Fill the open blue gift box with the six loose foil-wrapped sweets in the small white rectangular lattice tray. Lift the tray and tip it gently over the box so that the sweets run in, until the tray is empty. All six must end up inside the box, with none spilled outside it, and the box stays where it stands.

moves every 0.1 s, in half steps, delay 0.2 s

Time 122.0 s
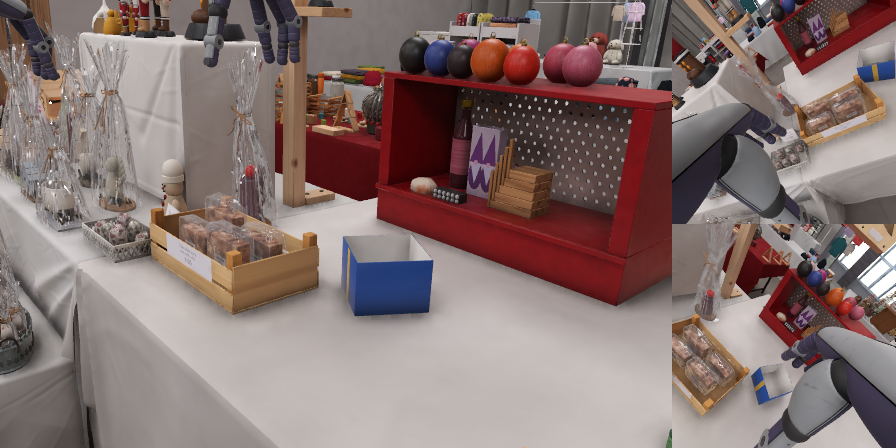C519 R468513464500600500558500582106t516488636i528615637m505616638r482616634 L376523483500600500442500419106t517512636i528385637m506384638r482384634

hold
Rt500498500i500503499m500501500
Rt500491496i501512494m500507496r500503498
Rt498482491i502521487m500512492r499512493
Rt500478485i503523482m500519486r498521486
Rt500481484i502517483m500519484r498521484
Rt501489489i501509489m500512489r498518484
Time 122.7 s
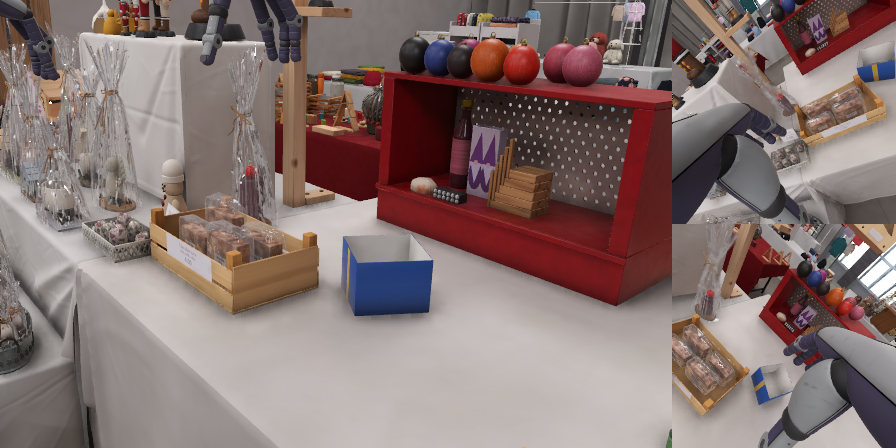C519 R468513464500600500558500582106t516478632i530627631m505623634r482620631 L376522483500600500442500419106t517512636i528385637m506384638r482384634

Rt499495494m500510491r499510490
Rt501498498
Rt501502501i500500501m500502499r500499501
R497502505t501507506i499494506m500492507r501492507 L491500499500498500500
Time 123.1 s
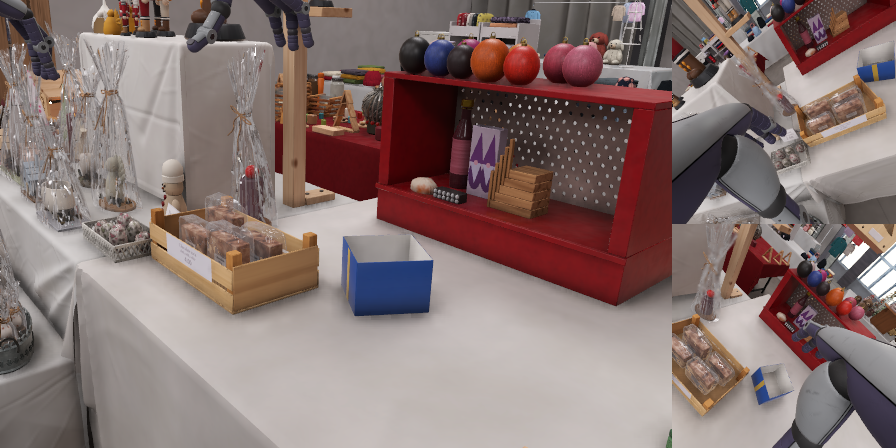C519 R468513464500600500558500582106t516460616i532644614m506642618r479645612 L376522483500600500442500419106t517512636i528385637m505384638r482384634

R489508512502500501500t500511510i499489511m500488511r501488511 L481498497500496500500
R475516527503502502500t500512510i499488511m500488511r501488511 L457494493500492500500
R461524544504504505500t500510508i499488510m500489510r501489509 L428492488500488500500
R449532559506504506500t500508505i499489508m500493505r501490507 L411492486500484500500
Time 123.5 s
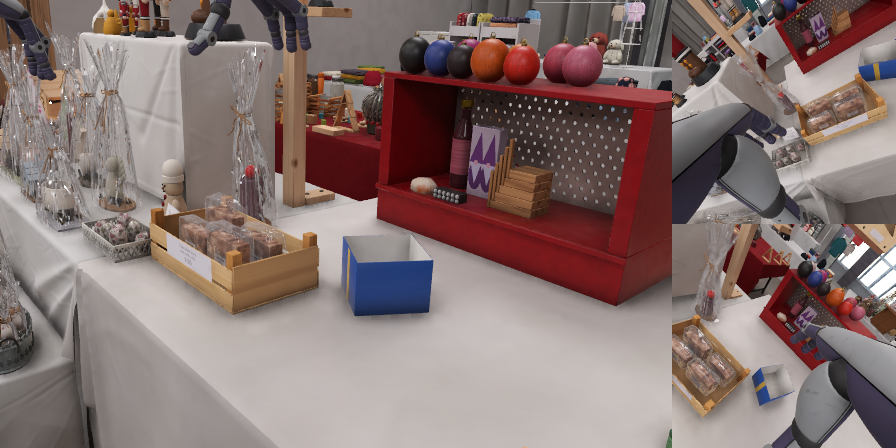C519 R467514465499600500558500582106t517466622i531638620m506638622r480638618 L374522483500600500443500418106t517512636i528385637m506384638r482384634

R440540568507506504500t500506503i499494504m500494504r501495504 L409492485500484500500
R437542573508506506500t500503502m500499501r500497502 L410490484500484500500
R435542577509506508500t500502501i500495502m500496502 L409490485499484502500
R436542575509506508500t500493495i500498501m500498501 L421492486499486502500
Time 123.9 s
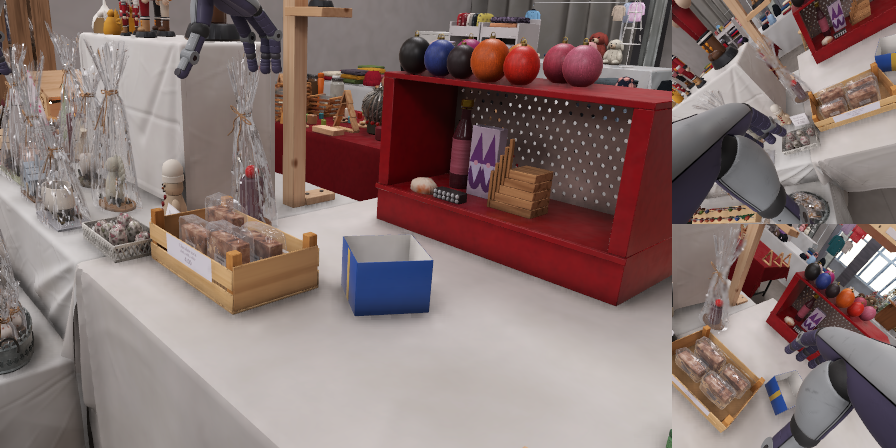C519 R456521477496600504561499579106t517477630i529625631m505627632r481626628 L357521480501600501452501412106t517512636i528385637m505384638r482384634

R434542574508504506500t500498498 L433494489499488502500
R434542574508504506500t500506501i500499500m500498500 L452496492500492500500
R434542574507506507500t500520507i500491503m500494501 L472498496500496500500
R436542575509506508500t500501501i500501500m500501500 L485498497
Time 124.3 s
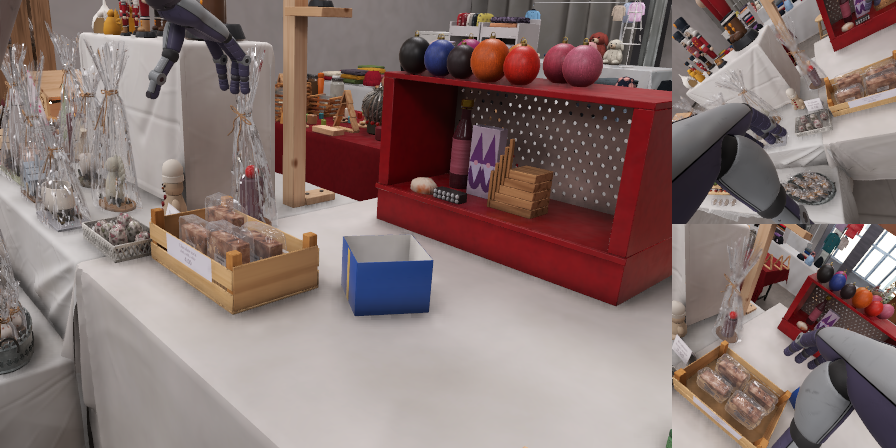C519 R442530493491599510564498577106t517475628i529622633m505624633r481625629 L340519477500600500462500408106t517512636i528385637m505384638r482384634

R436542575510506507500t500502501i500499501m500499501
R437544573508506506500t500511502i500494502m500496501
R435544572507506507500t500495498i500503499m500502499
R435546572509506508500m500504499
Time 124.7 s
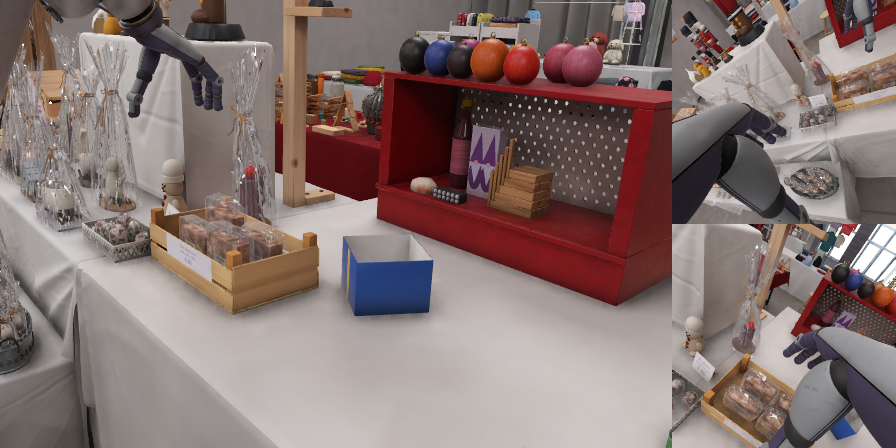C519 R427539510487598516568497574106t517484633i529620634m505622634r481625629 L335518476501600500463501407106t517512636i528385637m505384638r482384634

R438548572510504507500t500489497
R438550572508504506500
R439552570507506507500
R440556568507506507500
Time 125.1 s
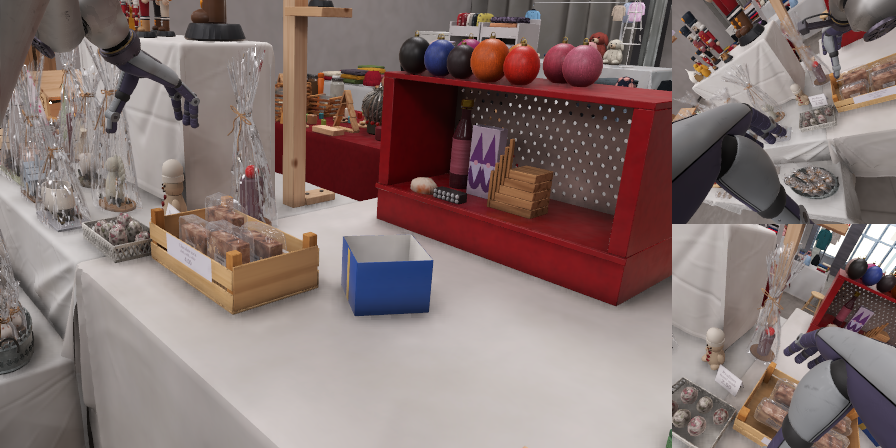C519 R413549526483596522571497571106t517481631i529622633m506624633r481625629 L336518476500600500463500407106t517512636i528385637m505384638r482384634

R441560567508504506500
R444566563508504506500
R449574559508504506500
R457582551507504504500
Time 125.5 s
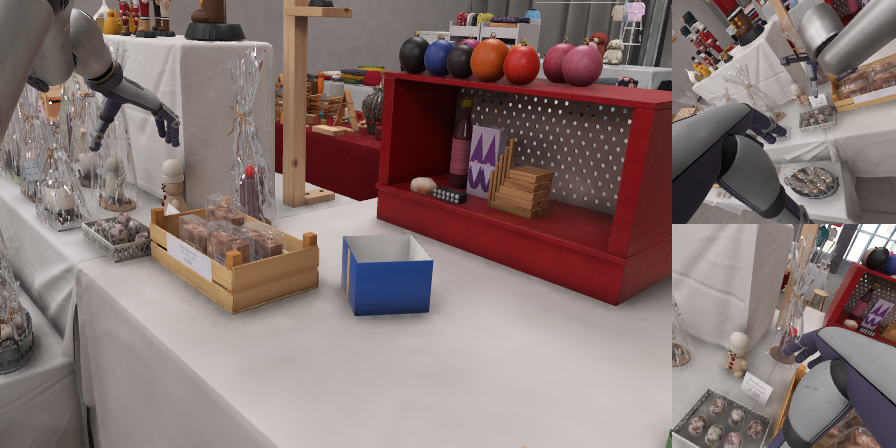C519 R400562541479594527574497568106t517480631i529623633m505624633r481625629 L336518476500600500463500407106t517512636i528385637m506384638r482384634

R466592540505504503500
R475588531505502503500
R483574522
R488552514503502502500
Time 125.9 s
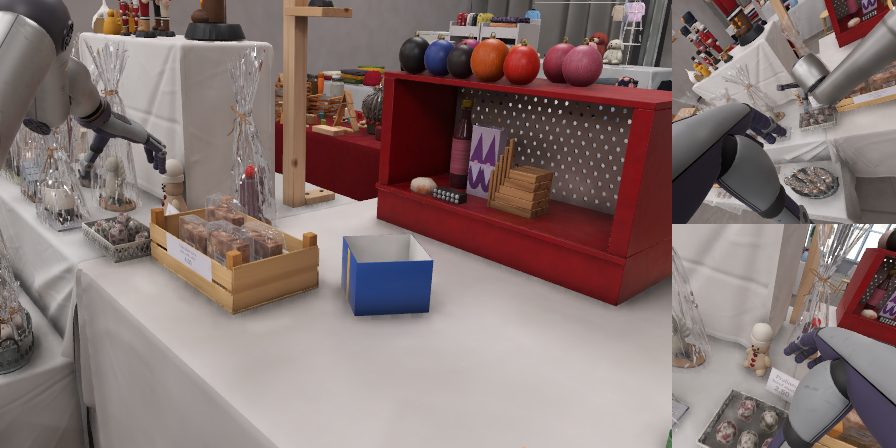C519 R390579552477592531576497565106t517480631i529623633m506624633r481625629 L336518476500600500463500407106t517512636i528385637m506384638r482384634

R492534509
R497518505
hold
R500500500
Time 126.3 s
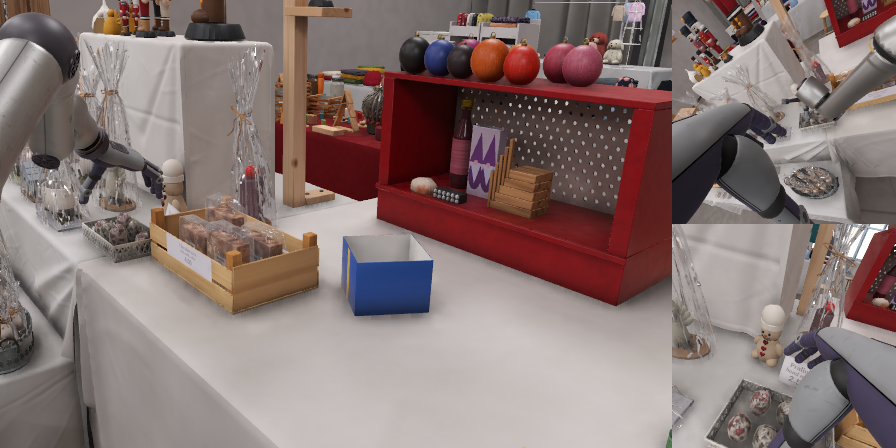C519 R387592555476591533577496564106t517480631i529623633m506624633r481625629 L336518476500600500463500407106t517512636i528385637m505384638r482384634

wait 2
R497506498
R493516496499500502500
R492530497
R492542497
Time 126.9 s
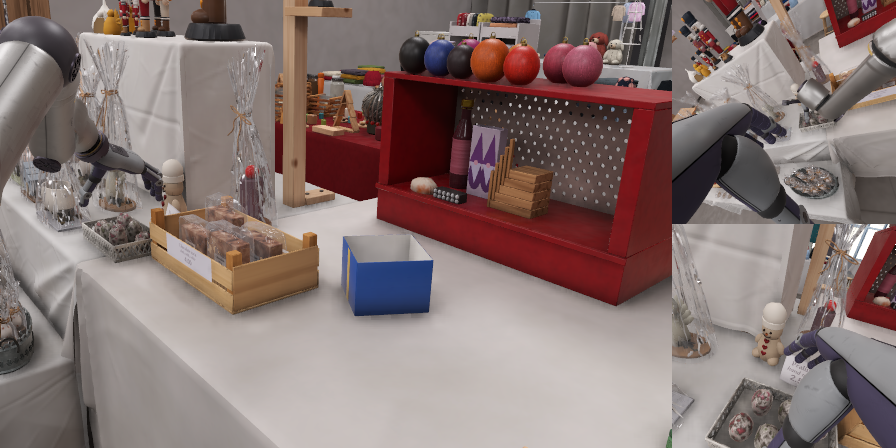C519 R387593555476591533577496564106t517480631i529623633m505624633r481625629 L336518476500600500463500407106t517512636i528385637m506384638r482384634

R495550497
R497552498t500501500i500499500m500499500
R500550500t500505503i499495503m500495503r500495503
R500544500t500505503m500494503
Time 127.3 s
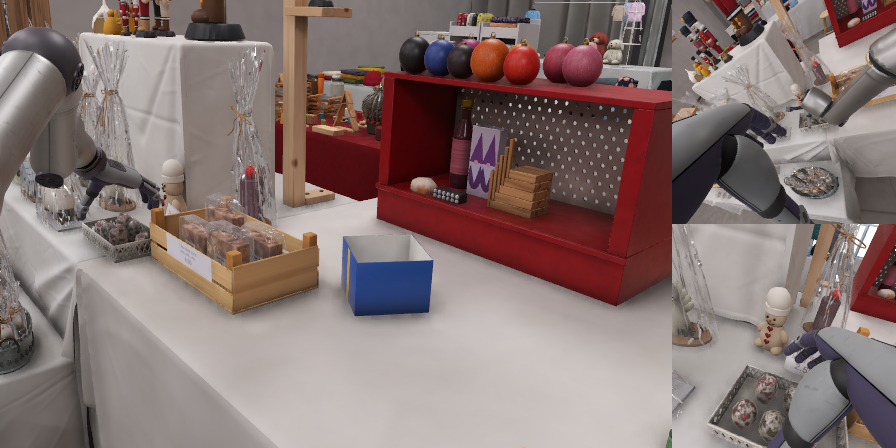C519 R385601555476591533577497564106t517480631i529623633m506624633r481625629 L336518476500600500463500407106t517512636i528385637m505384638r482384634

R500532500t500509505i499491505m500490504r501490504
R500520500t500511503i499488503m500488502r501489503
R502510501t500511502i499489502m500489501r501490502
Rt500509501i500503499m500489500r500505499
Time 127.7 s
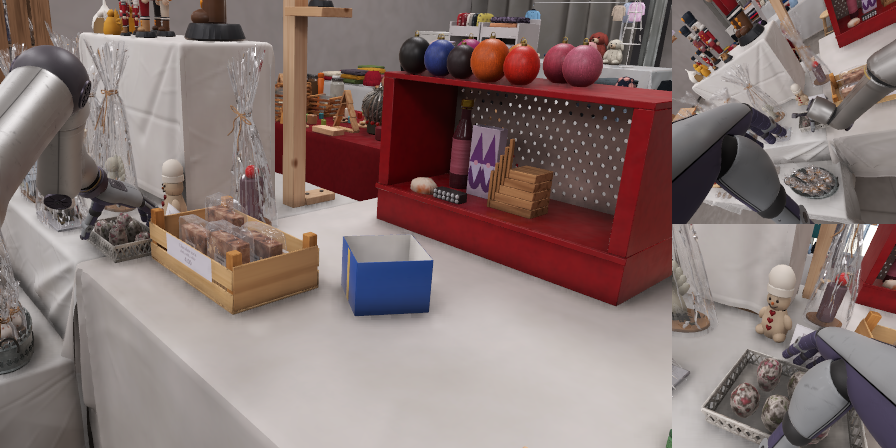C519 R385611554476591533577497564106t516485634i529617636m505617637r482619632 L336518476500600500463500407106t517512636i528385637m505384638r482384634

Rt500503501i500496501m500499500r500498500
Rt500516503i499487503m500496501r500496501
Rt501530504i498479504m500491501r501493502
Rt501532503i499481503m500489501r500494501
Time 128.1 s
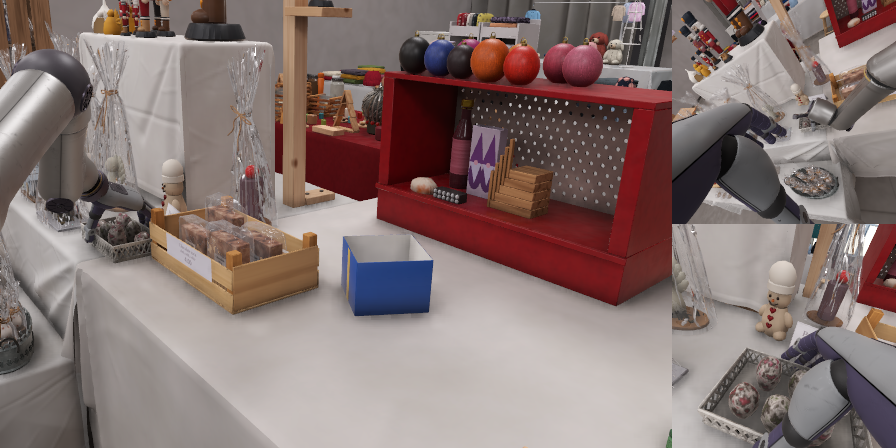C519 R385612555476591533577497564104t517491636i528613637m505610637r482615633 L336518476500600500463500407106t517512636i528385637m505384638r482384634

Rt501537504i498477502m500485500r500496501
R500500500t500536503
R498492499
R497476501i498477502m500486500
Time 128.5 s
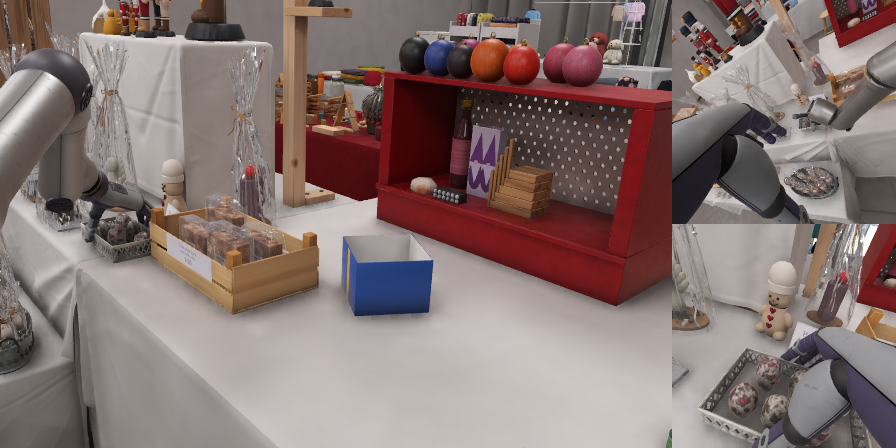C519 R385612555476591533577497564101t517492637i528610638m506610638r483611634 L336518476500600500463500407106t517512636i528385637m506384638r482384634

R496454499
R495428497
R492406494
R497394493
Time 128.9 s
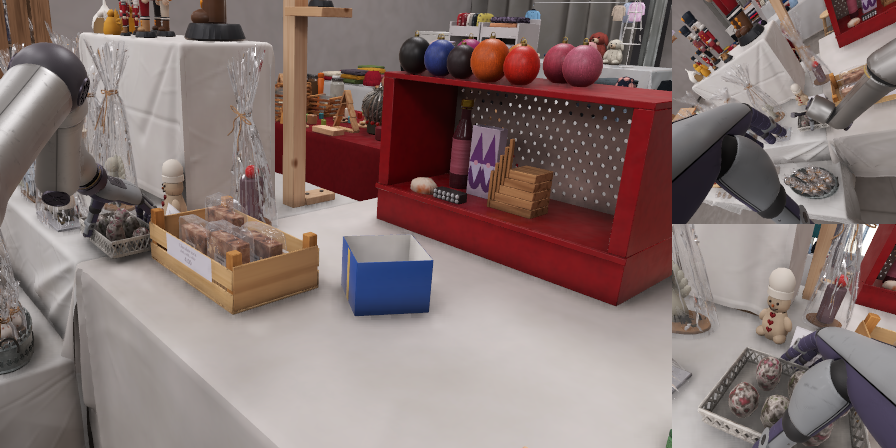C519 R385607554475591533577498564102t516492637i528610638m505610638r483611634 L336518476500600500463500407106t517512636i528385637m505384638r482384634

R503392492
R523400491
R543408490
R567422487498502499500
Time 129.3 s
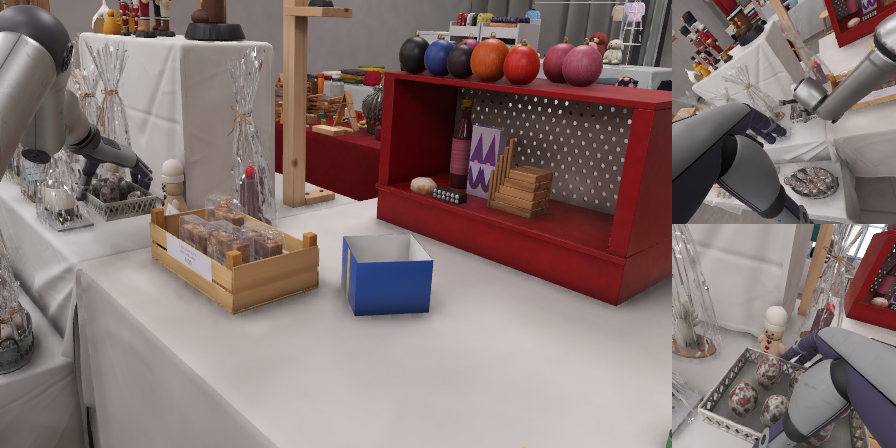C519 R384586553475591533577497564102t516492637i528610638m506610638r483611634 L336518476500600500463500407106t517512636i528385637m505384638r482384634

R580440484
R593458483500502500500
R600468480500502500500
R603474479
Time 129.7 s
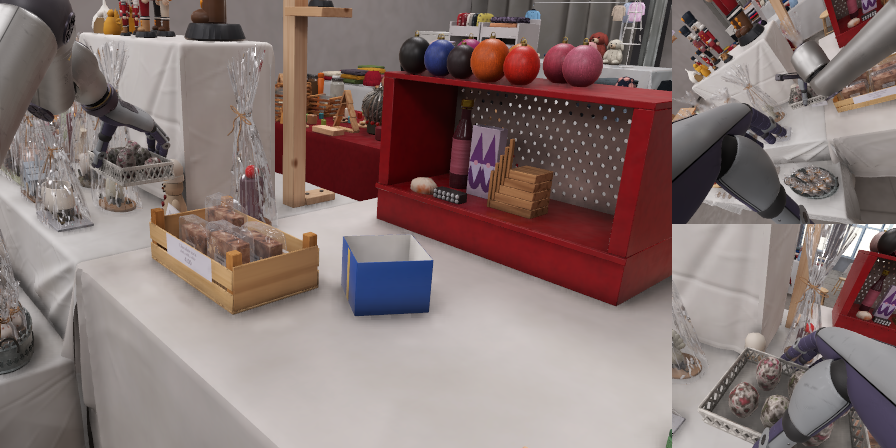C519 R397569551476591533577497564102t516492637i528610638m506610638r483611634 L336518476500600500463500407106t517512636i528385637m505384638r482384634

R601480478500504500500
R602482477
R600484473498504499500
R600484468
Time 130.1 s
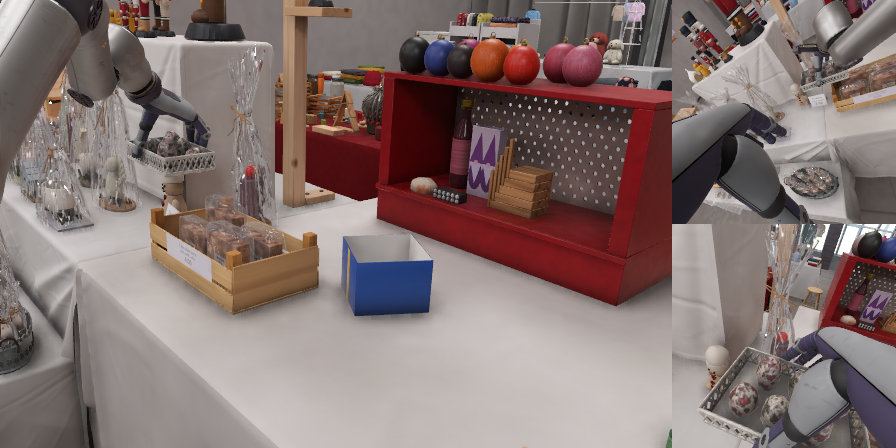C519 R419563546476591533578497562102t516492637i528610638m506610638r483611634 L336518476501600500463500407106t517512636i528385637m506384638r482384634

R600486465
R599488463501502498500
R598488462501504498500
R596488456498504499500
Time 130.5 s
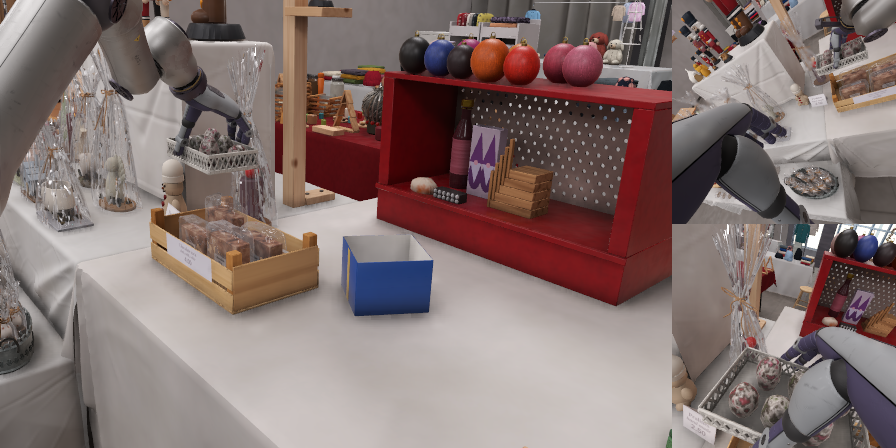C519 R440560540477591533579498561102t516492637i528610638m506610638r483611634 L336518476501600500463500407106t517512636i528385637m505384638r482384634

R593490454
R594490449500504500500
R592490448
R588492443498502499500
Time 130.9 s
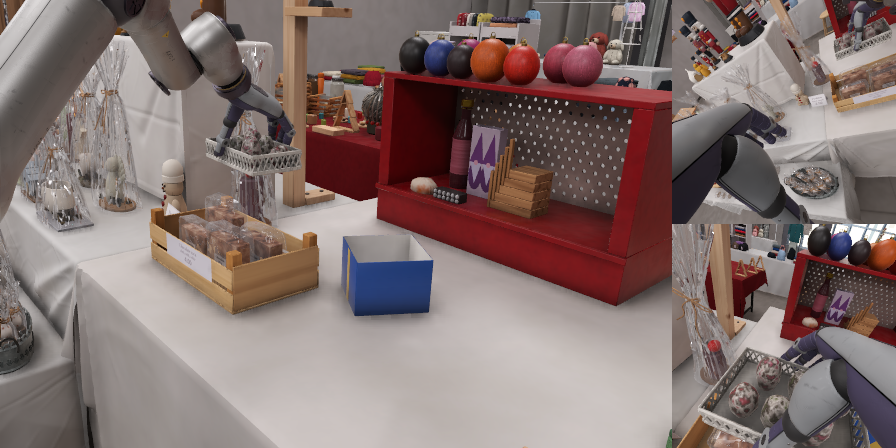C519 R461558531478591534580497559102t516492637i528610638m506610638r483611634 L336518476501600500463500407106t517512636i528385637m506384638r482384634

R586492442498502499500
R586492439498504499500
R583494437
R582496434500502500500
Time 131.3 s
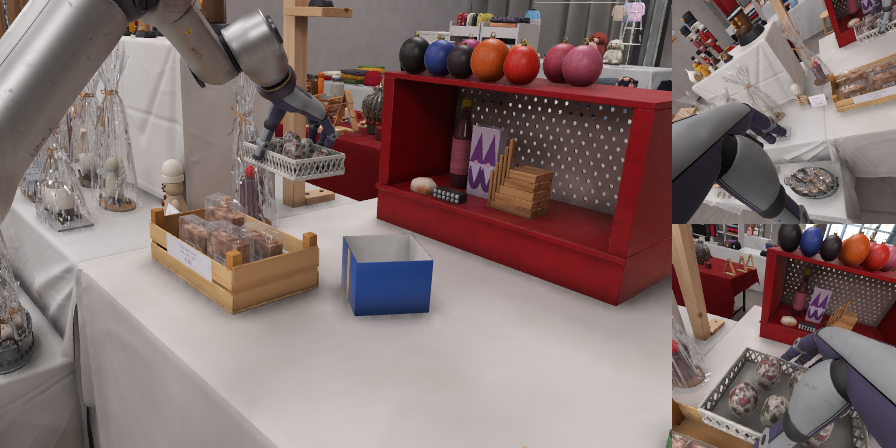C519 R481557519479591535582497558102t516492637i528610638m505610638r483611634 L335518476501600500463500407106t517512636i528385637m505384638r482384634

R580496433500502500500
R580500431498504499500
R578502429
R578506427
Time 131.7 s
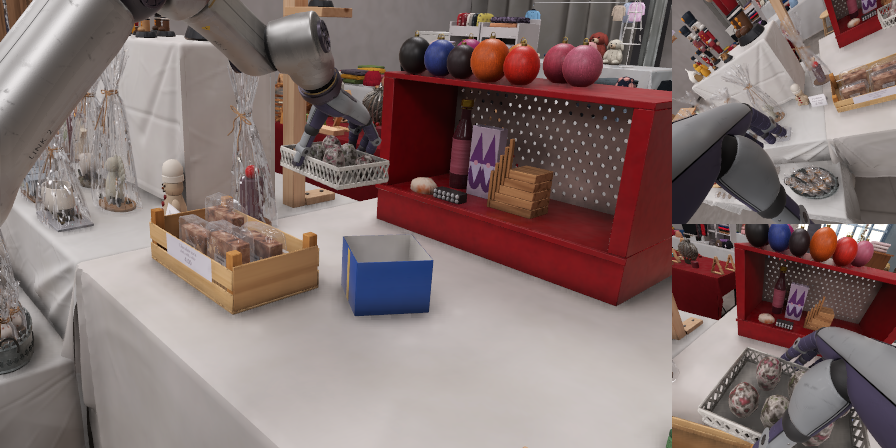C519 R499556505479591535583497556102t516492637i528610638m506610638r483611634 L336518476501600500463500407106t517512636i528385637m506384638r482384634

R575510427498502499500
R575518430
R573526433500502500500t501536503i499477502r499497500
R573540441
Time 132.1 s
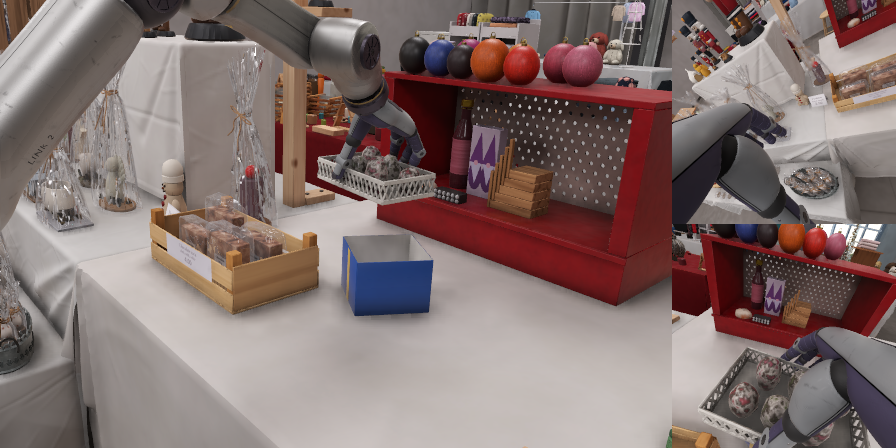C519 R516558489480591536584497554102t516492637i528610638m506610638r483611634 L336518476501600500463500407106t517512636i528385637m505384638r482384634

R571552451498502499500
R563560463i499477502r499496501
R550548471i499477502r499496501
R535536480500502500500i499477502r499496501
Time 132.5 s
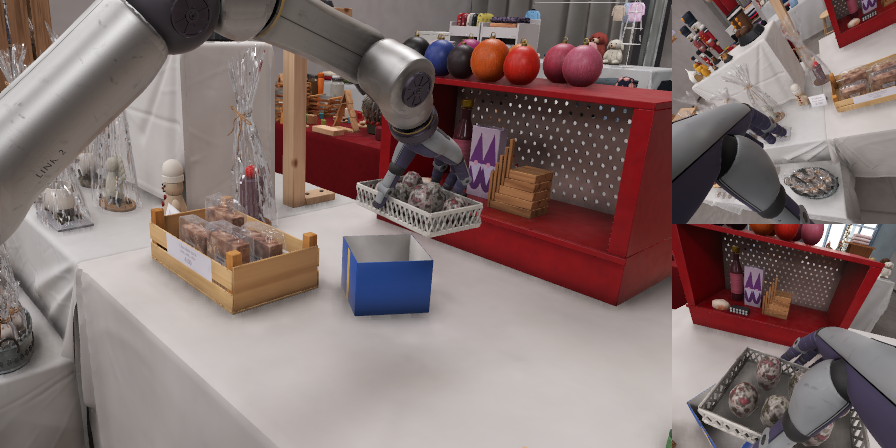C519 R532566476481591536585497553102t516492637i528610638m506610638r483611634 L336518476501600500463500407106t517512636i528385637m505384638r482384634

R520520487i499477502r499496501
R510510492i499477502r499496501
Ri499477502r499496500
Ri499477502r499497500
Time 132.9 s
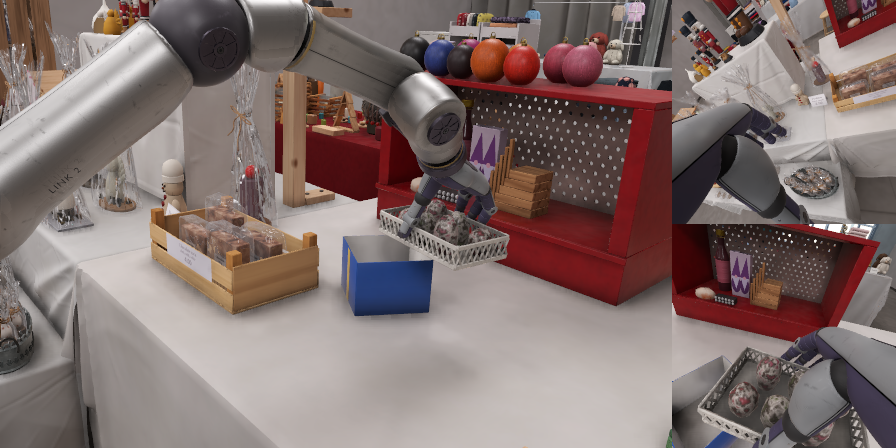C519 R540575471481591536585497552101t516492637i528610637m506610638r483611634 L336518476500600500463500407106t517512636i528385637m505384638r482384634

Ri499477502r499497500
Ri499477502r499496501
R502496501497498498500i499477502r499495501
R503492502493498496500i499477502r499495501
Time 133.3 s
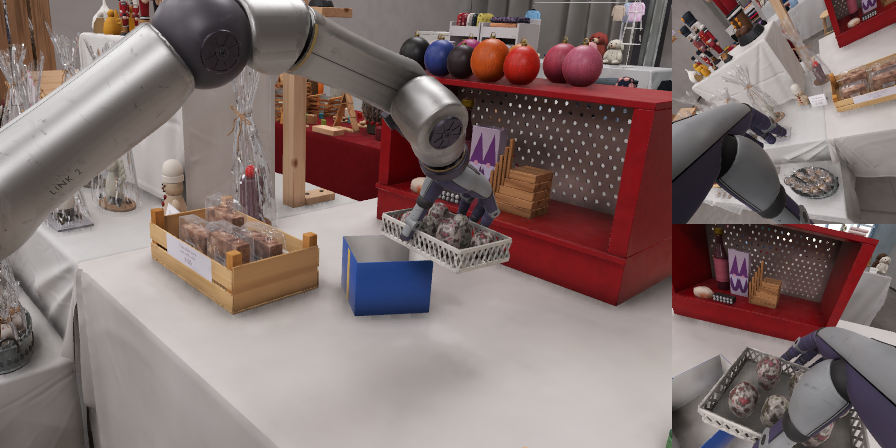C519 R541575471481591536585497552101t516492637i528610637m506610638r483611634 L336518476500600500463500407106t517512636i528385637m505384638r482384634

R506488506487494491500i499477502r499496501
R507482507480490487500i499477502r499496501
R508482510475488483500i499477502r499496501
R507480512476488482500i499477502r499496500
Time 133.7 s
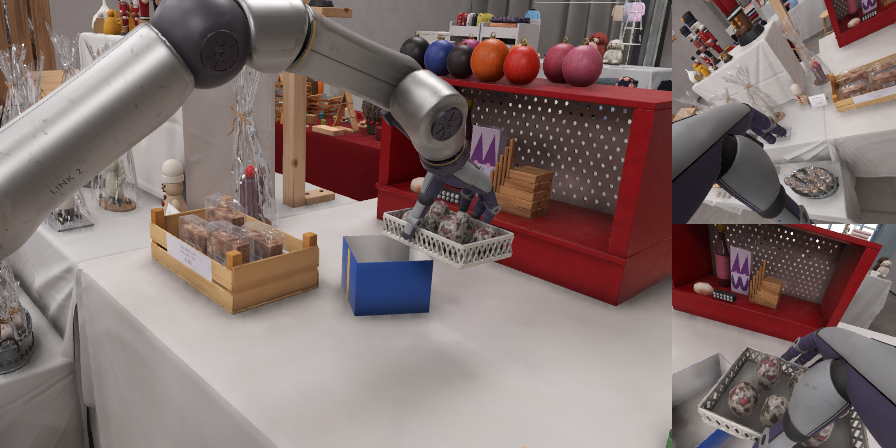C519 R541574471483594531584497554101t516492637i528610637m506610638r483611634 L336518476500600500463500407106t517512636i528385637m506384638r482384634

R507484512476490482500i499477502r499496500
R505484511477490480500i499477502r499496501
R503488514477488480500i499477502r499495501
R503490514477488480500i499477502r499496501
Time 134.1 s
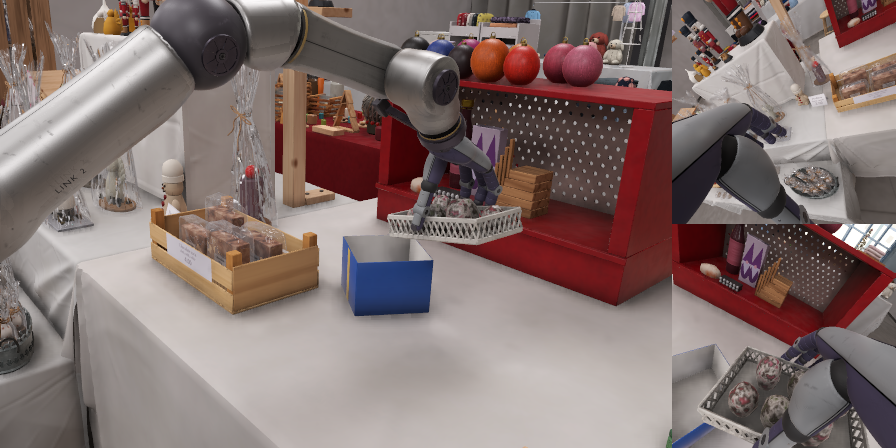C519 R543571473494599512578497562102t516492637i528610637m505610638r483611633 L336518476500600500463500407106t517512636i528385637m506384638r482384634

R502492516477490480500i499477502r499496501
R499492516478490478500i499477502r499496501
R497494519478488478500i499477502r499496501
R497494519477486477500i499477502r499497500
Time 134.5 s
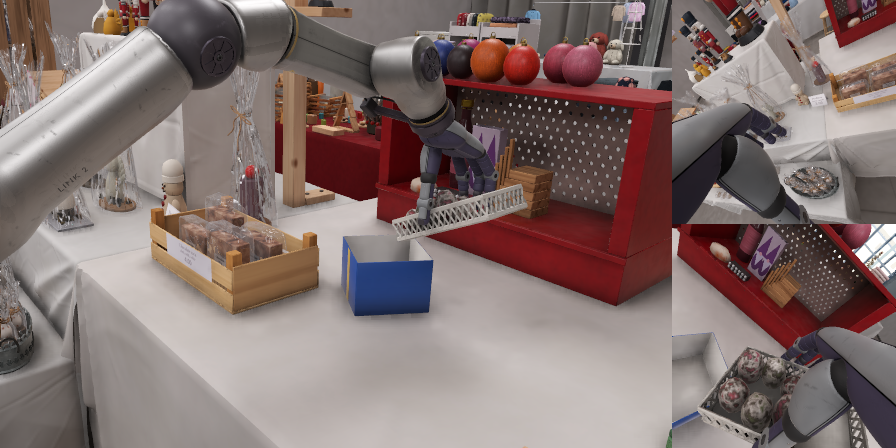C519 R545569475508600495573497569102t517492637i528610637m505610638r483611634 L336518476500600500463500407106t517512636i528385637m506384638r482384634

R496496521478486476500t500536503i499477502r499497500
R494498523479486474500i499477502r499497500
R493498522479486474500i499477502r499496501
R491500521479486474500i500477502r499496501
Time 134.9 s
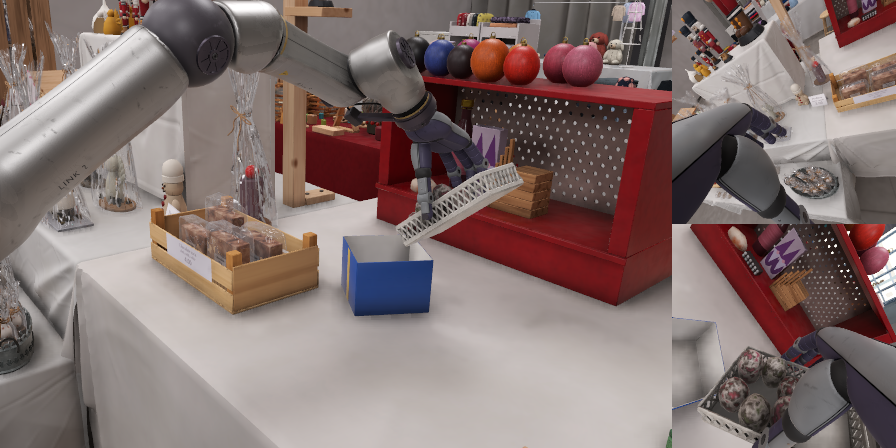C519 R545568479526595481565498576102t517492637i528610637m506610638r483611634 L336518476500600500463500407106t517512636i528385637m506384638r482384634

R488502521482488473500i500477502r499496501
R487504523482488473500i500477502r499496501
R487504520483486472500i500477502r499496501
R487504520481486471500t499536503i500477502r499497500
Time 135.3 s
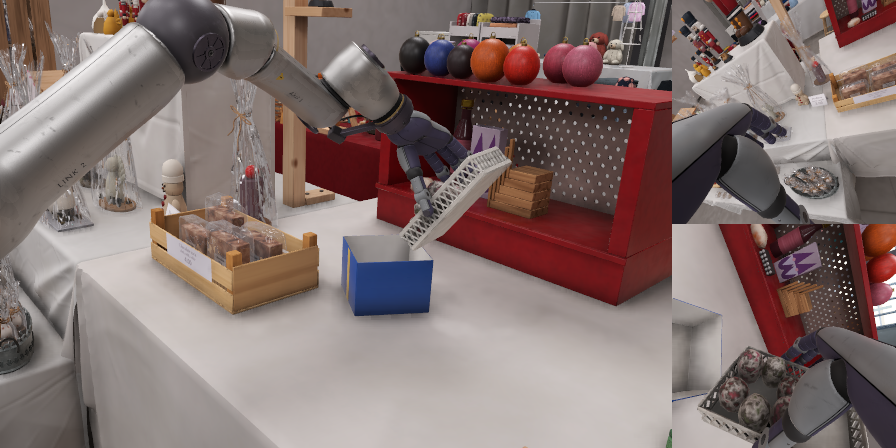C519 R543568483545584470557498582102t517492637i528610637m505610638r483611634 L336518476500600500463500407106t517512636i528385637m505384638r482384634

R485504519483486472500i500477502r499497500
R484508521484486473500i500477502r499497500
R484506516486488474500i500477502r499496501
R486506514488490478500i500477502r499496501
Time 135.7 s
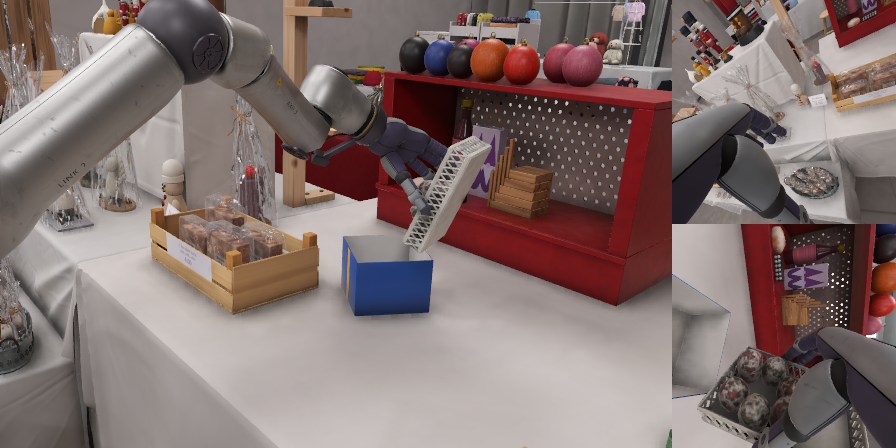C519 R541569487564568465548499588102t517492637i528610637m505610638r483611634 L336518476500600500463500407106t517512636i528385637m505384638r482384634

R488504511491490482500i500477502r499496501
R489504509492492483500i500477502r499496501
R490504508492492483500i500477502r499496500
R487504508491492484500i500477502r499497500
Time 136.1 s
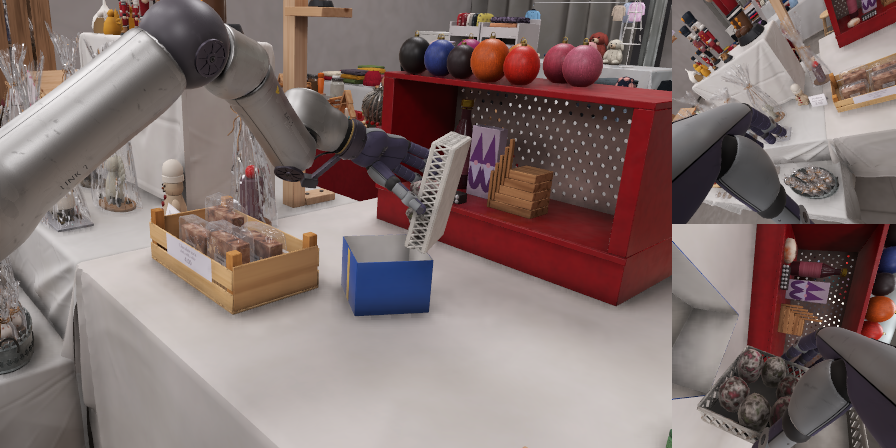C519 R539570490578553466541499591102t517492637i528610637m506609638r483610634 L336518476500600500463500407106t517512636i528385637m505384638r482384634

R488504507493492486500i500477502r499497500
R487502508494492484500t498536503i500477502r499496501
R488502507494494484500i500477502r499495501
R488502507494494484500i500477502r499495501
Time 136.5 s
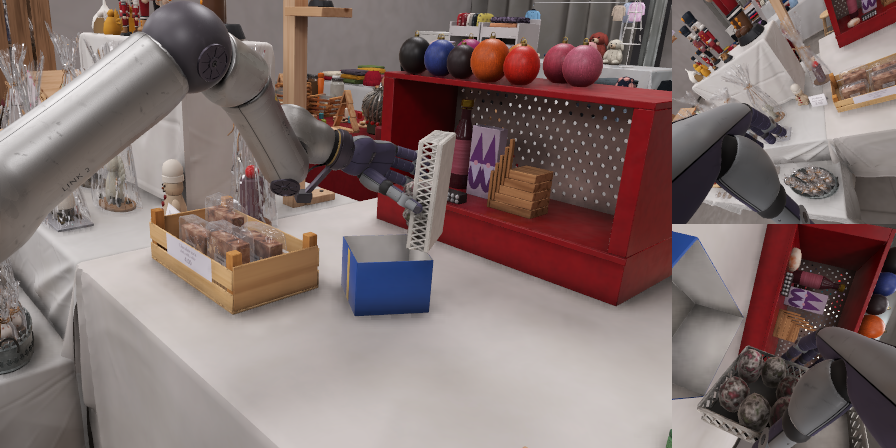C519 R536570492585542468535500594102t517492637i528610637m506610638r483610633 L336518476500600500463500407106t517512636i528385637m505384638r482384634

R488504507494494484500i500477502r499496501
R489502505493494481500i500477502r499496501
R488502504493494481500i500477502r499496501
R488502504495496482500i500477502r499496500
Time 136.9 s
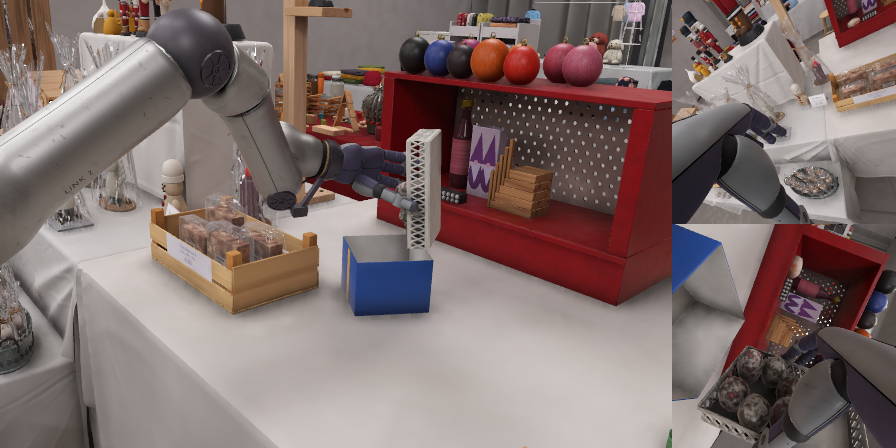C519 R534571494591529471530500595102t517491637i528610637m506609638r483610634 L336518476500600500463500407106t517512636i528385637m505384638r482384634

R487504506495496482500i500477502r499497500
R486506507493496481500i500477502r499496500
R485506504493498478500i500477502r499495501
R485508504494500477500i500477502r499495501
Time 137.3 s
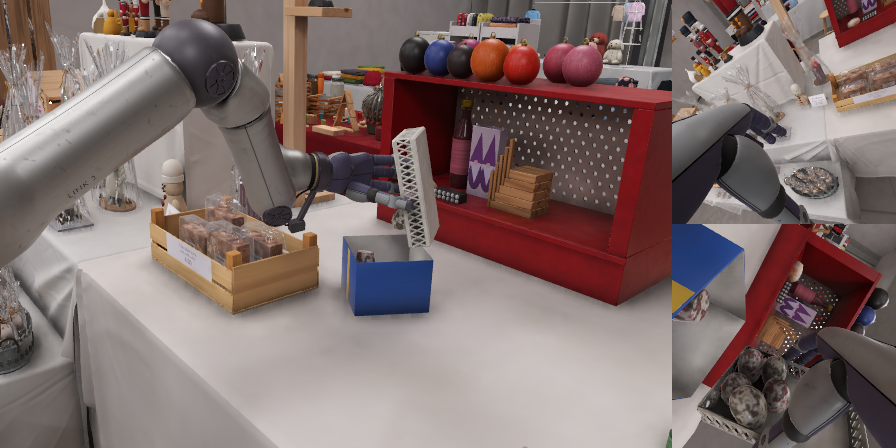C519 R532571495595515474526500596102t517492637i528610637m505609638r483610633 L336518476500600500463500407106t517512636i528385637m506384638r482384634

R488506504493500481500i500477502r499495501
R492504502494500487500t499536503i500477502r499496501
R494500501i500477502r499496501
R499502502499500497500i500477502r499496501
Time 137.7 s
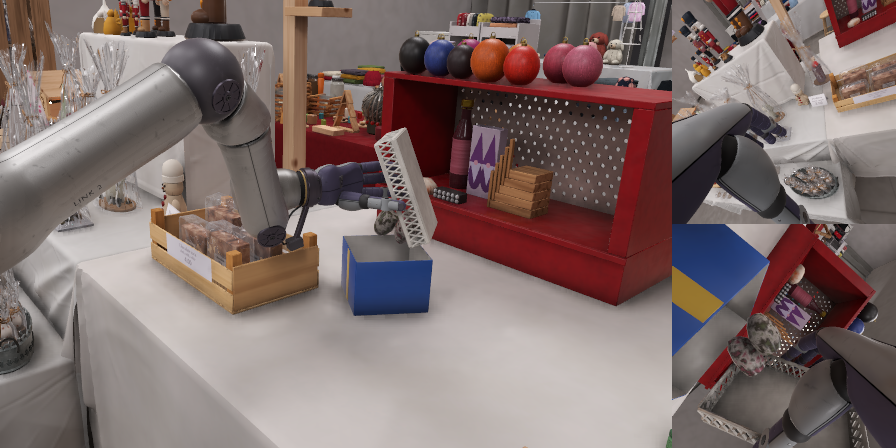C519 R529572496597499475525501597102t516491637i528610637m506609638r483610633 L336518476500600500463500407106t517512636i528385637m505384638r482384634

R500500500i500477502r499496501
Ri500477502r499496501
Ri500477502r499496501
Ri500477502r498496500
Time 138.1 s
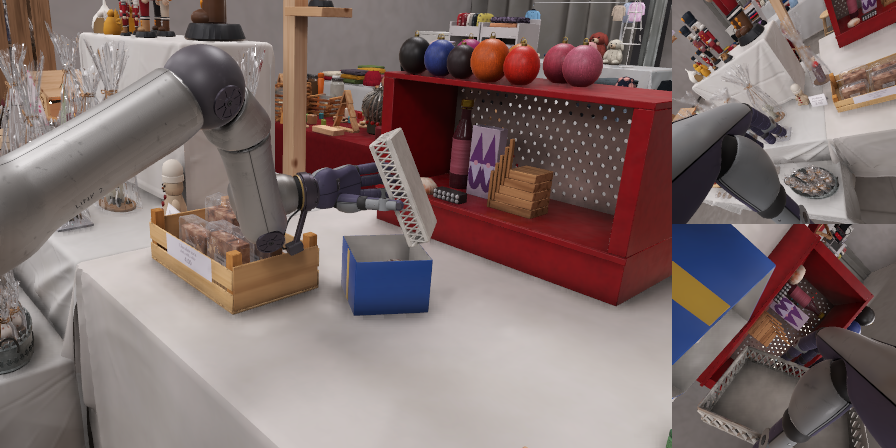C519 R528572496597496475525501597102t516491637i528610637m505609638r483610634 L336518476500600500463500407106t517512636i528385637m506384638r482384634

Ri500477502r498497500
R497498498501500503500i500477502r498496500
R487492494503500507500i500477502r499495501
R472484488506498513500i500477502r499495501
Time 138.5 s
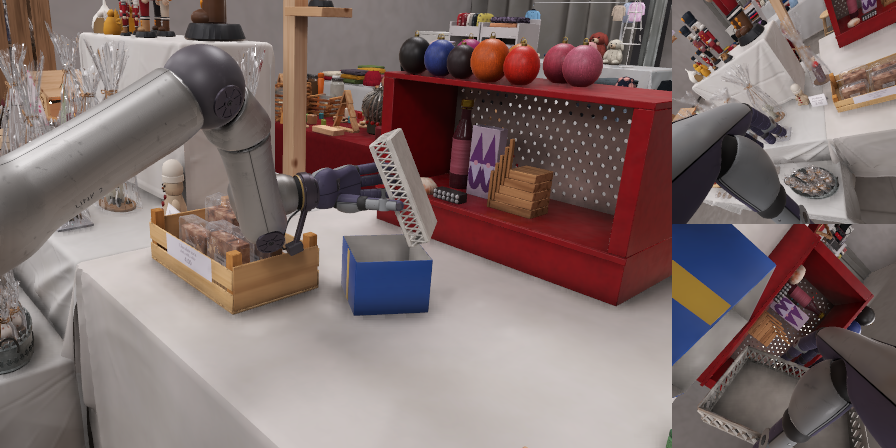C519 R528572496597496475525501597102t516492637i528610637m505609638r483611633 L336518476500600500463500407106t517512636i528385637m506384638r482384634

R453474481509496525500i500477502r499495501
R441468473511496534500i500477502r498496501
R438464471510498535500i500477502r498496501
R434466473510498535500i500477502r498496501
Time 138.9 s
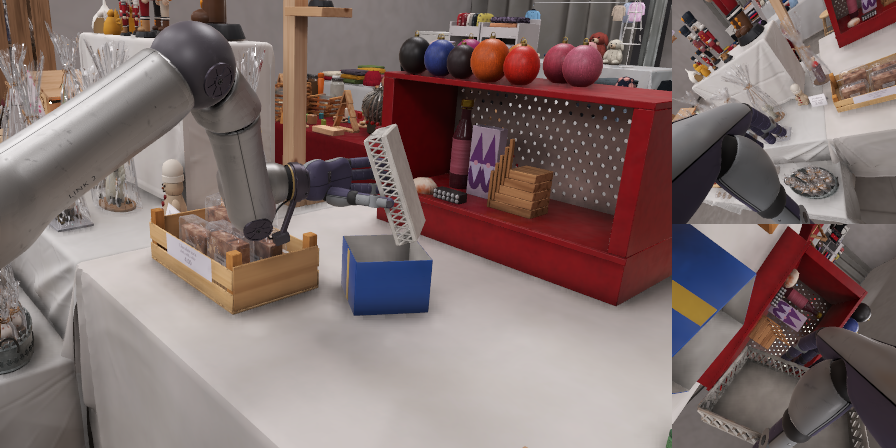C519 R522569494597508476524500597102t516491637i528610637m505609638r483610633 L336518476500600500463500407106t517512636i528385637m505384638r482384634

R429468477510496535500t499535503i500477502r498496501
R428472481510496535500i500477502r498496501
R422472487511496534500i500477502r498496501
R419476492511496534500i500477502r498496500
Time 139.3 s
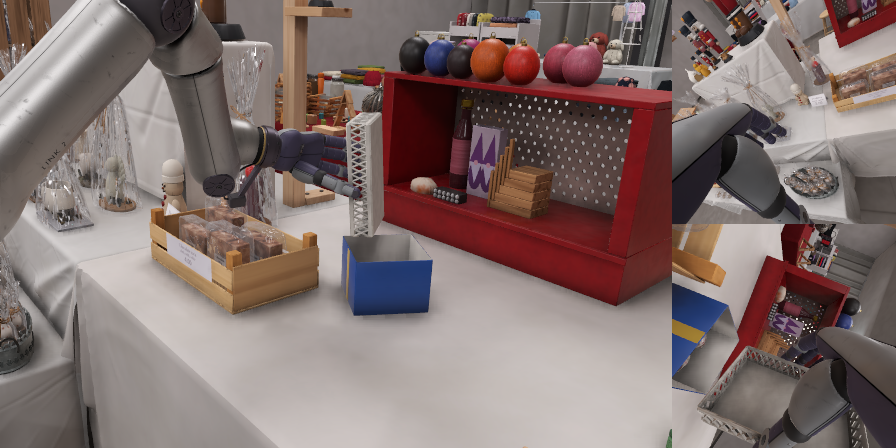C519 R508563488592534480522498598102t516491637i528610637m506609638r483610634 L336518476500600500463500407106t517512636i528385637m506384638r482384634

R414478496509494533500i500477502r498497500
R412480502509496533500i500477502r498496500
R412482506508498534500i500477502r498495501
R410484512508498534500i500477502r498495501
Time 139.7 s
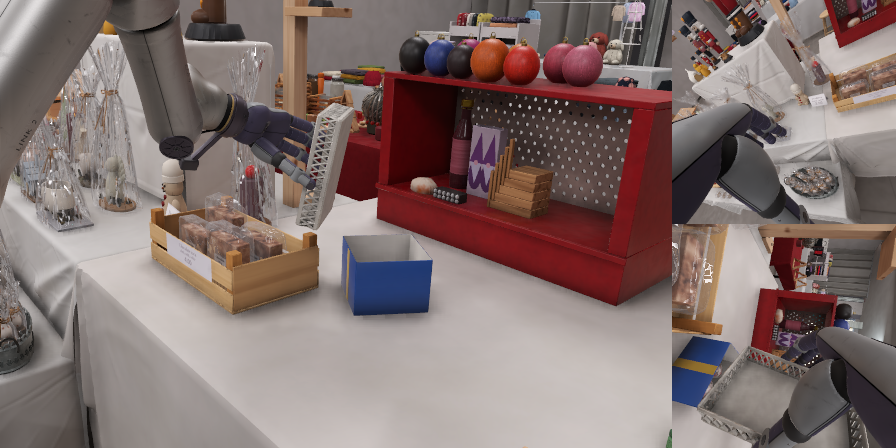C519 R489559486581557487519496598102t516492637i528610637m506609638r483610633 L336518476500600500463500407106t517512636i528385637m505384638r482384634

R410486517509500533500i501477502r498495501
R409488521509502530500i501477502r498496501
R411488525509502530500i501477502r498496501
R412488531508504532500i501477502r498496501
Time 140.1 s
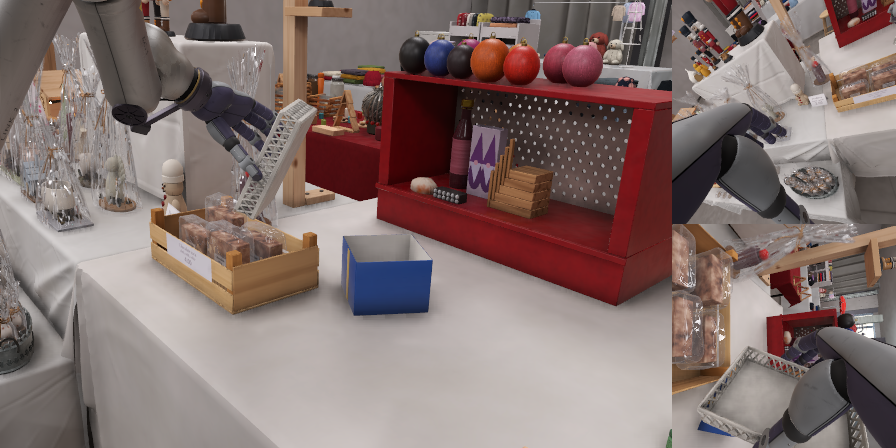C519 R469556489564577493519493598102t516491637i528610637m505609638r483610633 L336518476500600500463500407106t517512636i528385637m505384638r482384634

R415490535508506532500i501477502r498496501
R414492539507508529500i501477502r498496501
R417492541508510527500i501477502r498496501
R417494546509512530500t500535503i501477502r498497500
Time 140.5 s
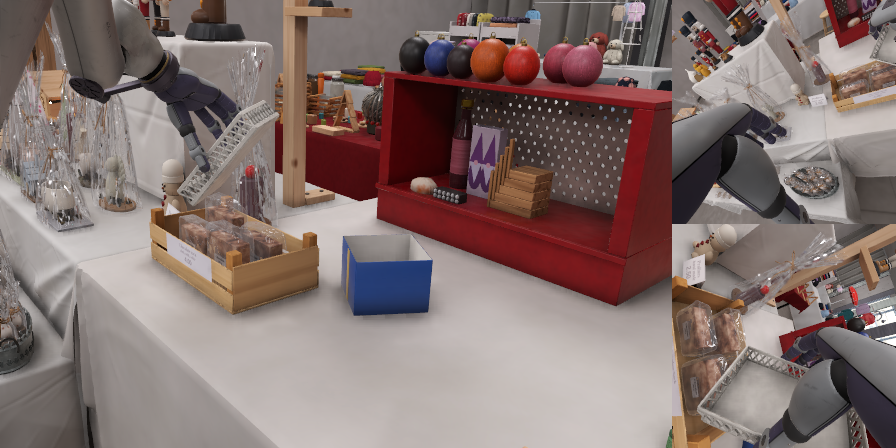C519 R449554496544590496524492597102t516491637i528610637m506609638r483611634 L335518476500600500463500407106t517512636i528385637m505384638r482384634

R420496548509514530500i501477502r498497500
R422498549508514527500i501477502r498496500
R425498551509516525500i501477502r498496501
R427500555511518527500i501477502r498495501
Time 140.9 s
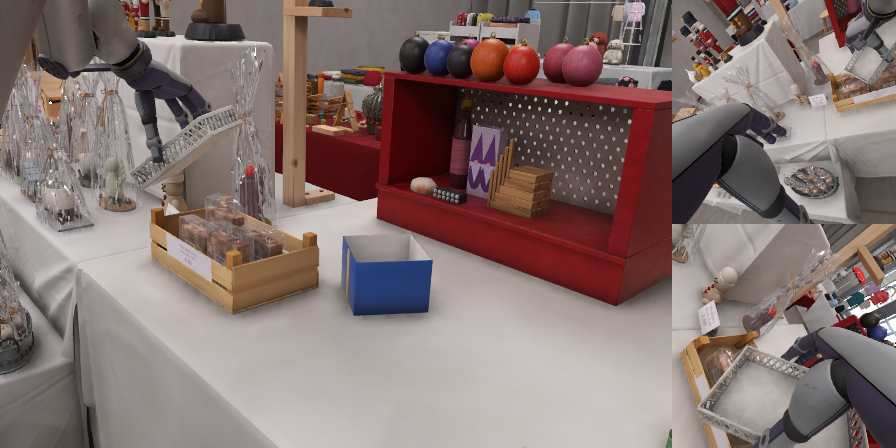C519 R430554505524597499534493594102t516492637i528610637m506609638r483611633 L336518476500600500463500407106t517512636i528385637m506384638r482384634

R428502558511518527500i501477502r498495501
R430504559512518525500i501477502r498496501
R433506561512520525500i501477502r498496501
R436512563512520522500i501477502r498496501
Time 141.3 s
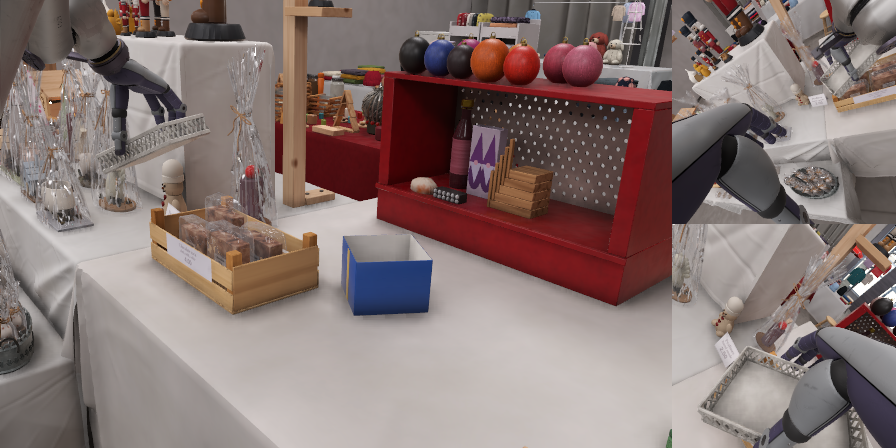C519 R413554517504600504548494588102t516492637i528609637m505609638r483610634 L336518476500600500463500407106t517512636i528385637m506384638r482384634

R437516566513520520500i501477502r498496501
R439524567514520522500i501477502r498496501
R442532569516520520500i501477502r497496500
R447546568516518516500i501477502r497497500
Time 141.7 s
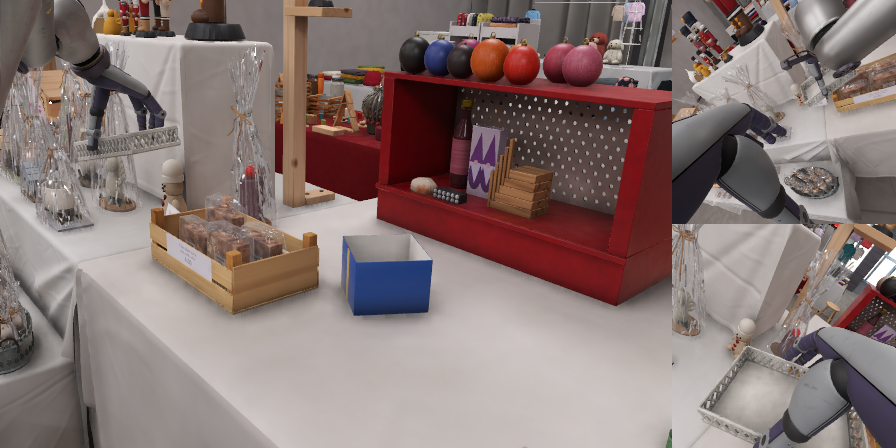C519 R398557531489598513561496579102t516492637i528610637m506609638r483611634 L335518476500600500463500407106t517512636i528385637m505384638r482384634

R454562563516516513500i501477502r497496500
R465578553512514511500t501535503i501477502r498495501
R475590541509512508500i501477502r498495501
R486598529508508506500i501477502r498495501
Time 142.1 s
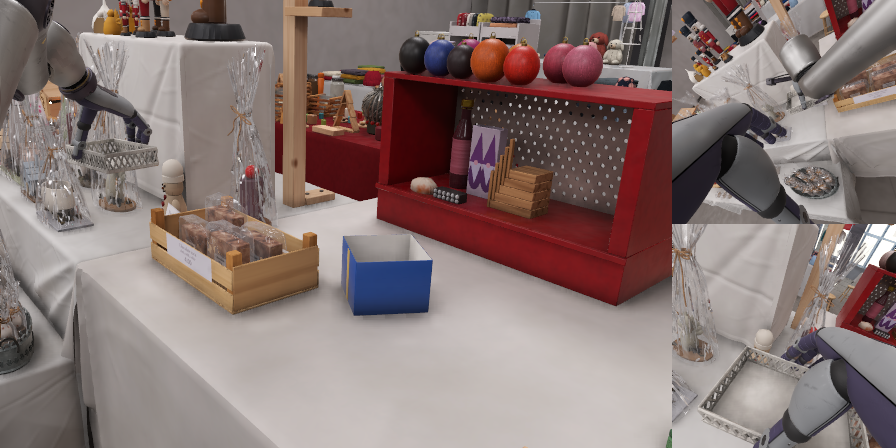C519 R386567546479594526572497569102t516492637i528610637m506609638r483611633 L336518476500600500463500407106t517512636i528385637m506384638r482384634

R493604517505504503500i501477502r497496501
R499606509i501477502r497496501
R505604503i501477502r497496501
R506594502i501477502r497496501
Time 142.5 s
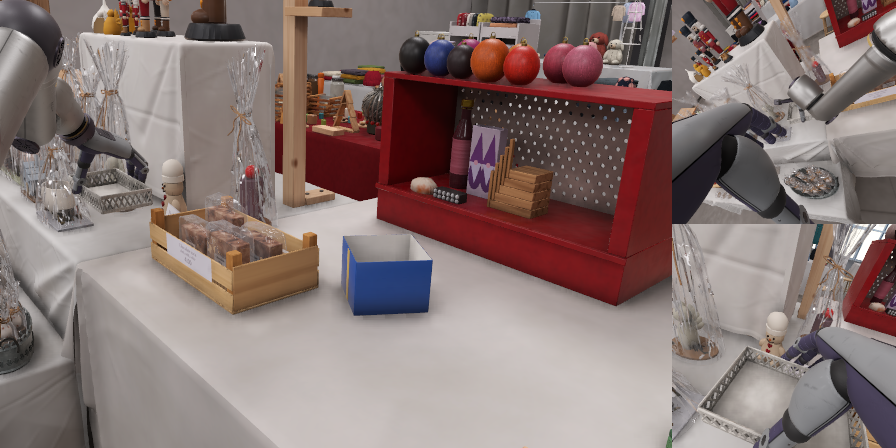C519 R382588553477592532577497564101t516492637i528609637m506609638r483610633 L336518476500600500463500407106t517512636i528385637m506384638r482384634

R504572501i501477502r497496501
R502548501t500519503i501487502m500492500r498498500
R500526500t500502500i500499500m500499500r500499500
R502512501t500499500i500501500m500501500r500501500
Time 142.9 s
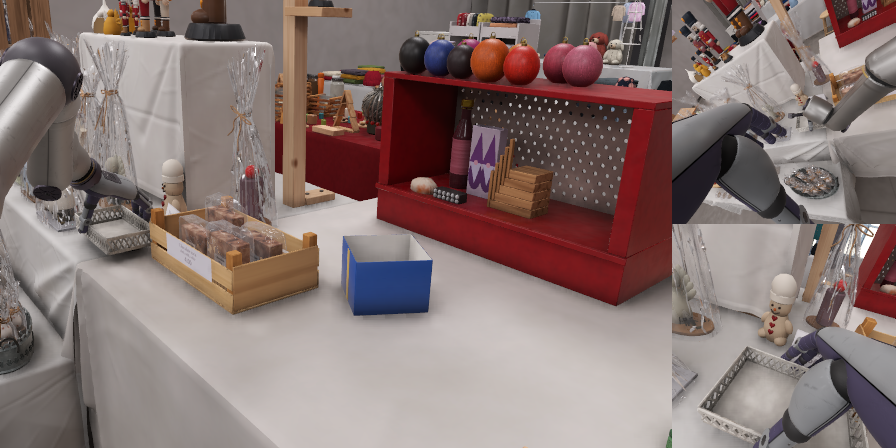C519 R383608554477592532577497564101t516492637i528610637m505609638r483611634 L336518476500600500463500407106t517512636i528385637m506384638r482384634

Rt500499500i500502500m500502500r500502500
R500502500i500502500m500503500r500503500
Rt500499500i500502500m500503500r500503500
Rt500495498i501507498m500506499r499506499
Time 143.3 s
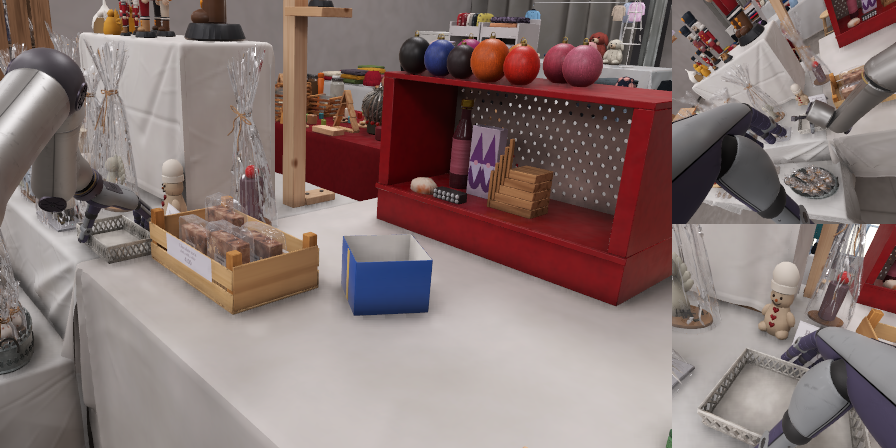C519 R383611554477592532577497564106t516488636i528611637m505611638r483612633 L336518476500600500463500407106t517512636i528385637m505384638r482384634

Rt500495498
Rt501498498i500503499
R500496500t501501500m500502499
R501484498t500496497i501505497m500507496r499506497
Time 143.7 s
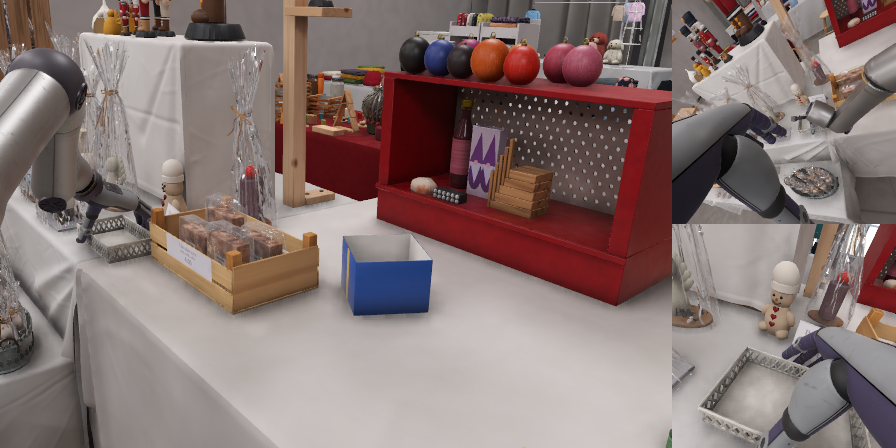C519 R383612554477592532577497564106t516484634i529618636m505617637r482618633 L336518476500600500463500407106t517512636i528385637m505384638r482384634

R503468495
R507438490
R508414484r500501499
R509402472
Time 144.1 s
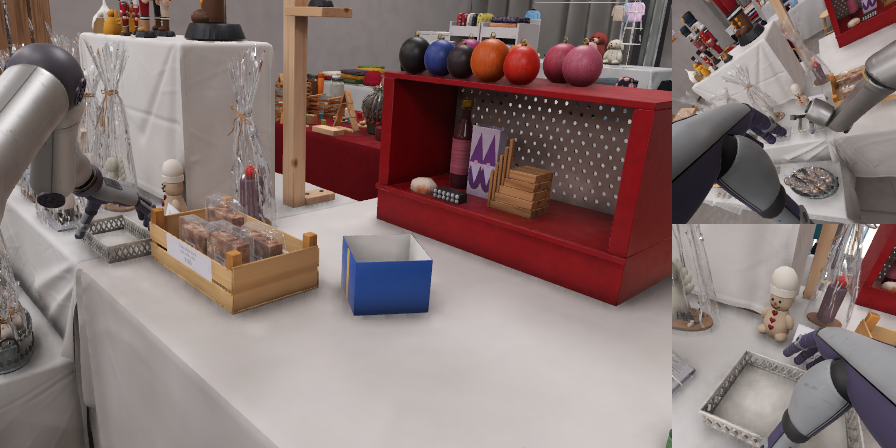C519 R383608553477592532577497564106t516481632i529622633m505623634r482623630 L336518476500600500463500407106t517512636i528385637m505384638r482384634

R508408459
R509414446
R507424440
R506438444
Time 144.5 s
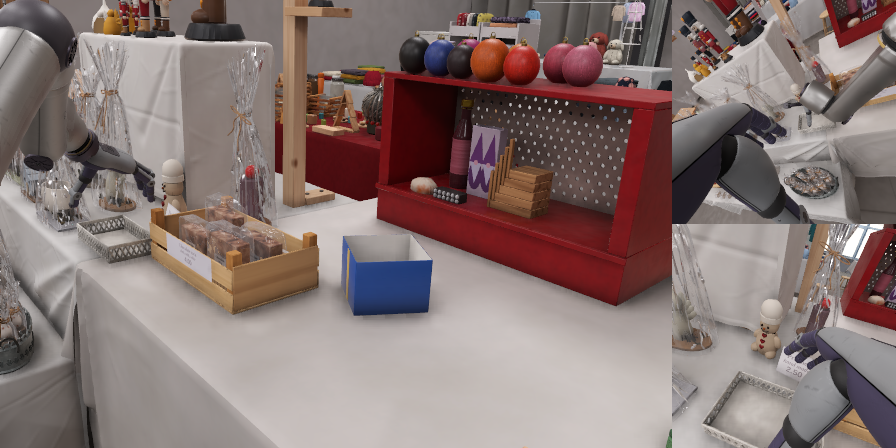C519 R385589548477592533577497564106t516479631i529623632m505624633r482624629 L336518476500600500463500407106t517512636i528385637m505384638r482384634

R505452453
R502470468t500501500
R501484481
R500492493
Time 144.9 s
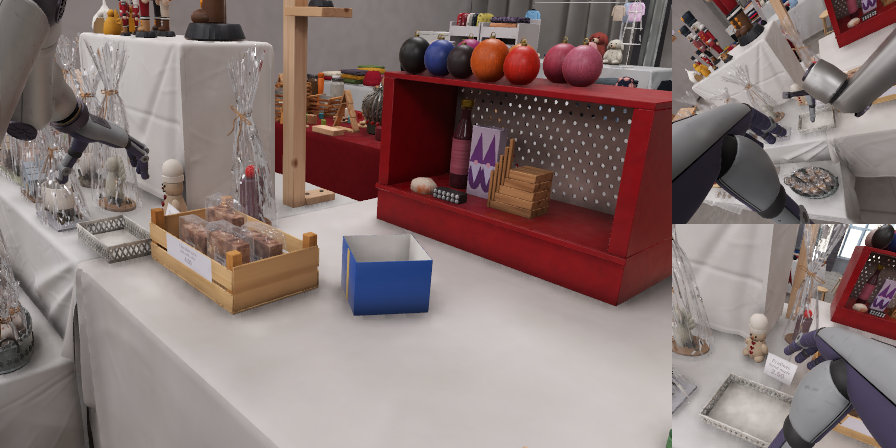C519 R387575536477592533577496564106t516479631i529623632m505624633r482624629 L336518476500600500463500407106t517512636i528385637m506384638r482384634

hold
R500500500
hold
hold
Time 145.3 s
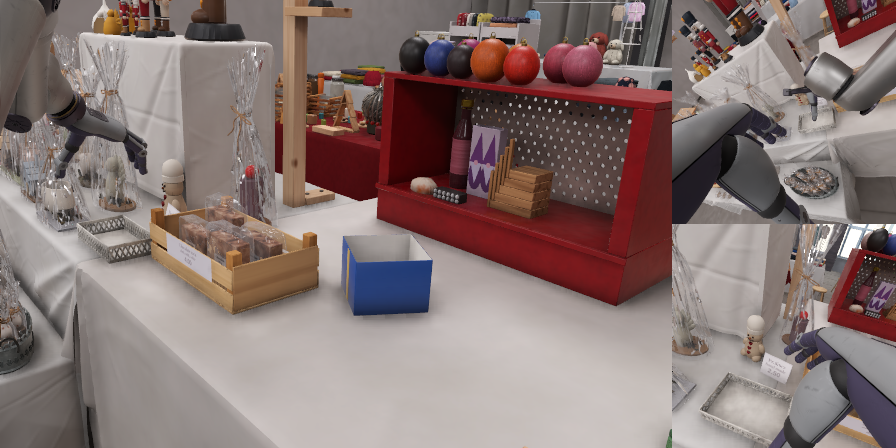C519 R387572534477592532577497564106t516480631i529623632m505624633r482624629 L336518476500600500463500407106t517512636i528385637m505384638r482384634

hold
hold
hold
hold
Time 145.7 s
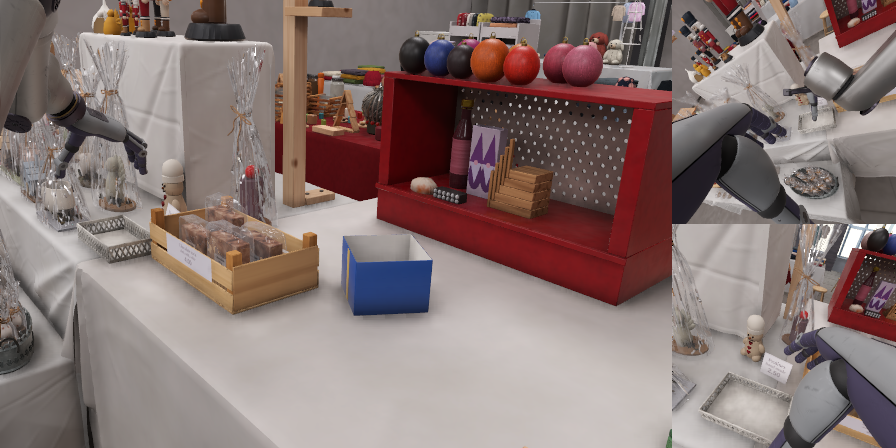C519 R387572533477592532577497564106t516480631i529623632m506624633r482624629 L336518476500600500463500407106t517512636i528385637m505384638r482384634

hold
hold
hold
hold
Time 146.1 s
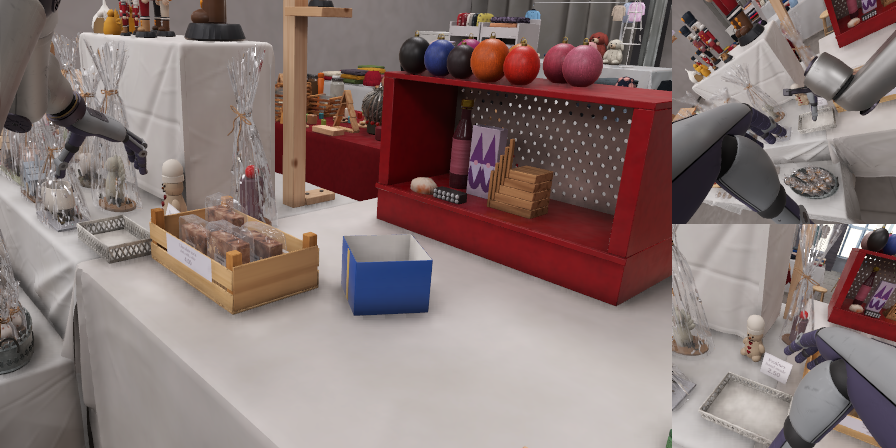C519 R387572533477592532577497564106t516480631i529623632m506624633r482624629 L336518476500600500463500407106t517512636i528385637m506384638r482384634

done
